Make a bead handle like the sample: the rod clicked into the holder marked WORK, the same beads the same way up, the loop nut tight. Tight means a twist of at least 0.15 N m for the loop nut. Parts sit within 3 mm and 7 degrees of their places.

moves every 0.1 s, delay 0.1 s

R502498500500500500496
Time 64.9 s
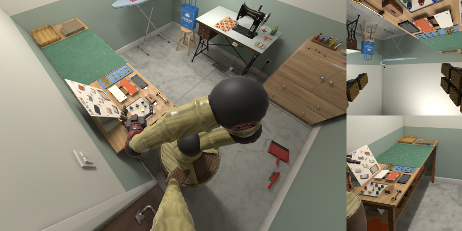C564 R444651341481535592402502480132e530553286

R502500502499502501500
R503503506498506502486
R504508512496512503500
R504513519494518505475
R504516524492523507500
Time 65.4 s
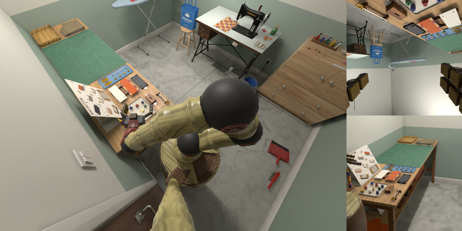C564 R444654345492538592400498493128e525553285

R505517526492525507471
R506518526492525508500
R507518527492525509477
R507518528492526509500
R507518528493526509485
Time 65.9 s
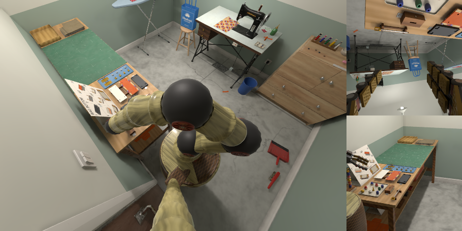C564 R447664360528553580409486540085e505556287

R506518528493525509500
R506518528494525510481
R507517529495525510500
R508517529495525510485
R508518530495525510500
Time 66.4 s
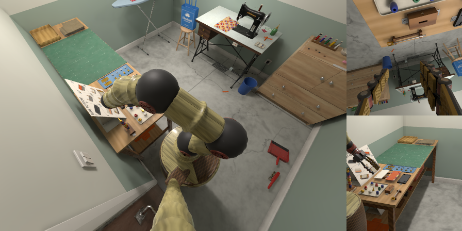C564 R450674375551568553442481580062e489561299

R507518530496525510487
R508518530496526510500
R509518530497526510493
R509518530497525510500
R509518530498525511500
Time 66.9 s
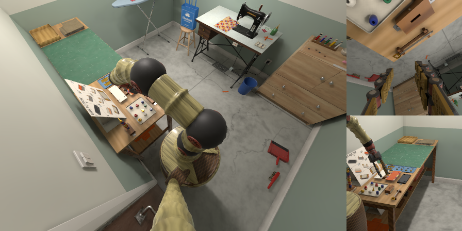C564 R455685392555581519491483598043e480568317

R510517530498526511500
R511517530498526510497
R510517528499523509500
R508515524499520509500
R506510517500516507500
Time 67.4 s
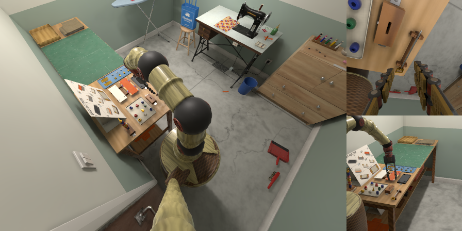C565 R459696407542590492539490591040e480577336

R505506511500511505500
R503503506501506503500
hold
hold
hold
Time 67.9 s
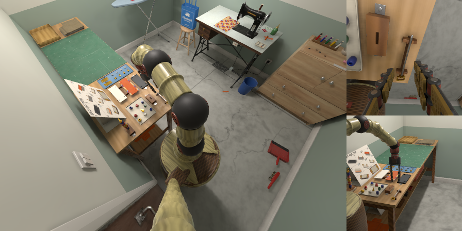C565 R461699412534593486553493585040e482581343

hold
hold
R500497497
hold
R501497498
hold
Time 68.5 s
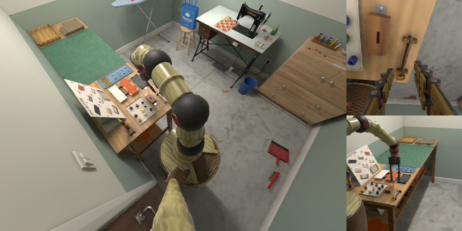C565 R461698411535593486553493585040e483580343

hold
R502502500499502501497
R505506500498504503492
R510513502497508506500
R514518504496512508486
R516523504495513509500
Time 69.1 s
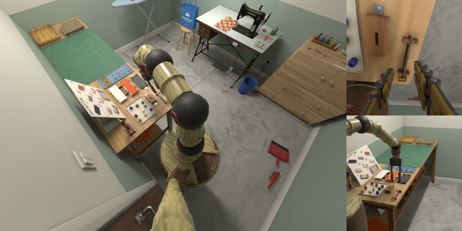C565 R463702412530594482558498581040e485582346

R515525502496512508488
R511526497497508505500
R507526493499504503500
R504523492
R503517493501501500497
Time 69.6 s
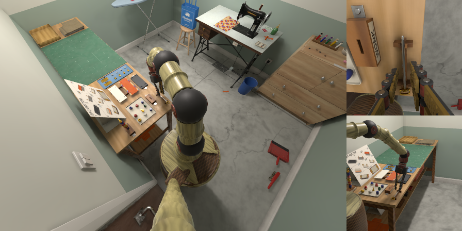C565 R470716412514595471571511570023e490589353

R503511494
R502506496
R501501498
hold
R500498499500500500480
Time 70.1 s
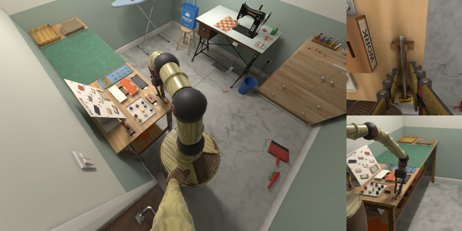C565 R471723410514595471572510569020e490591353

hold
hold
hold
hold
hold
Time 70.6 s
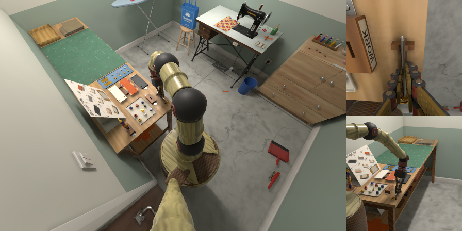C565 R471723410514595471572510569006e490591354

hold
hold
R500490499
R500481498500499501500
R496475498496495505500
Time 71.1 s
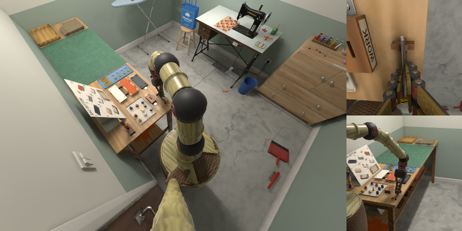C565 R471722410514595471572510569005e490590353

R491475497492491510500
R487479497488487514500
R485483497486484518500
R483484496487483520500
R483484495488484522500
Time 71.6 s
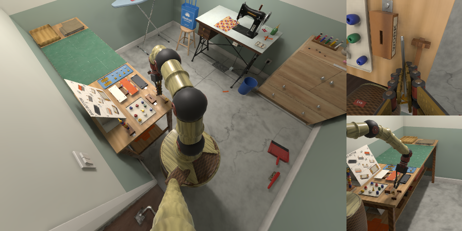C565 R466711410503591459553534578005e492588356

R484483495490485524500
R485484495491486525500
R486484495493486526500
R486484496494487527500
R486485495496489527500
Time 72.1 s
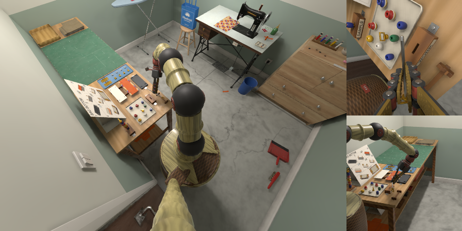C565 R457703407481579441509561579005e495592362

R486485495498490528500
R487485495500491528500
R487485495501492528500
R487485495503493529500
R487486495504495529500
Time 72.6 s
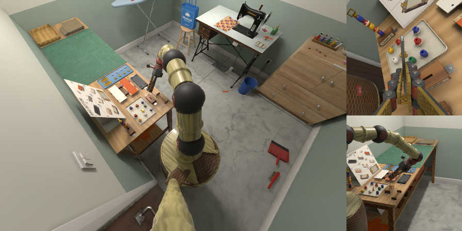C565 R450696405457561433463555575005e499596365

R488486495506496529500
R489486494507497528500
R489487495508498527500
R490488495508499525500
R492491496506499519500
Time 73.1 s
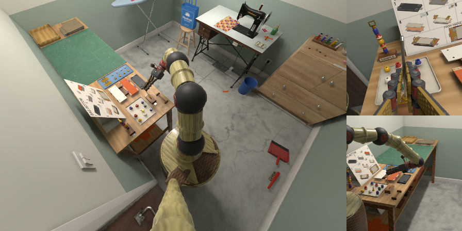C565 R443689403436541435436519575005e502599365

R495494497504500512500
R498496498502500506500
hold
hold
R500499498500500500500
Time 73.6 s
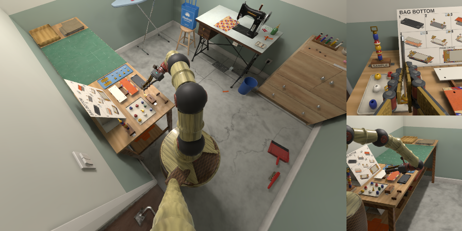C565 R440687403429531437434500575005e503600365

R501499498
R503501499500501500500
R507504500500502500500
R513509502500504500500
R517514503500505499500
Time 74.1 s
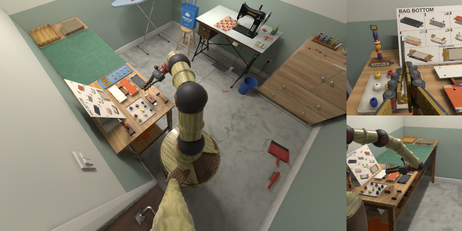C565 R442689403428531438435500576005e504601365

R516515503501505499500
R512514503501504500500
R506510501
R502506499
R500501499
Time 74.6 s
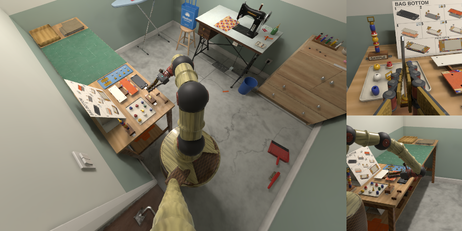C565 R448697405424531443440500580005e509604366

hold
hold
R501499499500500499500
R501502500
R500504500
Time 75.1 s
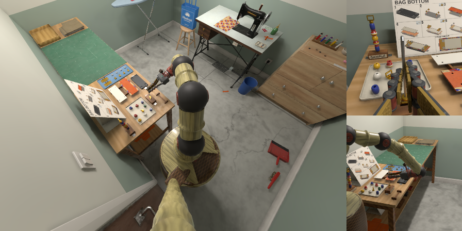C565 R449697405424532443440501580005e509605366

R500506499
R500508498
R500510498
R500509498
R500508498
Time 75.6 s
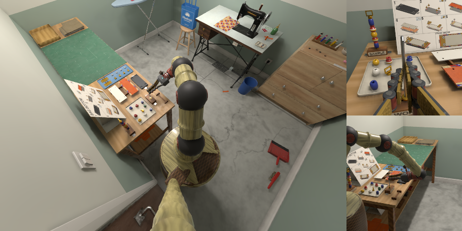C565 R449702405424532443440501580005e509608368

R500506499
R500508499501500499500
R500509498
R500509498
hold
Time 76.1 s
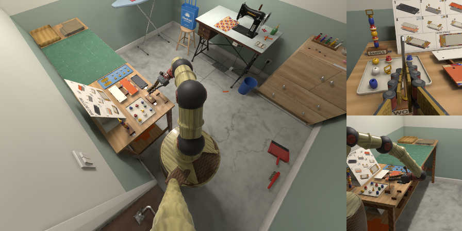C564 R448703407424531443440500580005e508611371

Re499516491
Re499515490
Re499513491
Re499511492
Re499511492
Re499511492
Re499511491
Re499510492
R500508497
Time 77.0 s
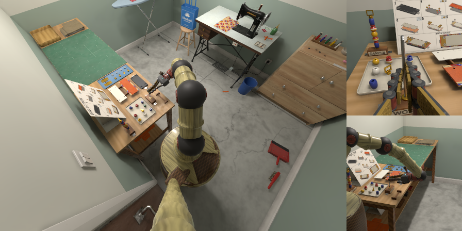C564 R448703407424530442440501580005e508612371

R500506497
R500502498
R500498498
R500495498
R500494498
R501493499
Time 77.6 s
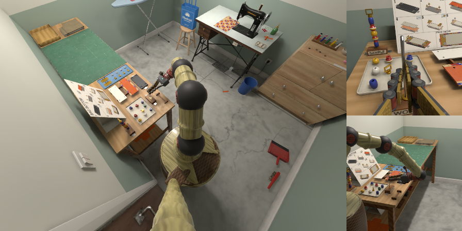C565 R448703405424532443440501580005e508610368

Re500510494
Re499512494
Re499510498
Re499508500
Re499509500
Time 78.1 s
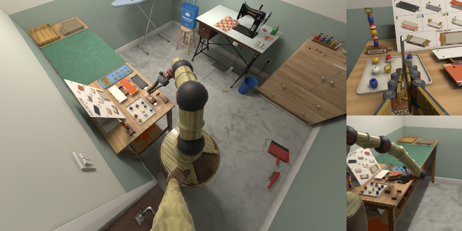C565 R449703404425533443440501580005e509610366

Re499510500
Re499511500
R500499499
R499496499
R499492498
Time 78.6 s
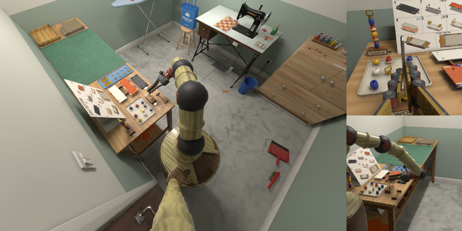C565 R449701406424532443440501580005e509609367

R499488497
R500485497
R500486497
R499492498
R499498499
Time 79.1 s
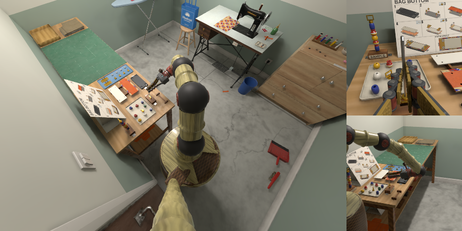C565 R448696405424533443440501580005e509605365

R500502499
hold
R501500498
hold
hold
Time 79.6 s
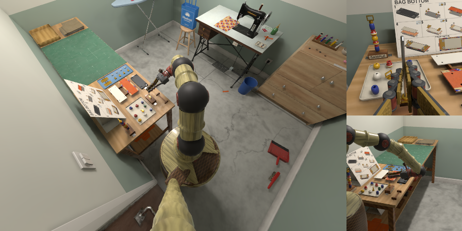C565 R448697405424532443440501580005e509606365

R501500499
R501501499
R501503499
R501505499
R500508499
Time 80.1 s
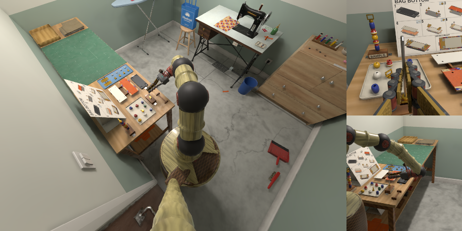C565 R449698405424533443440501580005e509606365

R500511498
R500511498
R500509499501500500500
R500506499
R500508498
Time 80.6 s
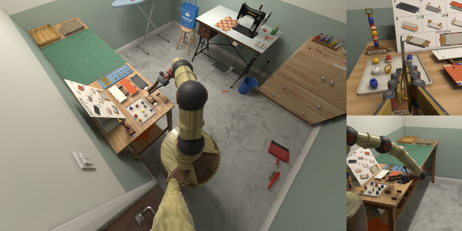C565 R449703405424532443440500580005e509610367

R500509498
R499510498
hold
hold
hold
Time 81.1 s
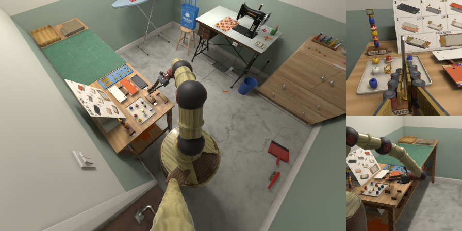C564 R448704407424531442440500580005e508613370

R500508498
R500506498
R500502498
R500498498
R500496498
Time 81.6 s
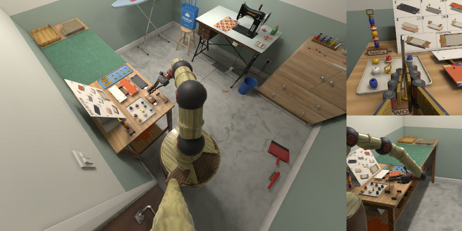C564 R448704406424531442440500580005e508612369

R500494498
R501494499
hold
hold
R501494499500500500516
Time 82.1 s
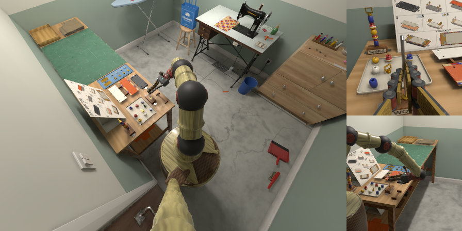C565 R449704405425533443440501580005e509610366

hold
hold
hold
hold
hold
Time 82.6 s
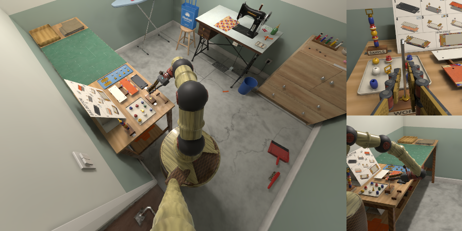C565 R449702405425533443440500580017e509609367

hold
hold
R503496500
R507492504
R516489505501500500503
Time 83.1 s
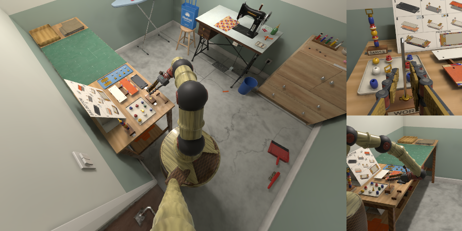C565 R449702405425533443440501580022e509609367

R527489502502501498500
R526495489504501496506e512487489
R511506471505501494500e502485478
R494515456506500492505
R486519451506499491500
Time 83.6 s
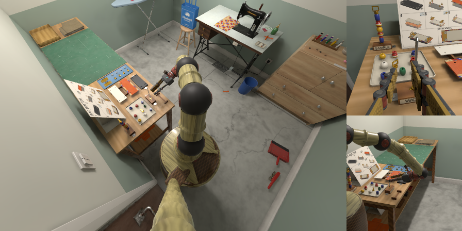C565 R458701402425539446441500581028e513603361

R484520452506498491503
R486519455505498492500
R489515463505499494500
R493510474503499495500
R496504486502499497500
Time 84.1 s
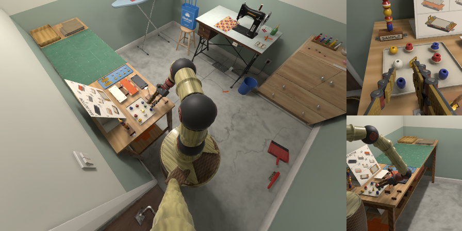C565 R451712379433555450440500580034e508593347

R498500494
R500499498500500500500
hold
hold
R500502500
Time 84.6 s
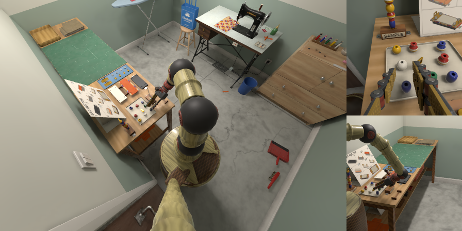C565 R450713375435557450440500580034e506592345

R500508500
R500514500
R501517501
R501516500500501500500
R500512499
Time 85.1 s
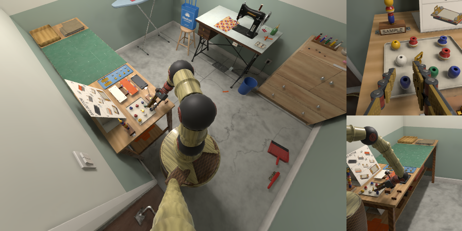C565 R450719376435557450439500579034e506596349

R500507498
R500503499
hold
R500499499
R500499499501500500484
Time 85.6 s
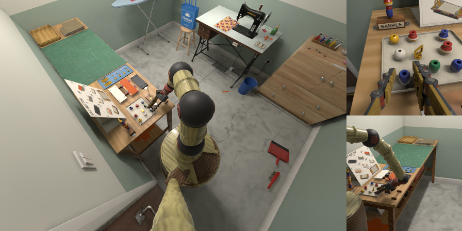C565 R450723376435557451440500580034e506599350

hold
hold
hold
hold
hold
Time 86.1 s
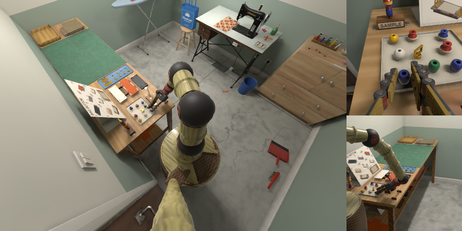C565 R450724376435558451440500580023e506599350

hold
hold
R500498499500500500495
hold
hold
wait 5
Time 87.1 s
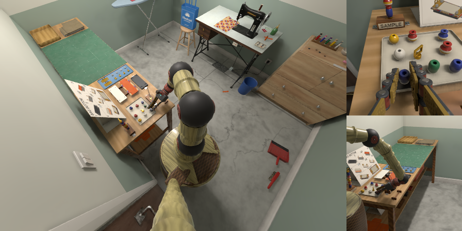C565 R450724376435557451440500580021e506599350

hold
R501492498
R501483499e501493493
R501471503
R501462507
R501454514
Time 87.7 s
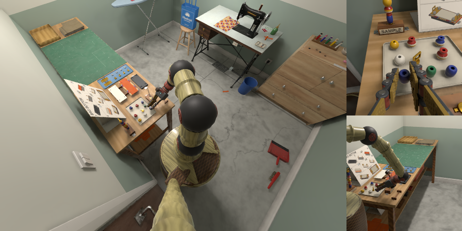C565 R450714377434558452440500580022e507594347

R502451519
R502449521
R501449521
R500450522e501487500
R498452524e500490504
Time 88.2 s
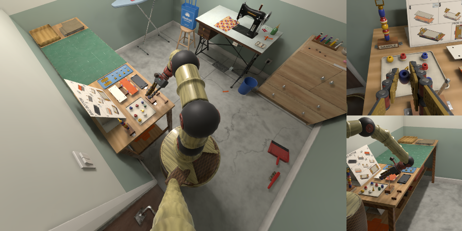C565 R451688389435558451440500580021e508581344

R493457528e497495510
R488463530e494499515
R489475523e494503514
R492483515500500500500e496503511
R496491506e497503506
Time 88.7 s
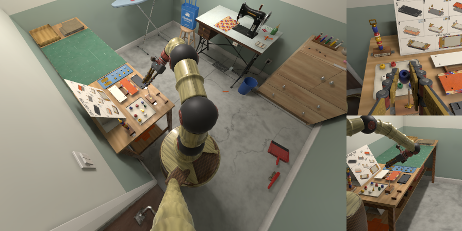C565 R447670403435558451440501580021e507578346

hold
hold
hold
R501502499
R501506500
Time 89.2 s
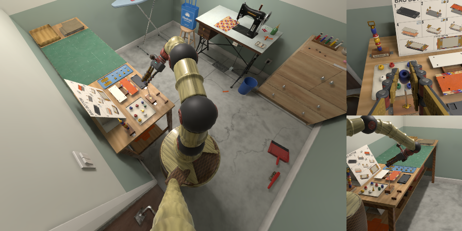C565 R447669404435558451440500580021e507578348

R501512500501500499500
R502515500502500499500
R501514499502500499500
R501512499
R501512498
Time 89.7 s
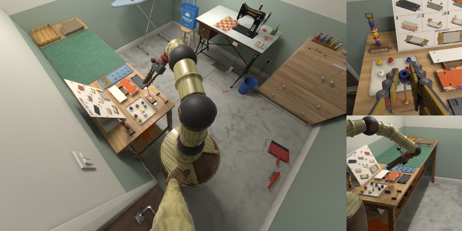C565 R447676405436559452440500580021e506580349

R501514498
R500519499
R500524499
R500530499
R500533498
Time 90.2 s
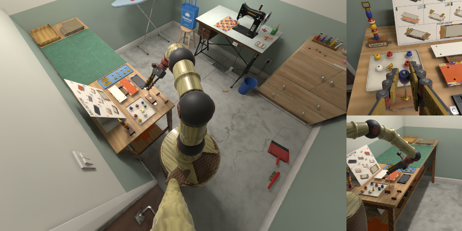C565 R447688405436559452440500580021e506585353

R500534498
R500533498
R500533498
R500532498
R500526499
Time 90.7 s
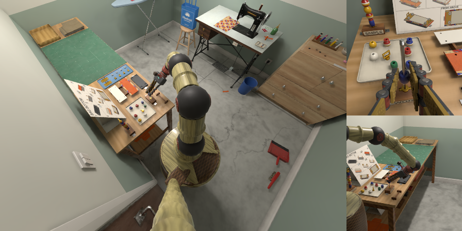C565 R447707404436559451439500580021e505596359

R500519499
R500511499
R500505498501501500514
Re499509498
R500499498
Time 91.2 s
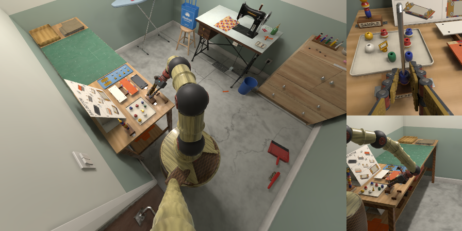C565 R447715404435560452440499580021e504602362

hold
hold
hold
hold
hold
R505494502
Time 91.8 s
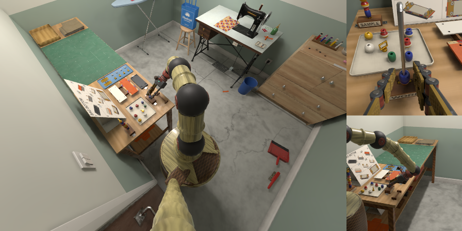C565 R447715404435560452440499580035e504603361

R509488506
R506477504
R499469497500499499503e499485493
R489461489499499497500e493479484
R482459484498499494500
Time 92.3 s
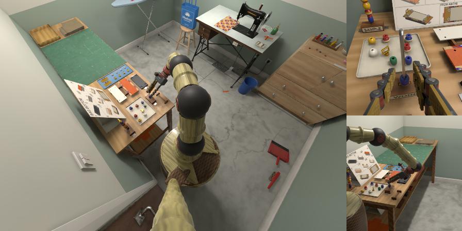C565 R449705405436560452440500580036e505598359

R480463484497498487500
R482469487496498480500
R483473489496498476500
R484476490496498474500
R484483489499498473500
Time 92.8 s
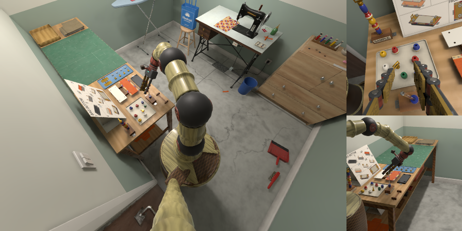C565 R439688399459574447442524578038e497583350

R483492488502499472503
R482507487506500473500
R481520487510501475500
R481527486514502477500
R481528486517502479500
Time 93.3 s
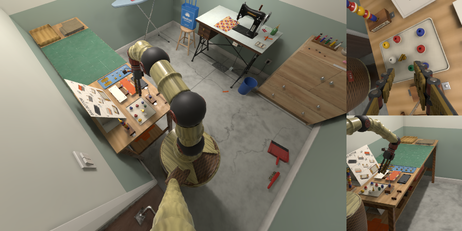C565 R430691394499590456460540582041e481580346

R481528486519502482500
R481530486522502484500
R482531486524503488500
R483529486525502492500
R487522489520501496500
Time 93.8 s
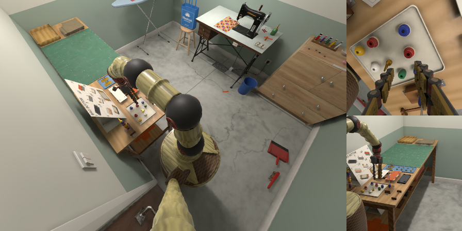C565 R419707387526596491474516595042e466583334

R492514492514501498500
R497506497507500500500
Re499510498
R501499501500500501500
hold
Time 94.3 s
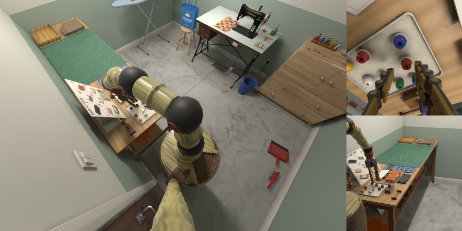C564 R415713385529595507475500597042e462585327

hold
R501503500
R501508501
R501514502
R500517503
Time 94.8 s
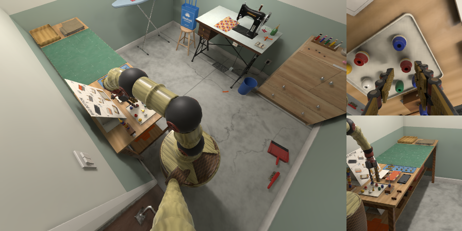C564 R415716385529596507475500597042e462586328

R501516502
R501512501
R502507500
R502503500
R501500500
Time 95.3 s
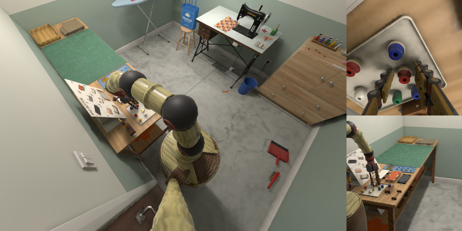C565 R415723386529596507475500597041e460591329

hold
R501499500500500500483
hold
hold
hold
hold
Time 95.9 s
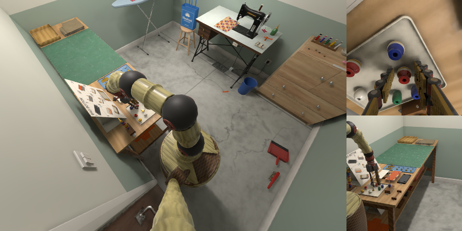C565 R415723386529596508475500597038e459591330

hold
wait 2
R502499499500500500496
R502498500
R501490500499500500500
R500481500497500501500e502496501
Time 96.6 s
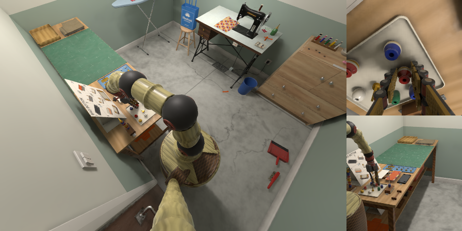C565 R415723386529595507475500597027e460591329

R498478499489499504500e505497510
R498482497480499507500e504502521
R495484498475498509500e503508530
R495486498473498511500
R495486497474499513500
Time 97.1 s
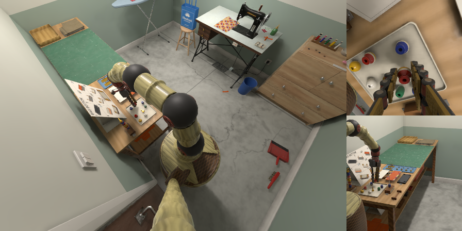C564 R413714385519596480471525592027e463589335

R496485497476500516500
R496485496479501519500
R497485495481503521500
R497485495483505523500
R497485495486507524500
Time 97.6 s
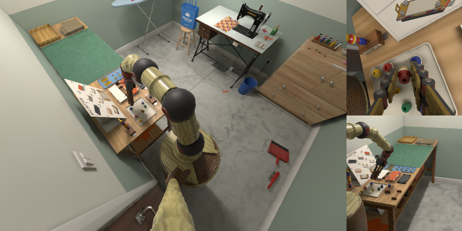C565 R411707382490582444459548578027e469593348

R497485495490509525500
R497485494494511526500
R497486492498513526500
R497486492501515524500
R497487491505516522500
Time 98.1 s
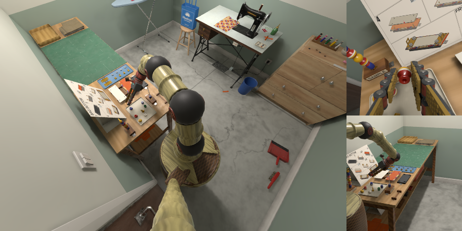C565 R408700379445560442454536581027e482591348

R498489492509518519500
R500495493513519515500
R503502495515520511500
R505509496517521507500
R507514498518521505500
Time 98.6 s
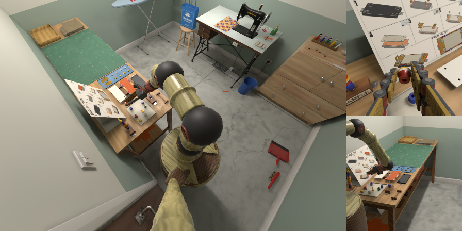C565 R408698376415548477477506597027e494584333

R510519500518520503500
R513524502515517502500
R517534505509511501500
R519543508504506500500
R515539507
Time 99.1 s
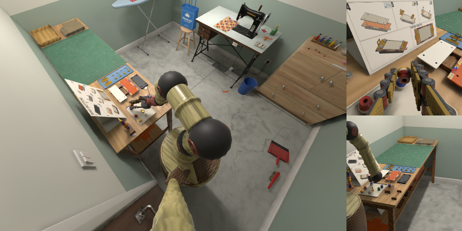C564 R413712378412545513505481598027e497586325

R509528503501501500500
R505515500
R502507498501501500513
hold
hold
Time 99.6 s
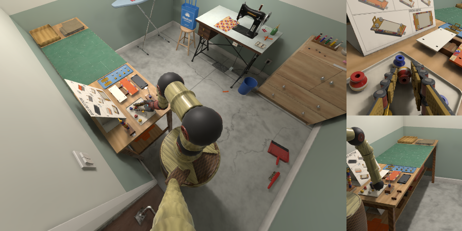C564 R417723379412545515506479598027e495596332

hold
hold
R501499499
hold
hold
hold
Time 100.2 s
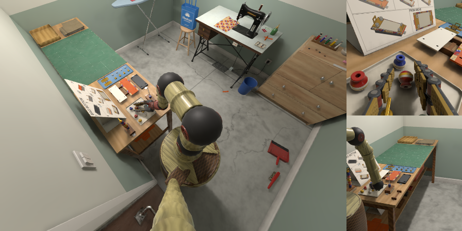C564 R417724379412545515506479598040e495596332

R500491500
R501484498499499500500
R507477490
R514476481498498500500
R514480481492492499500
R510487486485486497500
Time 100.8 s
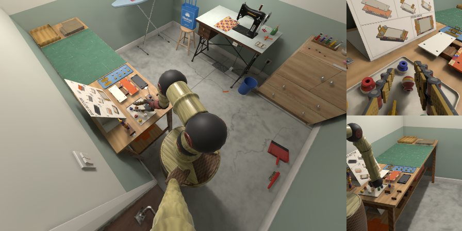C565 R420716375412545514505481598040e498588328

R507492493481482495500
R506495495479480493500
R506495494480481490500
R506494493482482486500
R502495495486484481500
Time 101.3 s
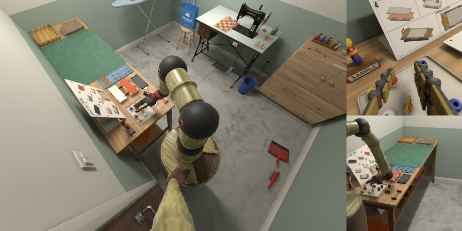C565 R424712369419553472476514596040e497583341

R498497499489487477500
R494500504493489474500
R491502507495490473500
R490503508498492472500
R489502510501493472500
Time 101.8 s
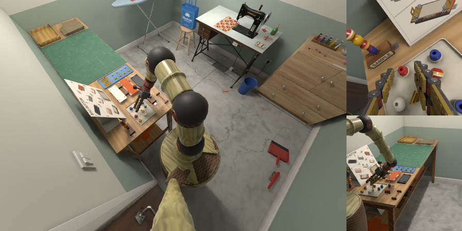C565 R422711370454571447470544585040e484581348

R490504507506496472500
R491503506510498473500
R492503506513500474500
R493503506516502476500
R493503506519503478500
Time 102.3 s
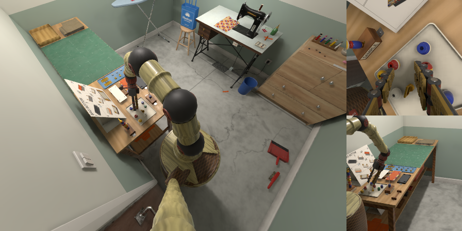C565 R418713375497589455489545589040e468580346

R493503506521504481500
R494504505522505483500
R495503505522505485500
R496502504517504489500
R497501503511502493500
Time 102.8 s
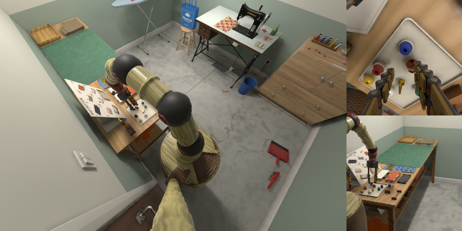C565 R414715379527595487507511599040e456580336

R499500502506501497500
R501499501502500499500
hold
hold
hold
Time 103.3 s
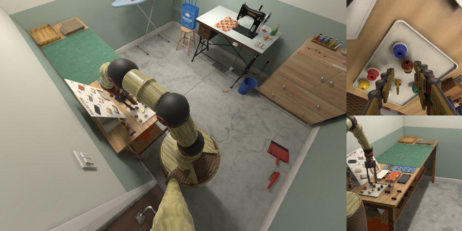C565 R413716379533594497510500600040e453581333

hold
Re492495506
R502499501
Re494498505
hold
hold
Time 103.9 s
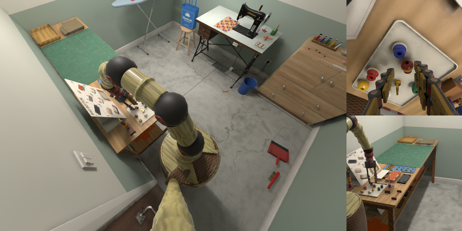C565 R413716380533594497510500600040e452580334

hold
R502505502500497500500
R503511505500495500500
R503513504
R501510503
R501507501
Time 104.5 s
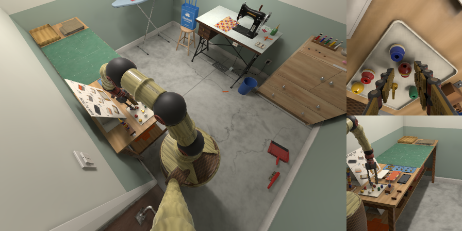C565 R414720381533594498505500600040e451582335

R502504500
hold
R501499499
R501499500500499500484
R501499500
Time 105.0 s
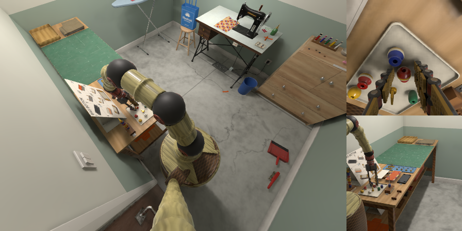C565 R414723381533594498505500600040e450584336

R501498500
hold
hold
hold
hold
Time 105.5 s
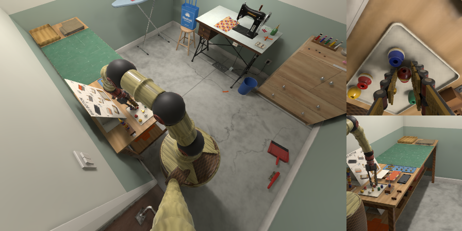C565 R413723381533594498504500600027e450584336

R501498500500500501497
hold
hold
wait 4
R502491500
R502482501
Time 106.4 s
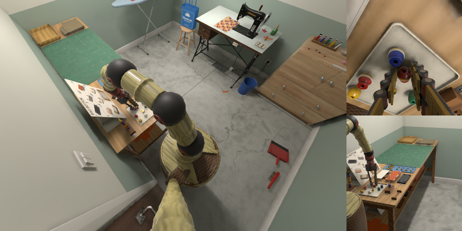C565 R414723381533594498504500600027e451584336

R505472505495501504500
R510467509488501508500
R515466515482502512500
R518467518479502516500
R519467520481502521500
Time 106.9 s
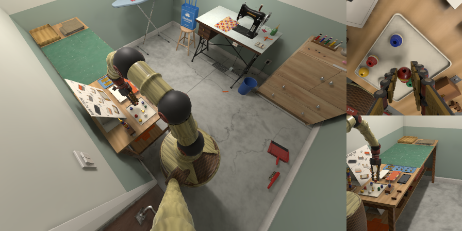C564 R418708386520596480505519598027e460575340

R520466520484503524500
R521466518488504525500
R522467517491504527500
R521468517496505528500
R520469516500506528500
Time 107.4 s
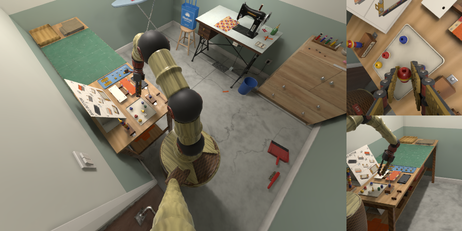C565 R428691395476588459495541591027e481568348

R520470514505507527500
R520471513509508525500
R522472510512510523500
R523475507514511521500
R525478505516511519500
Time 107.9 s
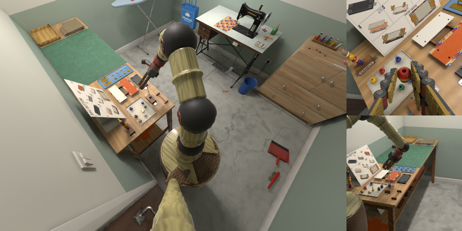C565 R439676402433571478492523597027e502559342

R524482503517510516500
R519487501513508511500
R512492501508506506500
R505496501504503503500
hold
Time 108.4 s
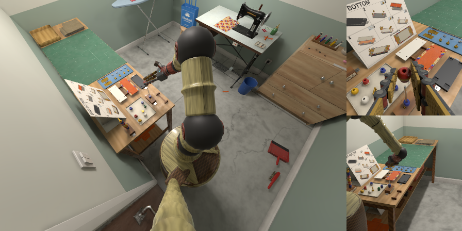C564 R448669405417556504505500600027e512555330

hold
hold
hold
hold
R499498497
R499497497
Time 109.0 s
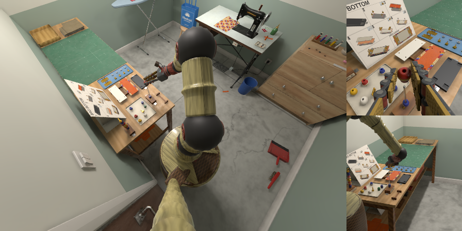C565 R449670404417556504505500600027e513555330

R499497497
hold
hold
hold
R501502499
R501507499
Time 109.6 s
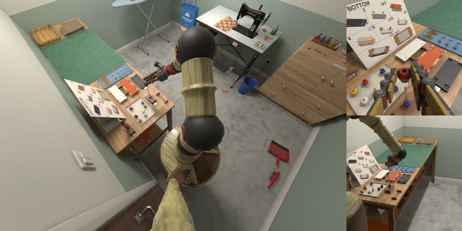C565 R448669404417556504505500600027e513555329

R502512499
R502515499
R501514498
R501511498
R501511498501500500500
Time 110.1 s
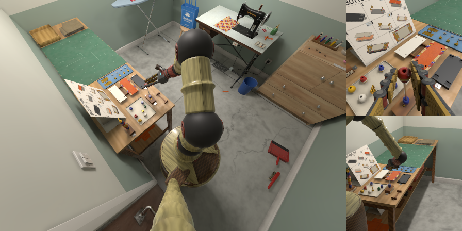C565 R449676404417556504504500600027e513558333

R500515498
R500521498
R500526499
R500530499
R501533499
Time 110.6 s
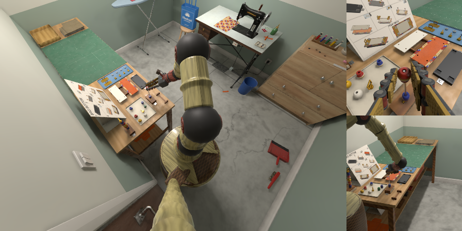C565 R449687404417556504504500600027e512564339

R501533498
R501531499
R500526499
R500519499
R500511499501501499505
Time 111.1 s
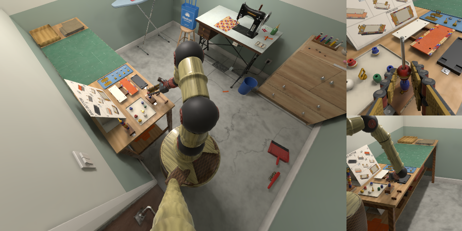C565 R449704404417556503504500600028e511576348

R500505499501501500514
R500501499
hold
hold
hold
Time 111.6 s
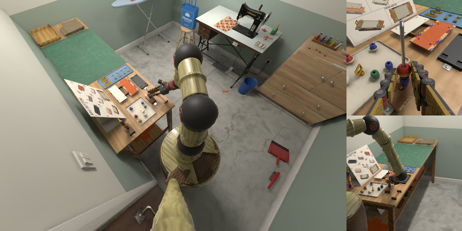C565 R449708404417555504505499600027e511579350

hold
R500498498
hold
hold
hold
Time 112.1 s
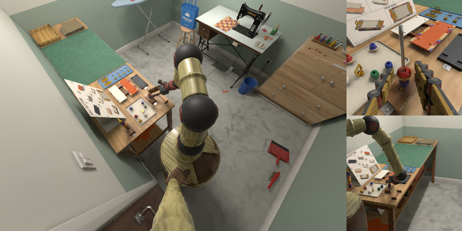C565 R449708404417556504505499600042e511579349

hold
hold
R500499499
hold
hold
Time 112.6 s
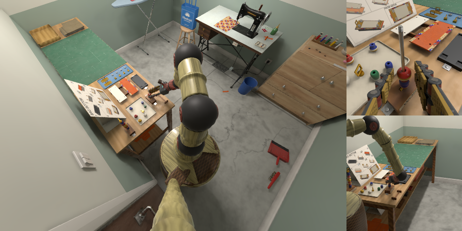C565 R449708404417556504505499600042e511579349

R500498499
hold
hold
R508493499
R515488496500499500500
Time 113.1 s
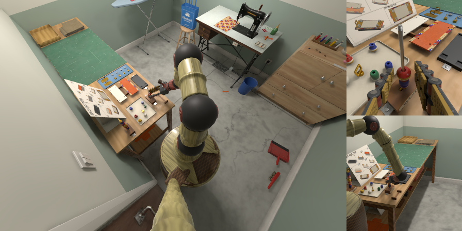C565 R449708404417556504505499600042e511579349

R521484485501496500500
R520485471503492500500
R503491458505488500500
R482498449505486500500
R470503446505485500500
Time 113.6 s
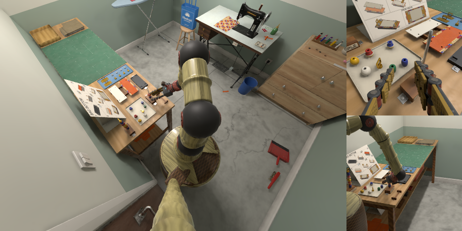C565 R455702390417556497492494599042e515573344

R469504446505485500500
R469506447505485501500
R469509448505485501500
R469513452505485501500
R470515457505486502500
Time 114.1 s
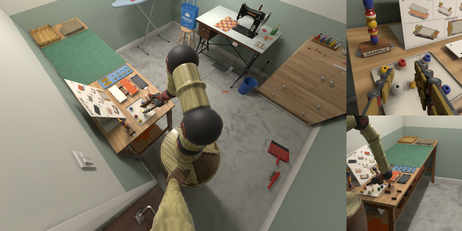C564 R438707363420557480465484593042e505572337

R477513467503490502500
R486508478502494501500
R494503489
hold
R501498500500499500500
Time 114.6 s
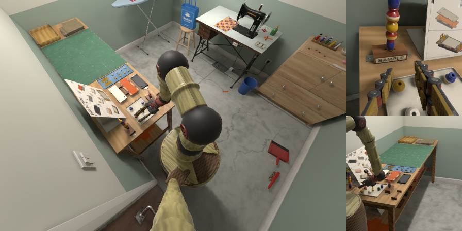C564 R429712351422557472454480586042e497575336

R500498500
hold
hold
hold
R502503499
R502508498
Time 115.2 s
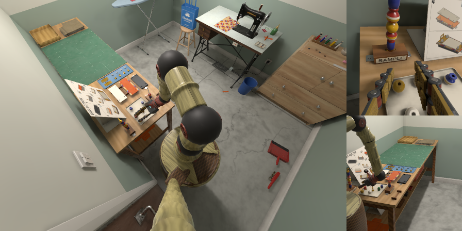C564 R429712351423557471453480586042e497575336

R503515497
R503519497
R503518498500501501500
R502514499
R501508499
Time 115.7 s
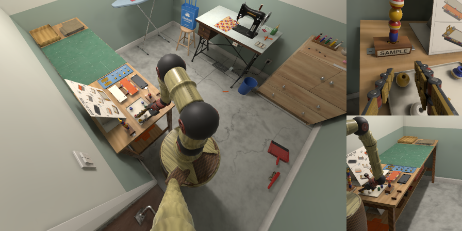C565 R430720350422556471453480586042e496582340

R501505498
hold
hold
R501498500501500500483
hold
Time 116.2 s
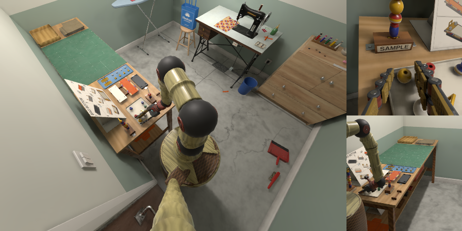C564 R430723350422556472454480586042e495585341

hold
R500499499
hold
hold
hold
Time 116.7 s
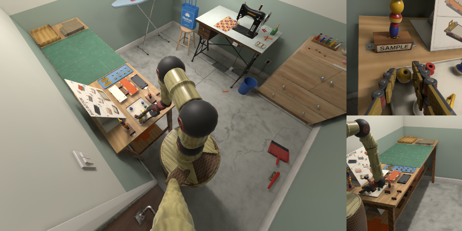C564 R430724350422556472454479586030e495585341

hold
R501498500500500500494
hold
hold
R500499499
hold
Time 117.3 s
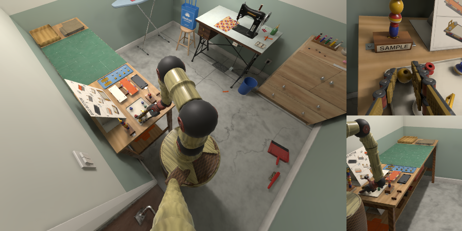C564 R431723350422556472454479586029e495585341

hold
hold
R501490499e502495493
R501481501e504488488
R503471509500501500500
R505464519
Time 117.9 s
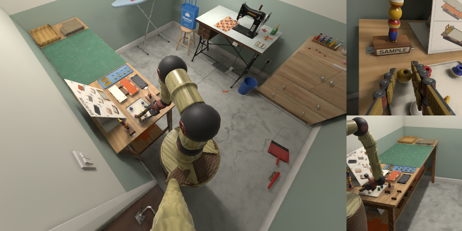C564 R431719351422556472454479586029e497582338

R508460530499502501500
R509459538499503501500
R510459541500504501500
R510459542500504501500
R512460542500504501500
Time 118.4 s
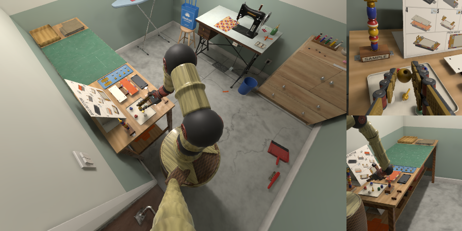C565 R435698369420555477460479589029e503570335

R513461542500503501500
R515463543500504500500
R517465543500504499500
R517467541500504499500
R516469538500503499500
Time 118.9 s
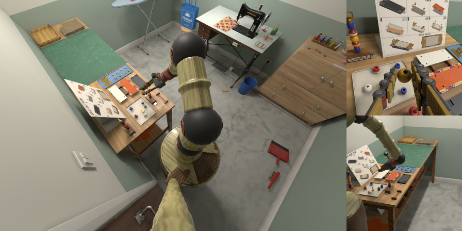C565 R443678393419556483466479592029e509562336

R513476528500502499500
R508485517500502499500
R503493507
hold
R500498498
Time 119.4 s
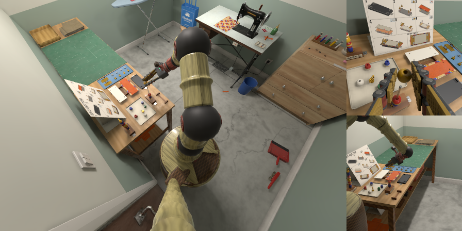C565 R448670404419557485469480593029e512559337

hold
hold
R500502498
R501506499501500501500
R501512499
R502515499
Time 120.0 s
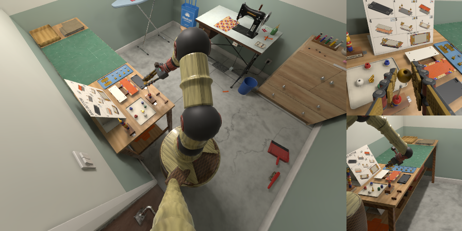C565 R448671404419556486469479593029e512560338

R501514498
R501511498
R500512498
R500515499
R500521499
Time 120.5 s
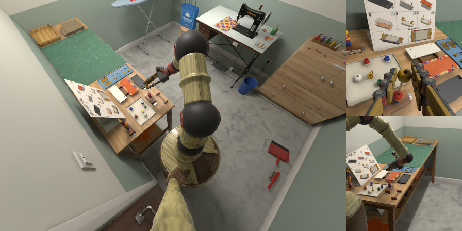C565 R449680404418556486469479593029e512564342

R500526498
R500530498
R500531499
R501527499
R501520498
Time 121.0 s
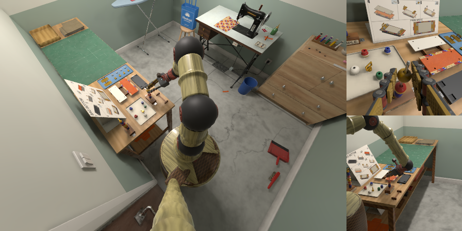C565 R449695404418556485469479593029e511574350

R500511498
R500505498500501500513
hold
hold
Re500506499
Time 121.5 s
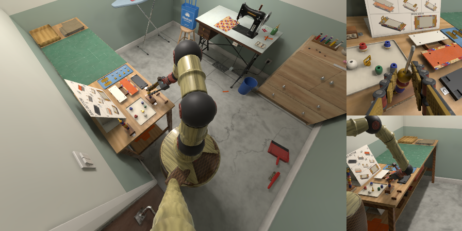C565 R449701404418556486470479593029e511578353

hold
hold
R500498499
hold
hold
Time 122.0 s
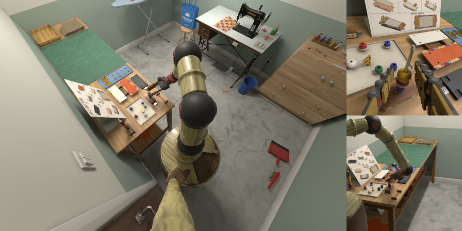C565 R449701404418556486470479593042e511578352

hold
R506494501
R514489502501499500500
R524481498501498500500
R531477491500497500500
R530477483500495500500
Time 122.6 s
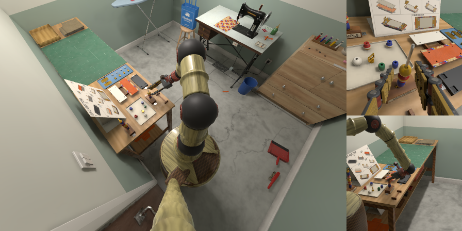C565 R456696403418556485468479592042e514576350

R521483475500493500500
R499496470500493500500
R478508467500493500500
R464516465499492500500
R460518465500492500500
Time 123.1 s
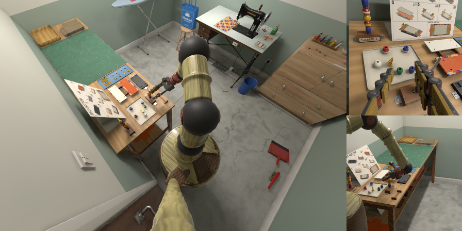C565 R456694390421556476458478588042e515570346

R460519465500493500500
R461518464500494500500
R461518464500494500500
R461519465500494500500
R462519466500494500500
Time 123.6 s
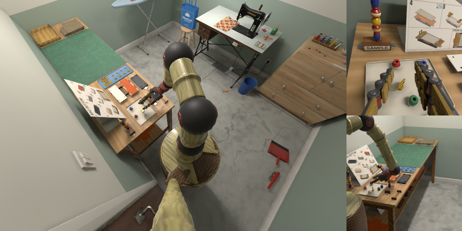C565 R435705372425556465447479582042e502575346

R465516469500494500500
R474511477501496500500
R484507485501498500500
R493502493
R499499498
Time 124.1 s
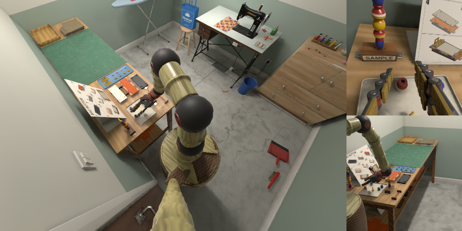C565 R421713360428557460440479577042e491580344

R501498500
hold
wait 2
R500503499
R501508500
R501515500
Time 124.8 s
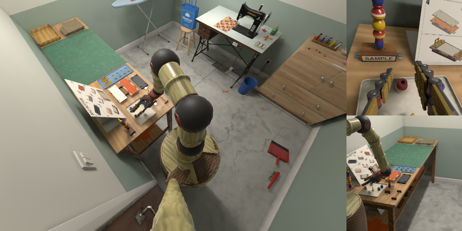C565 R421713360428557460440479578042e490580345

R500518501
R500517500
R501513499500500500500
R501508498
R500504499
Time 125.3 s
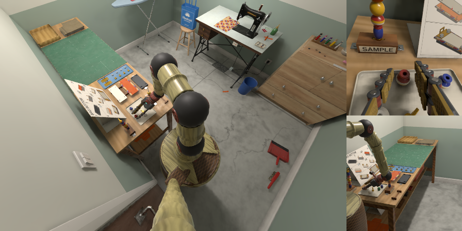C565 R421722360428556459440479577042e488588349

R500501500
Re501507497
hold
R501498499500500500482
hold
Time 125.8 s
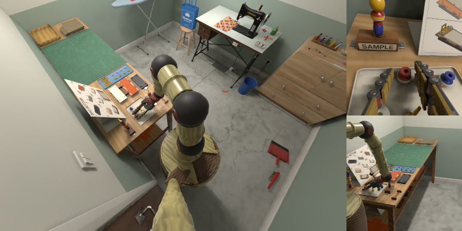C565 R421724360428556459440480577042e488589349

hold
R500499499
hold
hold
hold
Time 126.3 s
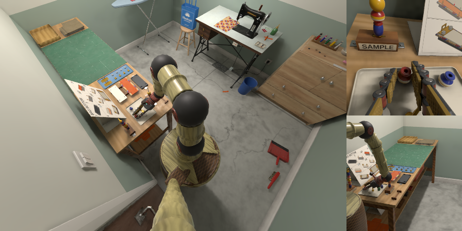C565 R421724360428556459440480577029e488589349

hold
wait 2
R501491499e502497496
R501482500e504491492
R505472506500501500500
R510465513500502501500
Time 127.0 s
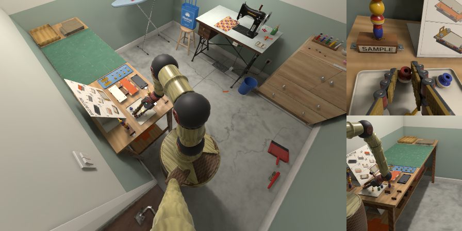C565 R421720360428556460440479578027e489587346

R516461523500502501500
R520460530499503501500
R521460534499503501500
R521460533500503501500
R521460533500503500500
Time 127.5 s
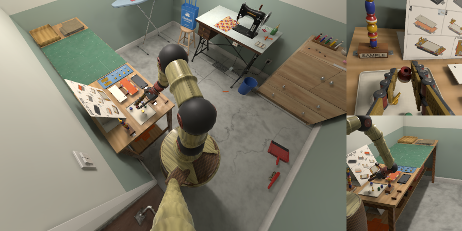C565 R429701373425555464445479581027e498575344

R522460534500504500500
R522462535500504500500
R523464535500503500500
R522466535500503500500
R520469533500503499500
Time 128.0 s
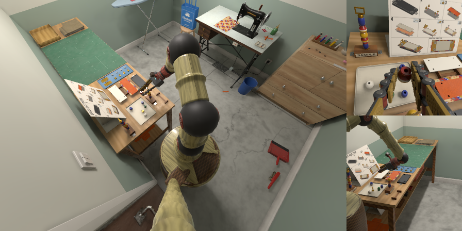C565 R441680392423556470451479585027e507566343

R514477523500503499500
R509485513
R503492504
R501496501
hold
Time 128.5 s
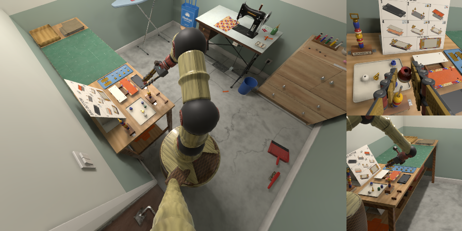C565 R448670404422556472454479587027e510563344

hold
R501502499
R501507499499500500500
R502512500
R502515500
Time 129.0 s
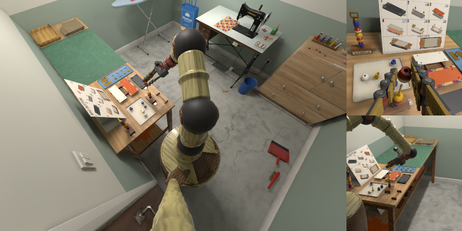C565 R448673404422556472454480587027e511564345

R502514499
R501511498
R500511498
R500515498
R500523498
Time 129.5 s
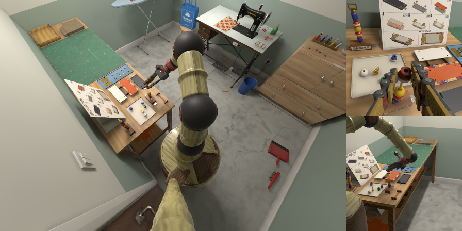C565 R449681404422556472454480587027e510568349

R500528499
R500525499
R500519498
R501511498
R501505498500501499515
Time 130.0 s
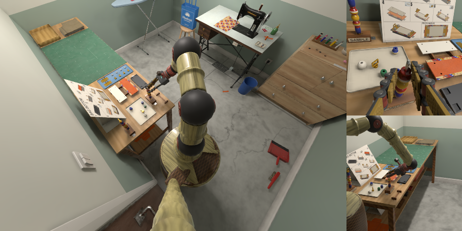C565 R449694404422556471454480587027e510576354

R500501499
R500500499500500500500
hold
hold
hold
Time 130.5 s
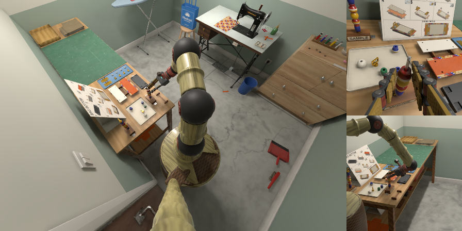C565 R449695404422556472455481587034e510577355

hold
hold
R500498498
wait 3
R505494502
R510488504500499500500
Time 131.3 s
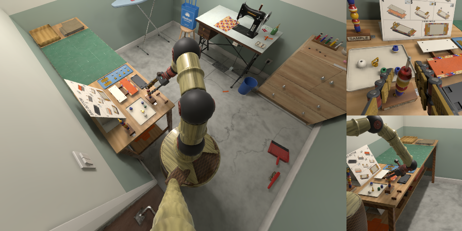C565 R449695404422556472455481587042e510577355

R512476505500495500500
R509466502500491499497
R501457498499486499500
R493456492498481499500
R483469489498479498496
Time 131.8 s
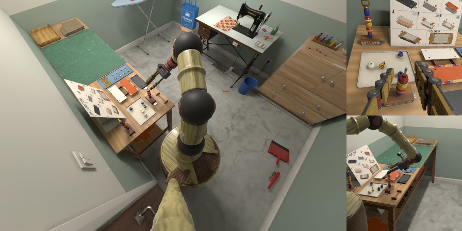C565 R452679406428556460442482579040e510572354

R474487486498479498500
R465506483498479497500
R460519481498480497500
R462528481497480497500
R468533484498481497500
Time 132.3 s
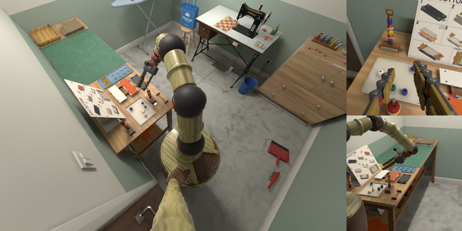C565 R436680398452558434415488552038e496577360

R479539488498481496497
R488543492498482496500
R496546496499483496500
R501544498499485496500
R502533498500489497500
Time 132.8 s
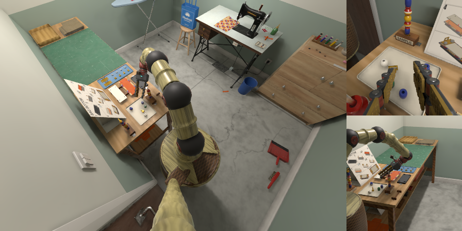C565 R429703394482557420402497520035e478601370

R501520498500493498500
R501507498501497499500
Re498514500
hold
hold
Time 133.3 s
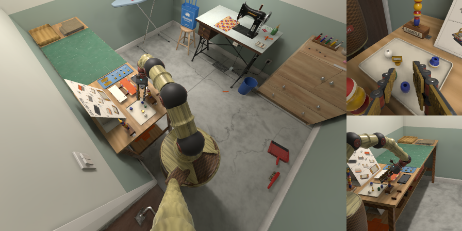C565 R429711394491557418401500511035e473612372

R500503499
R500509499
R500515499
R500519500
R501518499
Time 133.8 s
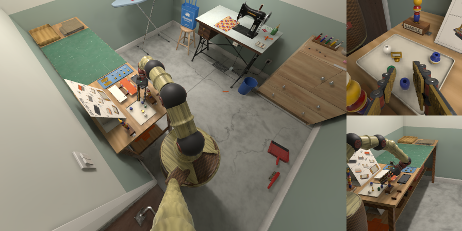C565 R429716395491557419401500511035e473615373

R501514499
R500508499
R500504498
R500501498
hold
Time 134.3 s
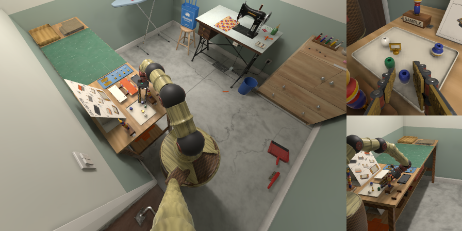C565 R429723395491557419401500511035e473621374

R500498499500500500483
hold
hold
hold
hold
hold
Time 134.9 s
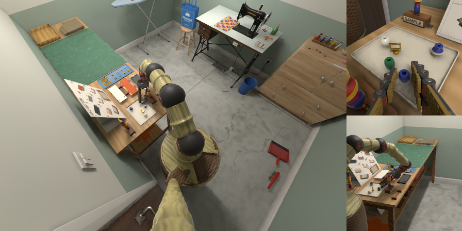C565 R429723395491557418401500511025e473621374

hold
hold
R500498498501500500494
hold
R501498499500500500500
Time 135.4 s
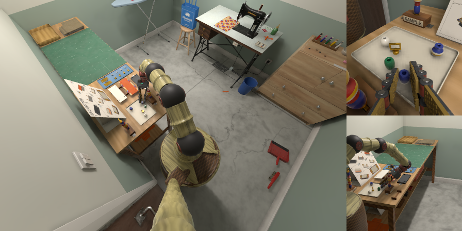C565 R429723395491558419401500511023e473621374

R501499499
hold
hold
hold
R500491498
R500482499
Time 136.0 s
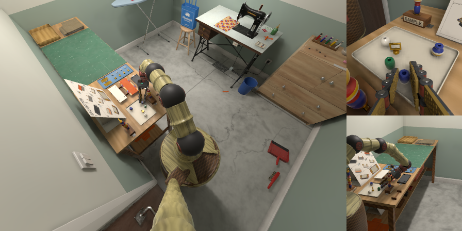C565 R429723395491557419401500511022e473621374

R499469503501503500500
R497458508500506500500
R496450514500510500500e511478500
R497448517500513500500e514478499
R502449516500514500500
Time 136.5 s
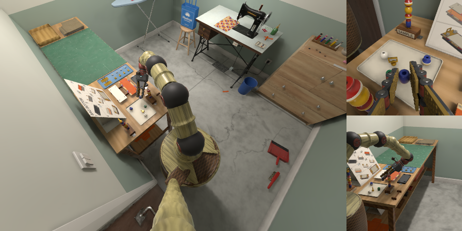C565 R428703400482558421403500522022e476609373

R509451512500515500500
R519454506499515501500
R529455502499515501500
R535459499500514500500
R535463498500512499500
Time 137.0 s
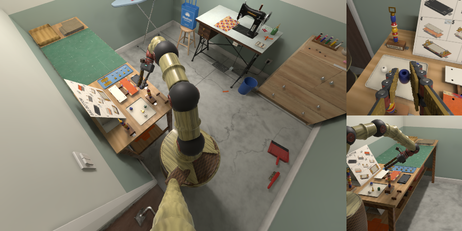C565 R437679404460558429413499549022e490588367

R526473497499508499500
R516483498499505500500
R507493498
R502497499
hold
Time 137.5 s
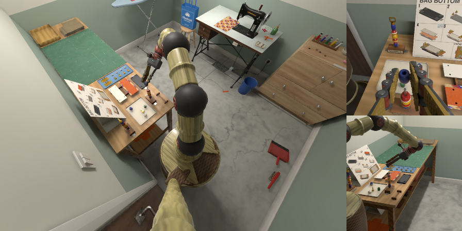C565 R447669404452557434419500559022e500576361

hold
hold
hold
hold
R500498498
hold
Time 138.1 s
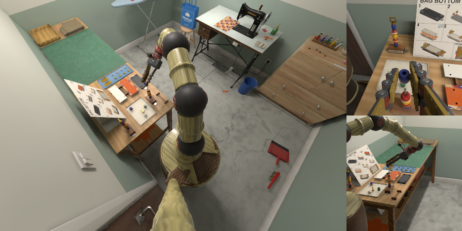C565 R447669404452557434419500559022e500576361

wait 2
R501502499
R501505499
R502510500
R502514501499500500500
R501514500
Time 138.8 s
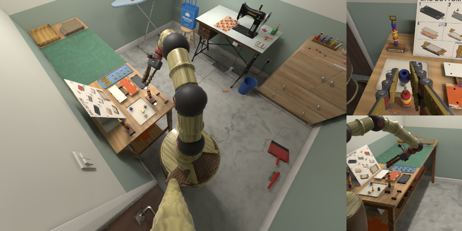C565 R447672404452557434419500559022e500577362

R501512500
R501509499
R500509497
R500508498
R500508499
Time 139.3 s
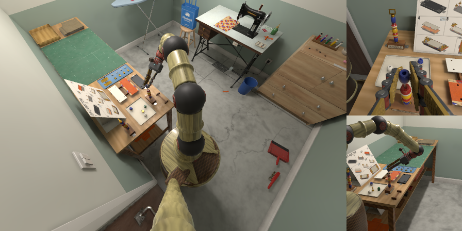C565 R448679405452557433419501559022e499582365

R500509499
R500509498
R500509498
R500507499
R500505499
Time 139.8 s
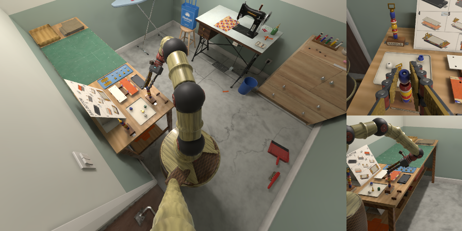C565 R447685405452557433419501559022e499585367

R500502498500500500513
R501500498
hold
hold
hold
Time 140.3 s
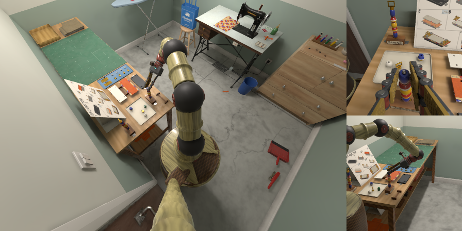C565 R448686405452556433419501558023e499586368

hold
hold
R500498498
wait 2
R504494504
R506489507
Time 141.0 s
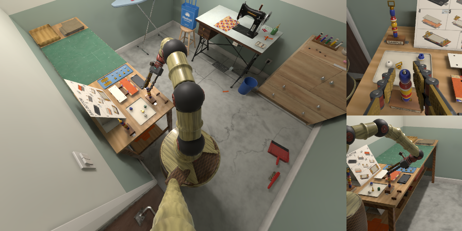C565 R448687405452556433419501558036e499586367

R503479503501501499500
R496472493500501498497
R488468481500501495500
R483473473500502492496
R484486475500505486500
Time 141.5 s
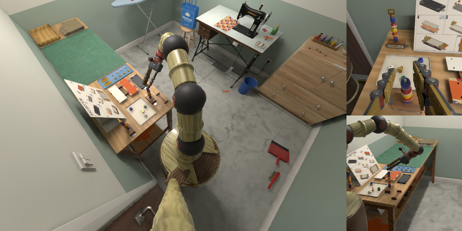C565 R446676403453558434420504560035e499579362

R488501480500507481500
R492513484501509477500
R493518486503510475500
R493520485505510475500
R492521483506511476497
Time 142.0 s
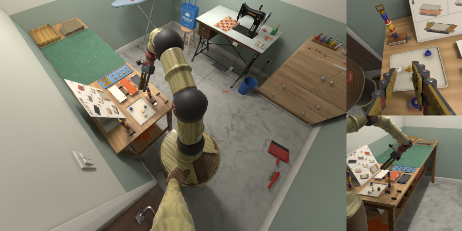C565 R440678394468574441435529571032e492569352

R492523482508513478500
R493524482510514479500
R494524482512514480500
R494526481514515482500
R493528480516516485500
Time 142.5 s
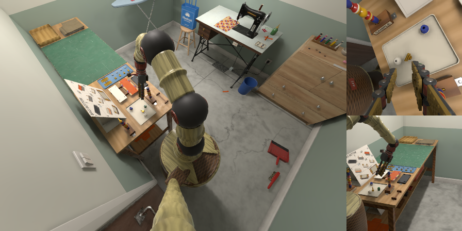C565 R436691386490590459469537588029e484564342

R493529480518517487500
R494531479519518491500
R495531479519518495500
R496524482515514498500
R498516487511510500500
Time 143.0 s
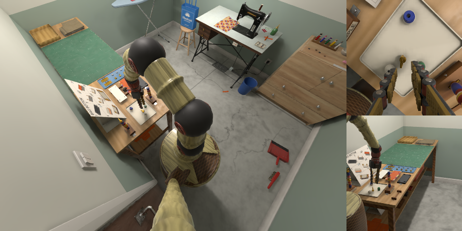C565 R432708376501600491505509599029e478562329

R499508494506505501500
hold
R501498501
hold
hold
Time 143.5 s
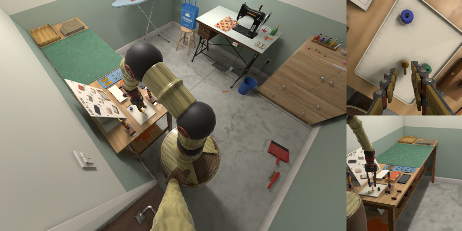C564 R431713372500600501514499599029e477562325

hold
R502499500
R502499501
R502499501
hold
hold
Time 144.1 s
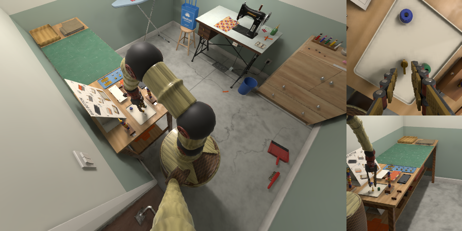C564 R431713373500600500514500599029e477562325

hold
R501505500500501500494
R500511501500501500488
R500515501500501500500
R500515500500501500500
R501511499
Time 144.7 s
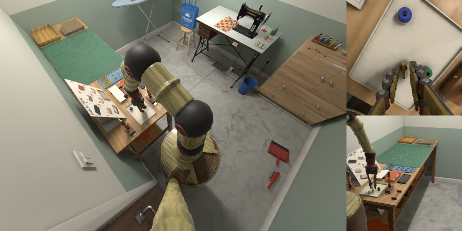C564 R431718373501600500515500599018e475565327

R501506499
hold
hold
R501498500500500500484
hold
hold
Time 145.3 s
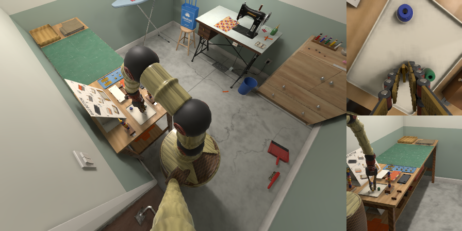C564 R431721373501600500515500599017e474567329

hold
hold
hold
hold
hold
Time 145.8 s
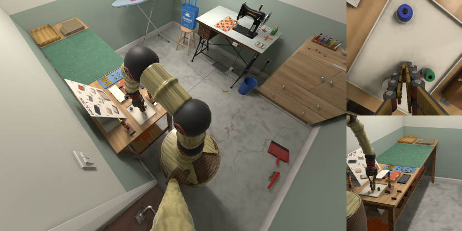C564 R431721373501600500515500599004e474567329

hold
hold
hold
hold
R501491500
R501483500500499500500
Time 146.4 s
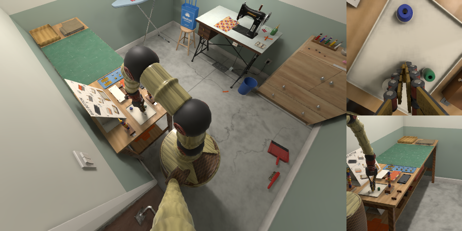C565 R431721373501600500515500599004e474567329

R501476502500492500500
R503474503500484500500
R503475507499475500500
R503479509499468500500
R504481509499465500500
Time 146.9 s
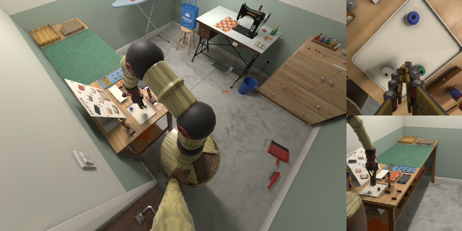C564 R432709375501600500487500599004e478561325

R504480509500464501500
R505479508500464501500
R506479508500465500500
R505480509500465500500
R504480510500464500500
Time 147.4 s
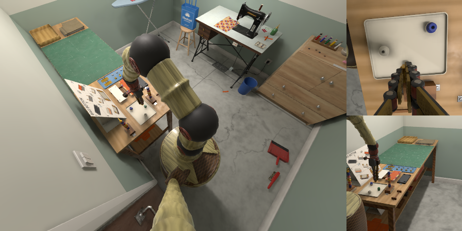C564 R434699380500600501428500570004e482556324

R505480510499464500500
R506480510499465500500
R506479510500465500500
R506480510500464500500
R506480511500464500500
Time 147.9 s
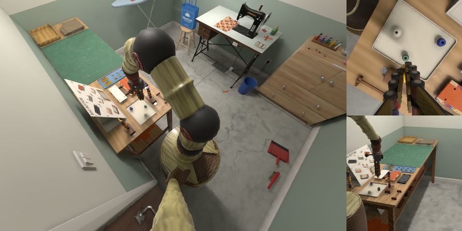C565 R436689385500600500401500510004e486552323

R506480511500465500500
R505480511500465500500
R505480511500464500500
R505481513500464501500
R506482514500465501500
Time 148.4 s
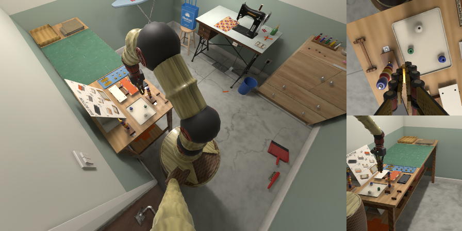C565 R439679392500600500416501446004e489549322

R506485516500465500500
R507488518500464500500
R506491520500466500500
R505492518500469500500
R504494514500476500500
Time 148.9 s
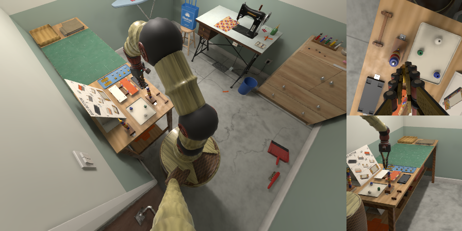C565 R442673401500600500465500406004e490549325

R504496508500485500500
R502497503501493500500
hold
hold
hold
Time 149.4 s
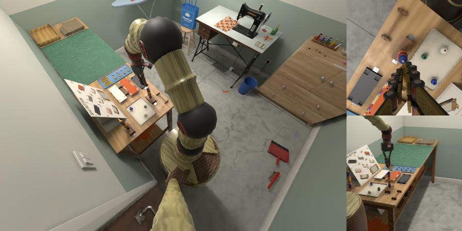C565 R443672405501600500484500401004e490549327

hold
hold
R500498499
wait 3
R504501499
R508504499500500501500
R510507499
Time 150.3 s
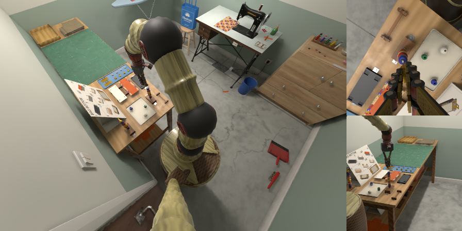C565 R443672405500600500484500401004e490549327

R509508499
R505509499
R501508499
R500505499
R501502499
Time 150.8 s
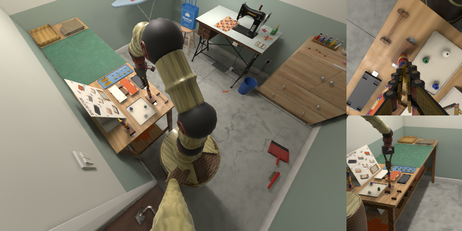C565 R446677405500600500484500401004e491550329

Re499512499
Re499512499
hold
hold
R501501500501523499500
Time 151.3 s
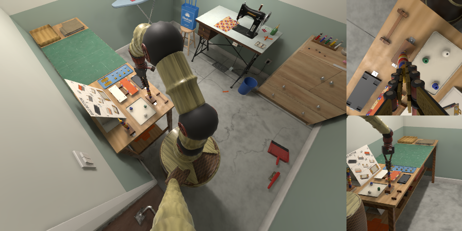C564 R446677405499600500484500401004e491552329

R501500500500546499500
R501500500500555499500
R502500499500555499500
R502500498500556498500
R502500498500556498500
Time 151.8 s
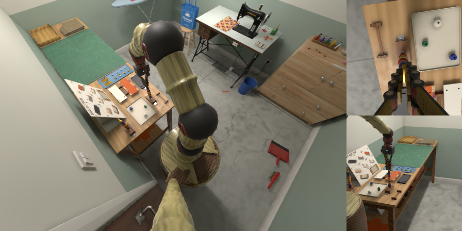C565 R446677405499600500416499446004e491552329

R501500498500556498500
R501500498499556499500
R502500498499556499500
R502500498499556499500
R501500498499556499500
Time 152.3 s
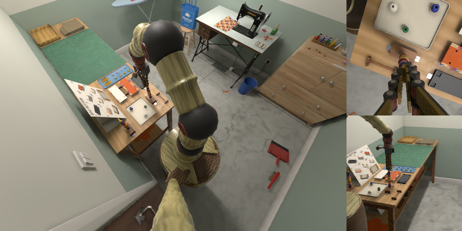C565 R446677405499600501411499545004e491551328

R500500498498556499500
R500500498498556500500
R500500498499556500500
R501500497499556500500
R500500497499557500500
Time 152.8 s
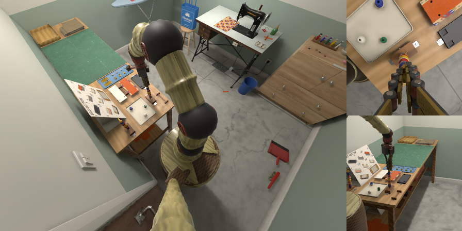C565 R446677405501600501493499600004e491551328

R500500498499557501500
R500500498499552501532
R500500498499534501500
R500500498499514501500
hold
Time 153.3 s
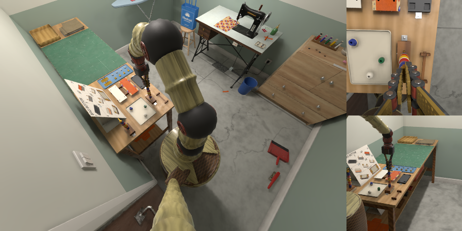C565 R446677405501600500568499573005e490551329

R500498499500497501500
R500497499500477501500
R501497499500454501500
R501498499500443501500
R501498499500441501500
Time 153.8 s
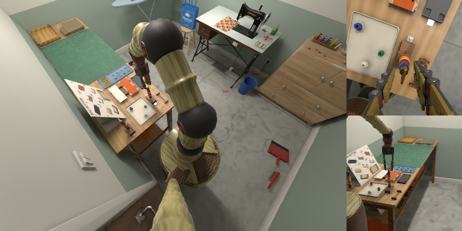C565 R446677405500600500530500595038e491551329

R500498499500441501500
R500498499500442501500
R501498499500442501500
R501498499500441501500
R501498499501441501500
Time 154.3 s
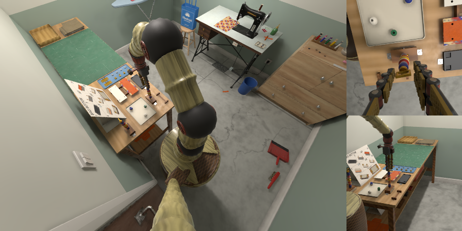C565 R446677405500600500429500570038e491551329

R501499499501441501500
R501499499500441501500
R500499499500442501500
R500498499500442501500
R501498499501441500500
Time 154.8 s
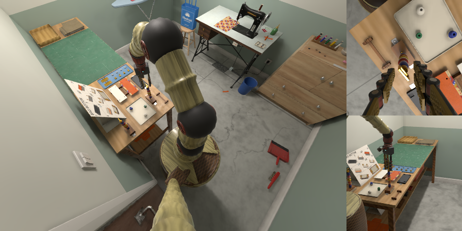C565 R446677405499600500405499469038e491550329

R501498499501441501500
R501499499500441501500
R501499499500441501500
R500499499500442501500
R500498499501442501500
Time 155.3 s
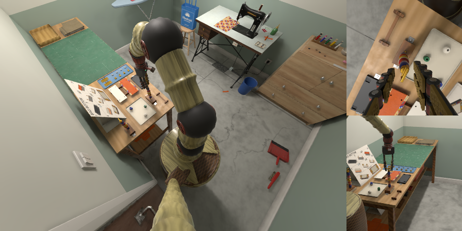C565 R446677405499600499485499401038e491550329

R500498499501441501500
R501498499501441501500
R501498499500441501500
R501498499500442500500
R500499500501442501486
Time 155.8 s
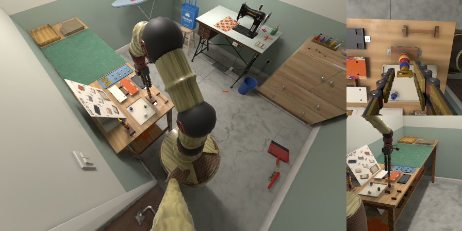C565 R446677405500600499581500442038e491550329

R500499499501441501500
R501498499500445501462
R501498499500465501500
hold
R500498499500498500500
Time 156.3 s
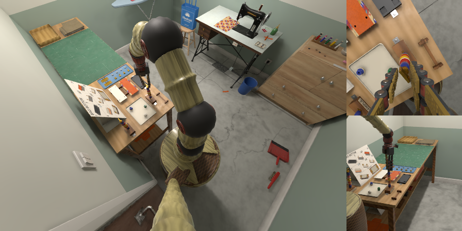C565 R446677405500600500597501523021e491550329

R500498499
hold
hold
R500499499500524500500
R500499499500549500500
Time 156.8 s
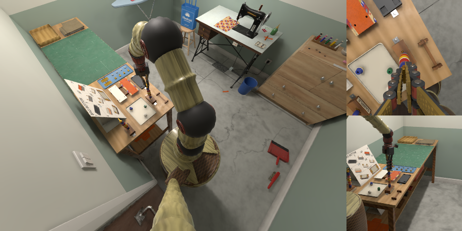C565 R446677405500600500598500520004e490550329

R500499499500558500500
R500499499500558500500
R500499499500559500500
R500499499500559500500
R500499499500559500500
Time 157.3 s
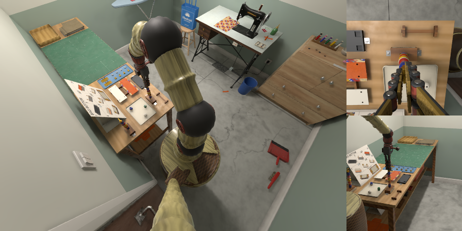C565 R446677405500600500564499423004e490550330

R500499499501559500500
R501499499501559500500
R501499499501558500500
R501499499500558499500
R501499499500559499500
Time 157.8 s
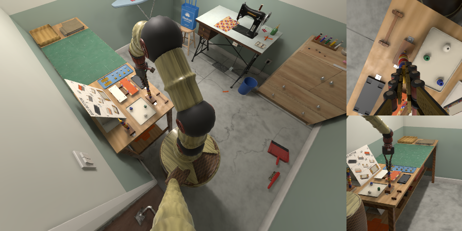C565 R446677405500600500461500408004e490550330

R501499499500559499500
R501499499500559499500
R501499499500558498500
R501499499499558498500
R501499499499559499500
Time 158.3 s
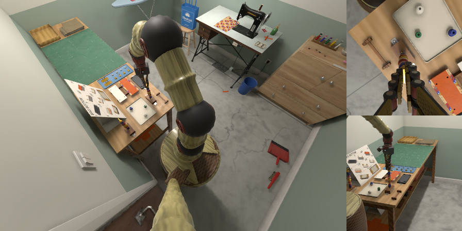C565 R446677405499600500400499492004e490549330

R501499498499559499500
R501499498499559499500
R501499498499559499500
R501499498498559499500
R500499498498559500500
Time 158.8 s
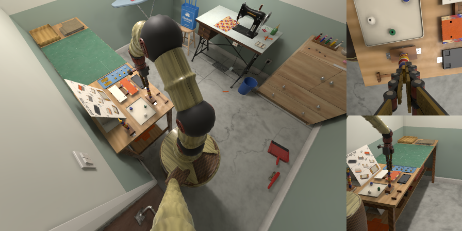C565 R446677405500600501448499585004e490549329

R500499498499558500500
R500499498499558500500
R500499498499559500500
R500499499499555501532
R500499499499535501500
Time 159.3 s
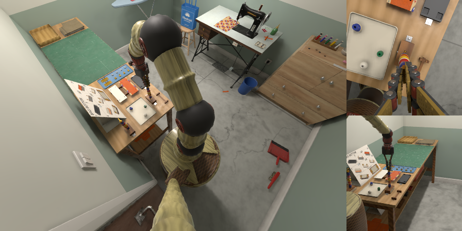C565 R446678405501600501551499586004e490549330

R500499499499514501500
hold
R500499498500497501500
R500498499500476501500
R501497499500454501500
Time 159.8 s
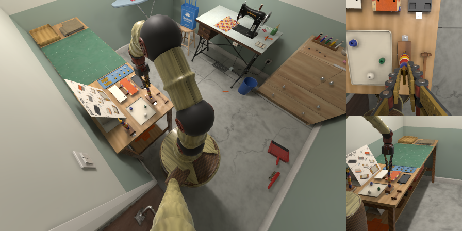C565 R446678405500600500564500577017e490549330

R501497499500444501500
R501498499500442501500
R501498499500441501500
R501499499500441501500
R500499499500441501500
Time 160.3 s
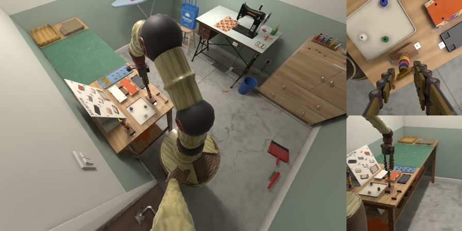C565 R446677405500600500465500594038e490549330

R500498499500441501500
R501498499500441501500
R501498499500441501500
R501499499501442500500
R500498499501442501500
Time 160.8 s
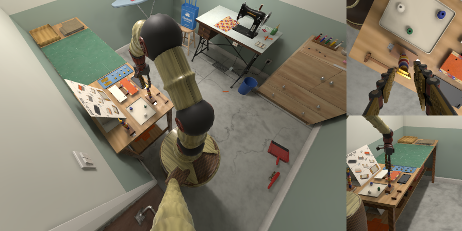C565 R446677405499600500401500511038e490549330

R500498499500441501500
R501498499500441501500
R501499499500441501500
R501499499501441501500
R501499499501442501500
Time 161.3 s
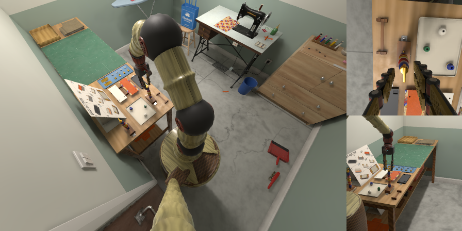C565 R446677405499600499445499417038e490549330

R501498499501442500500
R500498499500441500500
R500498499500441501500
R500499499500441501500
R501498499501442501500
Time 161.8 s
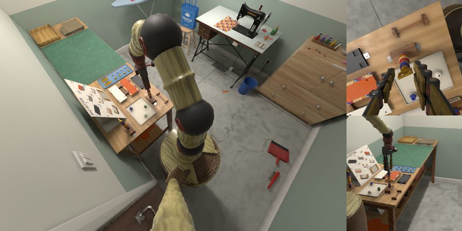C565 R446677405500600500549500413038e490549330

R501498499500442501500
R501498499500441501486
R500499499500441501500
R500499499501445501462
R501498499501466501500
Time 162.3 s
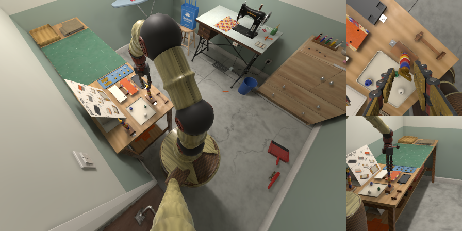C565 R446678405500600500600500503038e490549330

R501498498500487500500
hold
hold
hold
hold
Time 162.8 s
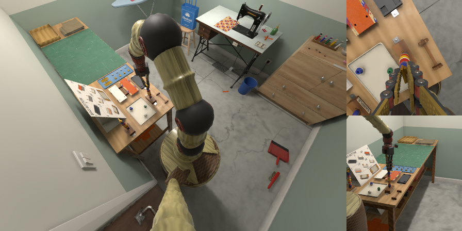C565 R446678405500600500597500524007e490549330

hold
R500499499500524500500
R500499499500548500500
R500499499500558500500
R500499499500559500500
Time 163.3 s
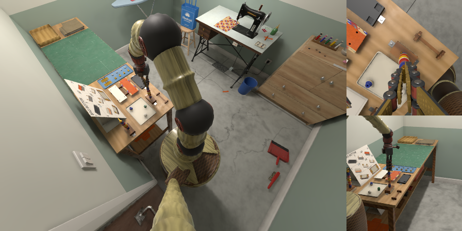C565 R446678405501600500598499479004e490549330

R500499499500559500500
R500499499500559500500
R501499499501559500500
R501499499501558500500
R501499499501558500500
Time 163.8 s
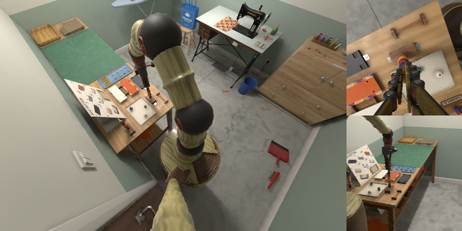C565 R446678405500600500526500403004e490549331

R500499500500559499500
R500499500500559499500
R501499500500558499500
R502499499500558499500
R502499499500559499500
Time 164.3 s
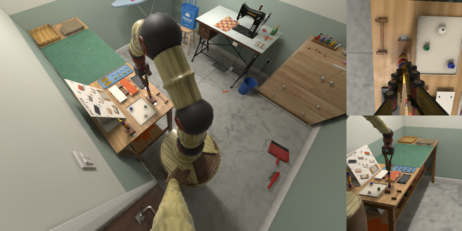C565 R446678405499600500426499433004e490549331

R501499498500559498500
R501499498499559498500
R501499499499559498500
R501499499499558499500
R501499498499558499500
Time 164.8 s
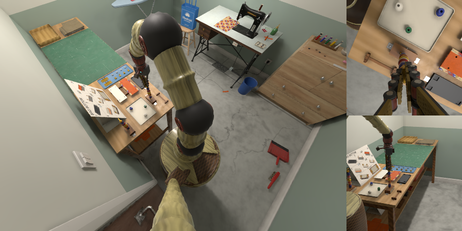C565 R446678405499600501406499535004e490548330

R501499498499559499500
R500499498498559499500
R500499498498559500500
R500499498499559500500
R500499498499559500500
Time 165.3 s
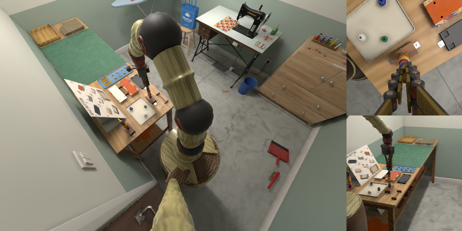C565 R446678405500600501488499599004e490548330

R500499498499559501500
R500499499499555501532
R500499499499535501500
R499499499499514501500
R500499499
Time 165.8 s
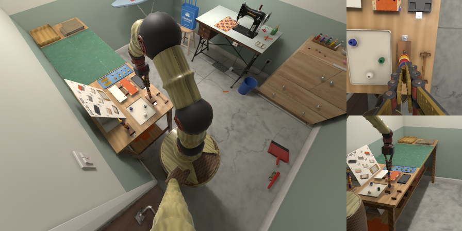C565 R446678405500600500568500574008e489548331

R501498499500497501500
R501497499500476501500
R501497499500453501500
R501498499500443501500
R500499499501442501500
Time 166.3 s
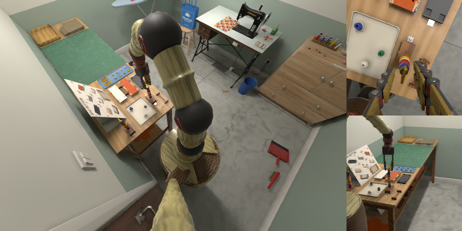C565 R446678405500600500529500596038e490548331

R500498499501441501500
R501498499500441501500
R501498499500441500500
R501499499500441501500
R500498499500441501500
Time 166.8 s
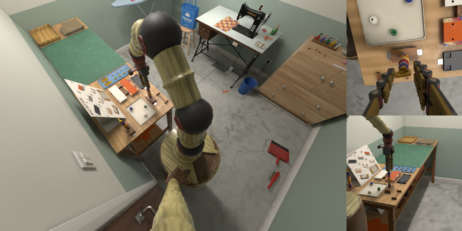C565 R446678405500600500428500569038e490548331

R501498499500442501500
R501498499501442501500
R501499499501441501500
R500499499500441501500
R500498499500441500500
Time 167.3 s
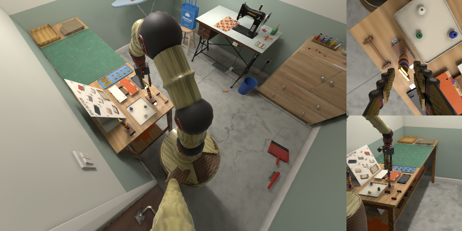C565 R446678405499600500405499468038e490548331

R501498499501442501500
R501499499500442501500
R501499499500441501500
R500498499501441501500
R500498499501441501500
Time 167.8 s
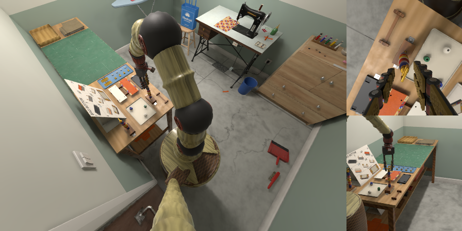C565 R446678405499600500486500401038e490548331

R501498499500441501500
R501498499500442501500
R501499499501442501500
R500499499501441501500
R500498499501441501486
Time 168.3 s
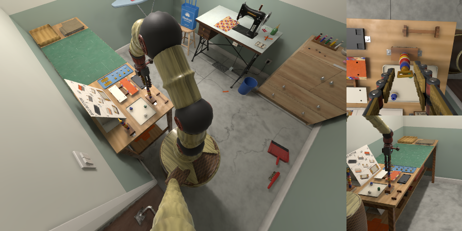C565 R446678405499600500582500442038e490548331

R500498499500441501500
R501499499500445500462
R501499499500466500500
R501498499500488500500
R501498499500498501500
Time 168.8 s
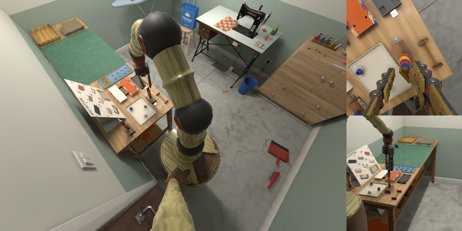C565 R446678405500600500597500524035e490548331

hold
R500498498500500500500
hold
R500498499
hold
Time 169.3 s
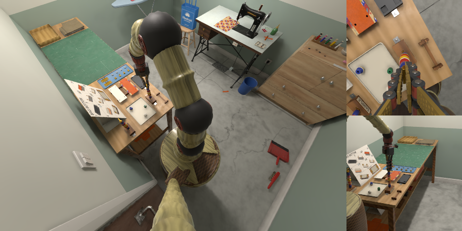C565 R446678405500600500597500524004e490548331

R501498499501504500500
R500499499500524500500
R500499499500546500500
R500500499500556500500
R500500499500558500500
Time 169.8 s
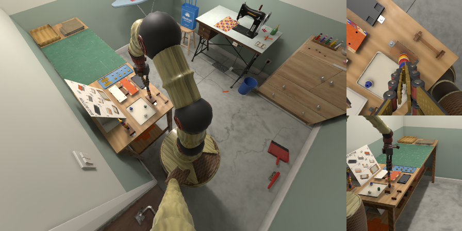C565 R446678405501600500598499479004e489548331

R500500499501559500500
R500500499501559500500
R500500499501559500500
R501500499500559500500
R501500500500559500500
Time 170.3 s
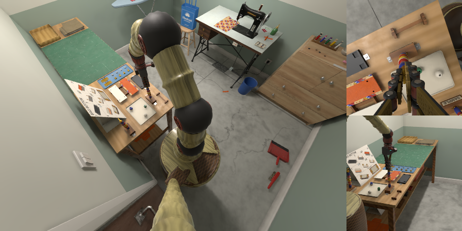C565 R446678405500600500526500403004e489548331

R501500500500559499500
R501500499501559499500
R501500499501559499500
R501500499500558499500
R501500499500558499500
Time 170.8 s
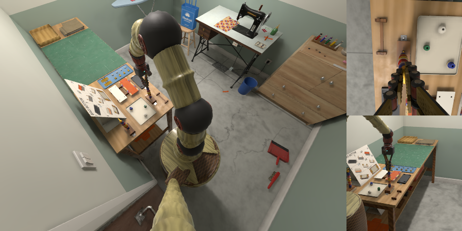C565 R446678405499600500426499433004e490548331

R502500499500559498500
R502500499499559498500
R502500498499559499500
R502500498499559499500
R501500498499559499500
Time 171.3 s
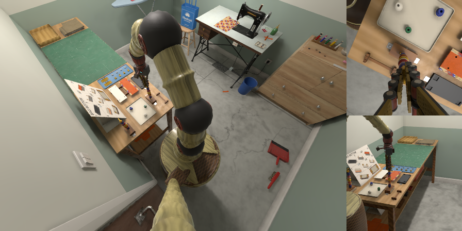C565 R446678405499600501406499535004e490548331

R501500498498559499500
R501500498498558499500
R501500497498558500500
R500500497499559500500
R500500498499559500500
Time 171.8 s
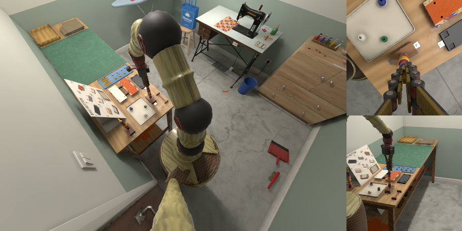C565 R446678405500600501488499599004e489548331

R500500498499559500500
R500500498499555501532
R500500498499535501500
R500500499499514501500
Re500506500
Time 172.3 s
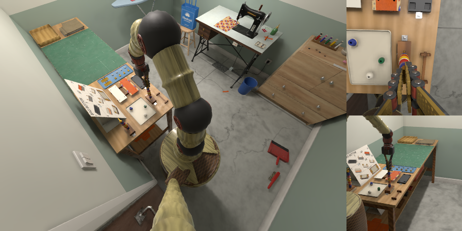C565 R446678405501600500568499574004e489548331

R500500498500497501500
R501498499500476501500
R501499498500454501500
R501499499500443501500
R501499499500441501500
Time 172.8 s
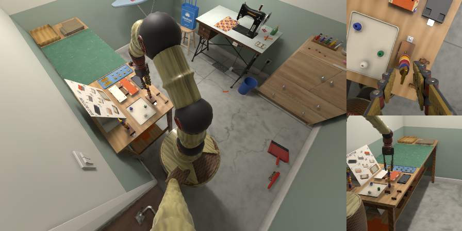C565 R446679405500600500530500595038e489548331

R501499499500441501500
R501499499500441501500
R501498499500442501500
R500498499500442501500
R500498499500441501500
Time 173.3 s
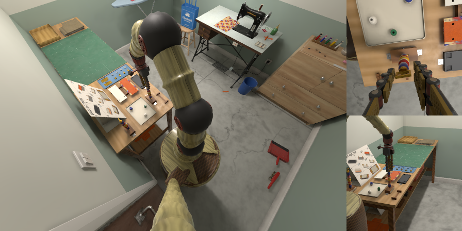C565 R446679405500600500429500570038e490548331

R501499499500441501500
R501499499501441501500
R501499499501441501500
R500498499500442500500
R500498499500442500500
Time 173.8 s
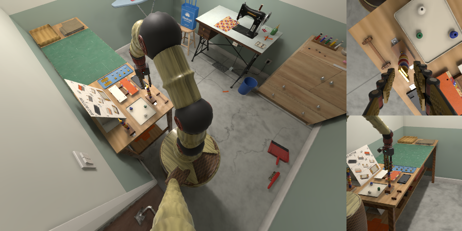C565 R446679405499600500405499468038e490548331

R500498499500441501500
R501499499500441501500
R501498499501441501500
R501498499501441501500
R501498499500442501500
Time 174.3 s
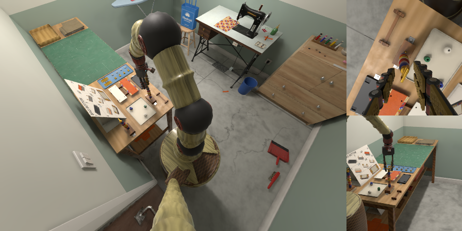C565 R446679405500600500486500401038e489548331

R501499499500442501500
R500499499500441501500
R500499499501441501500
R500498499501441501500
R501498499500442501486
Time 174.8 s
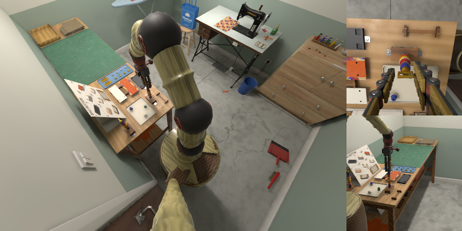C565 R446679405500600500581500442038e489548331

R501498499500442501500
R501499499501445501462
R500499499501465500500
R500498499500487500500
hold
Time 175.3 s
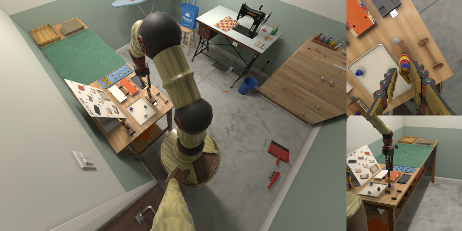C565 R446679405500600500597500524024e489548331

R501498499500500500500
hold
hold
hold
hold
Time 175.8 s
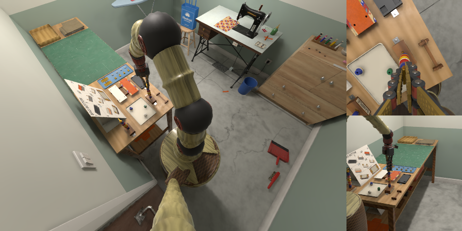C565 R446679405500600500597500524005e489548331

R501499499500522500500
R500499499500544500500
R500499499500552500500
R500499499500552500500
R500499498500553500500
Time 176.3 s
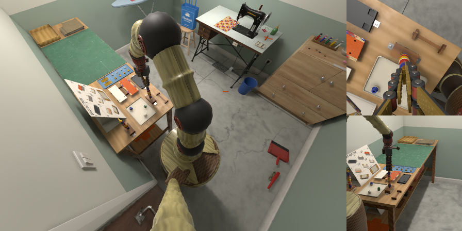C565 R446679405500600500593500464004e489548331

R501499498499553500500
R501499499499553500500
R500499499499553500500
R500499499500553500500
R500499499500552500500
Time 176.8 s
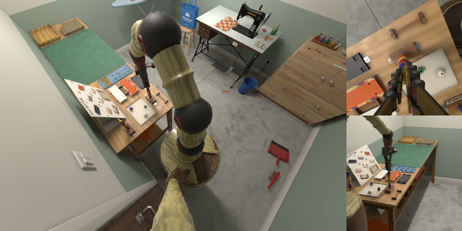C565 R446679405500600500521500402004e489548331

R500499499500550500500
R500499499500546500500
R500499499500540500500
R501499499500534500500
R501499499500526500500
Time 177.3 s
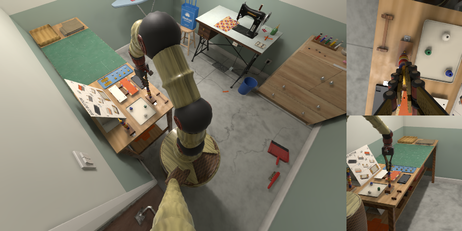C565 R446679405500600500442500419004e489548331

R501499499500518500500
hold
R501499499499503500500
Re500506501
hold
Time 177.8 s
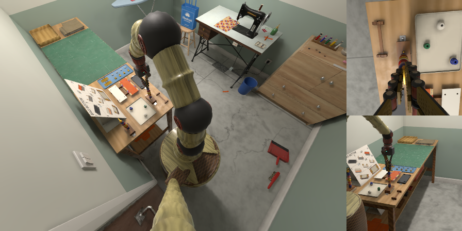C565 R446679405500600500426500432004e489548331

R501499499500501500500
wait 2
R501498499500500500500
R501496499500499500500
R500495499500498500500
R500495499500497500500
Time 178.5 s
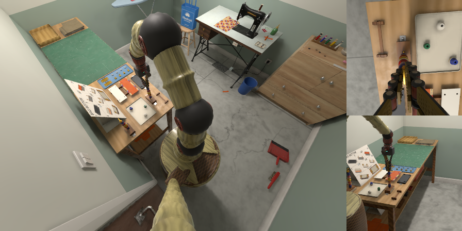C565 R446679405500600500427500432004e490549331

R500498499
R501502499
R501505499
R501506499
R500510499
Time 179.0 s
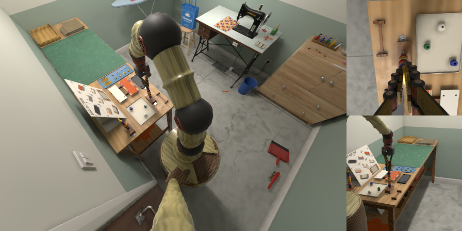C565 R446679405500600500429500430004e489549331

R500513499
R500514500
R500516500
hold
hold
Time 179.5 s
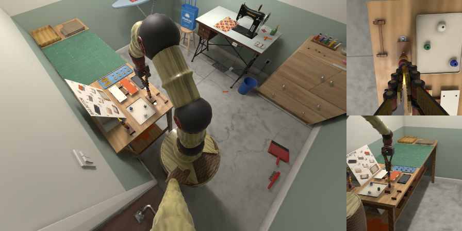C564 R445679407500600500429500430004e487550334

hold
R500512499
R501508499
R501505499
R501502499
R501501499
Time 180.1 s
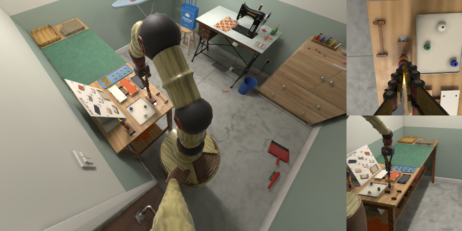C564 R445679405500600500429500430004e488549332

R501499499
R501498499
R501497499
hold
hold
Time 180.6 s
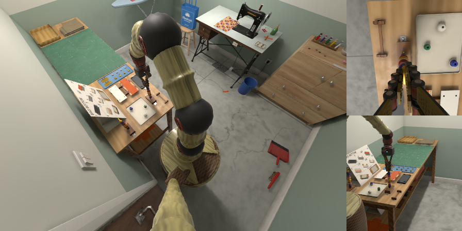C565 R446679405500600500429500430004e489549331

hold
R500498499
hold
hold
R501498499500500500518
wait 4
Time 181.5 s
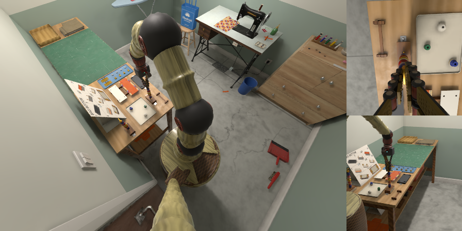C565 R446679404500600500429500430006e490549331

hold
hold
hold
hold
hold
R500495499
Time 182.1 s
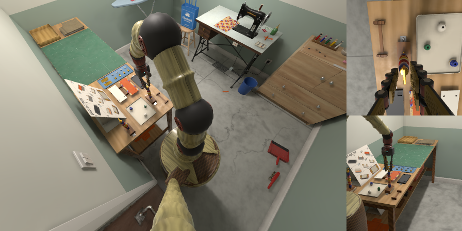C565 R446679404500600500429500430024e490549331

R500490499500500500507
R500482499
R501475498500500500513
R504471494
R507471489500500500519
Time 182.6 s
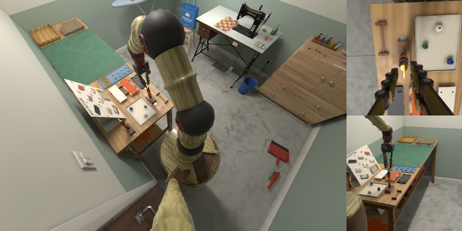C565 R446671404500600500429500430024e491546328

R509471484
R511473481499500500513
R509480484
R506488490
R503495495
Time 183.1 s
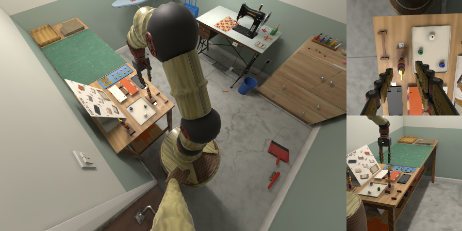C564 R450659397499600500429500430045e497539318

hold
R501498499500500500500
R501498499
hold
hold
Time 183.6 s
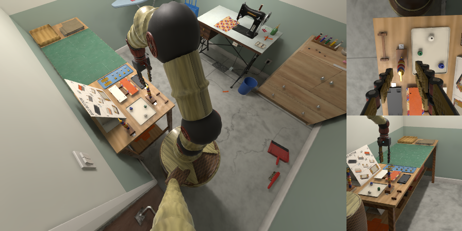C565 R451658396500600500429500430045e498539316

hold
hold
hold
hold
hold
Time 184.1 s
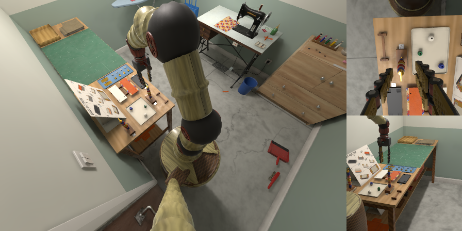C565 R451658396500600500429500430045e498539317

hold
hold
hold
hold
hold
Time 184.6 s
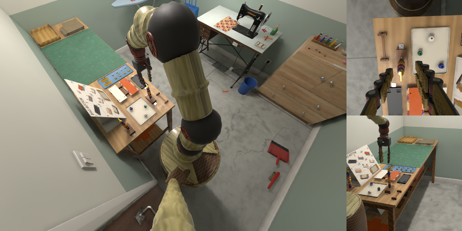C565 R451658396500600500429500430045e498539317

done
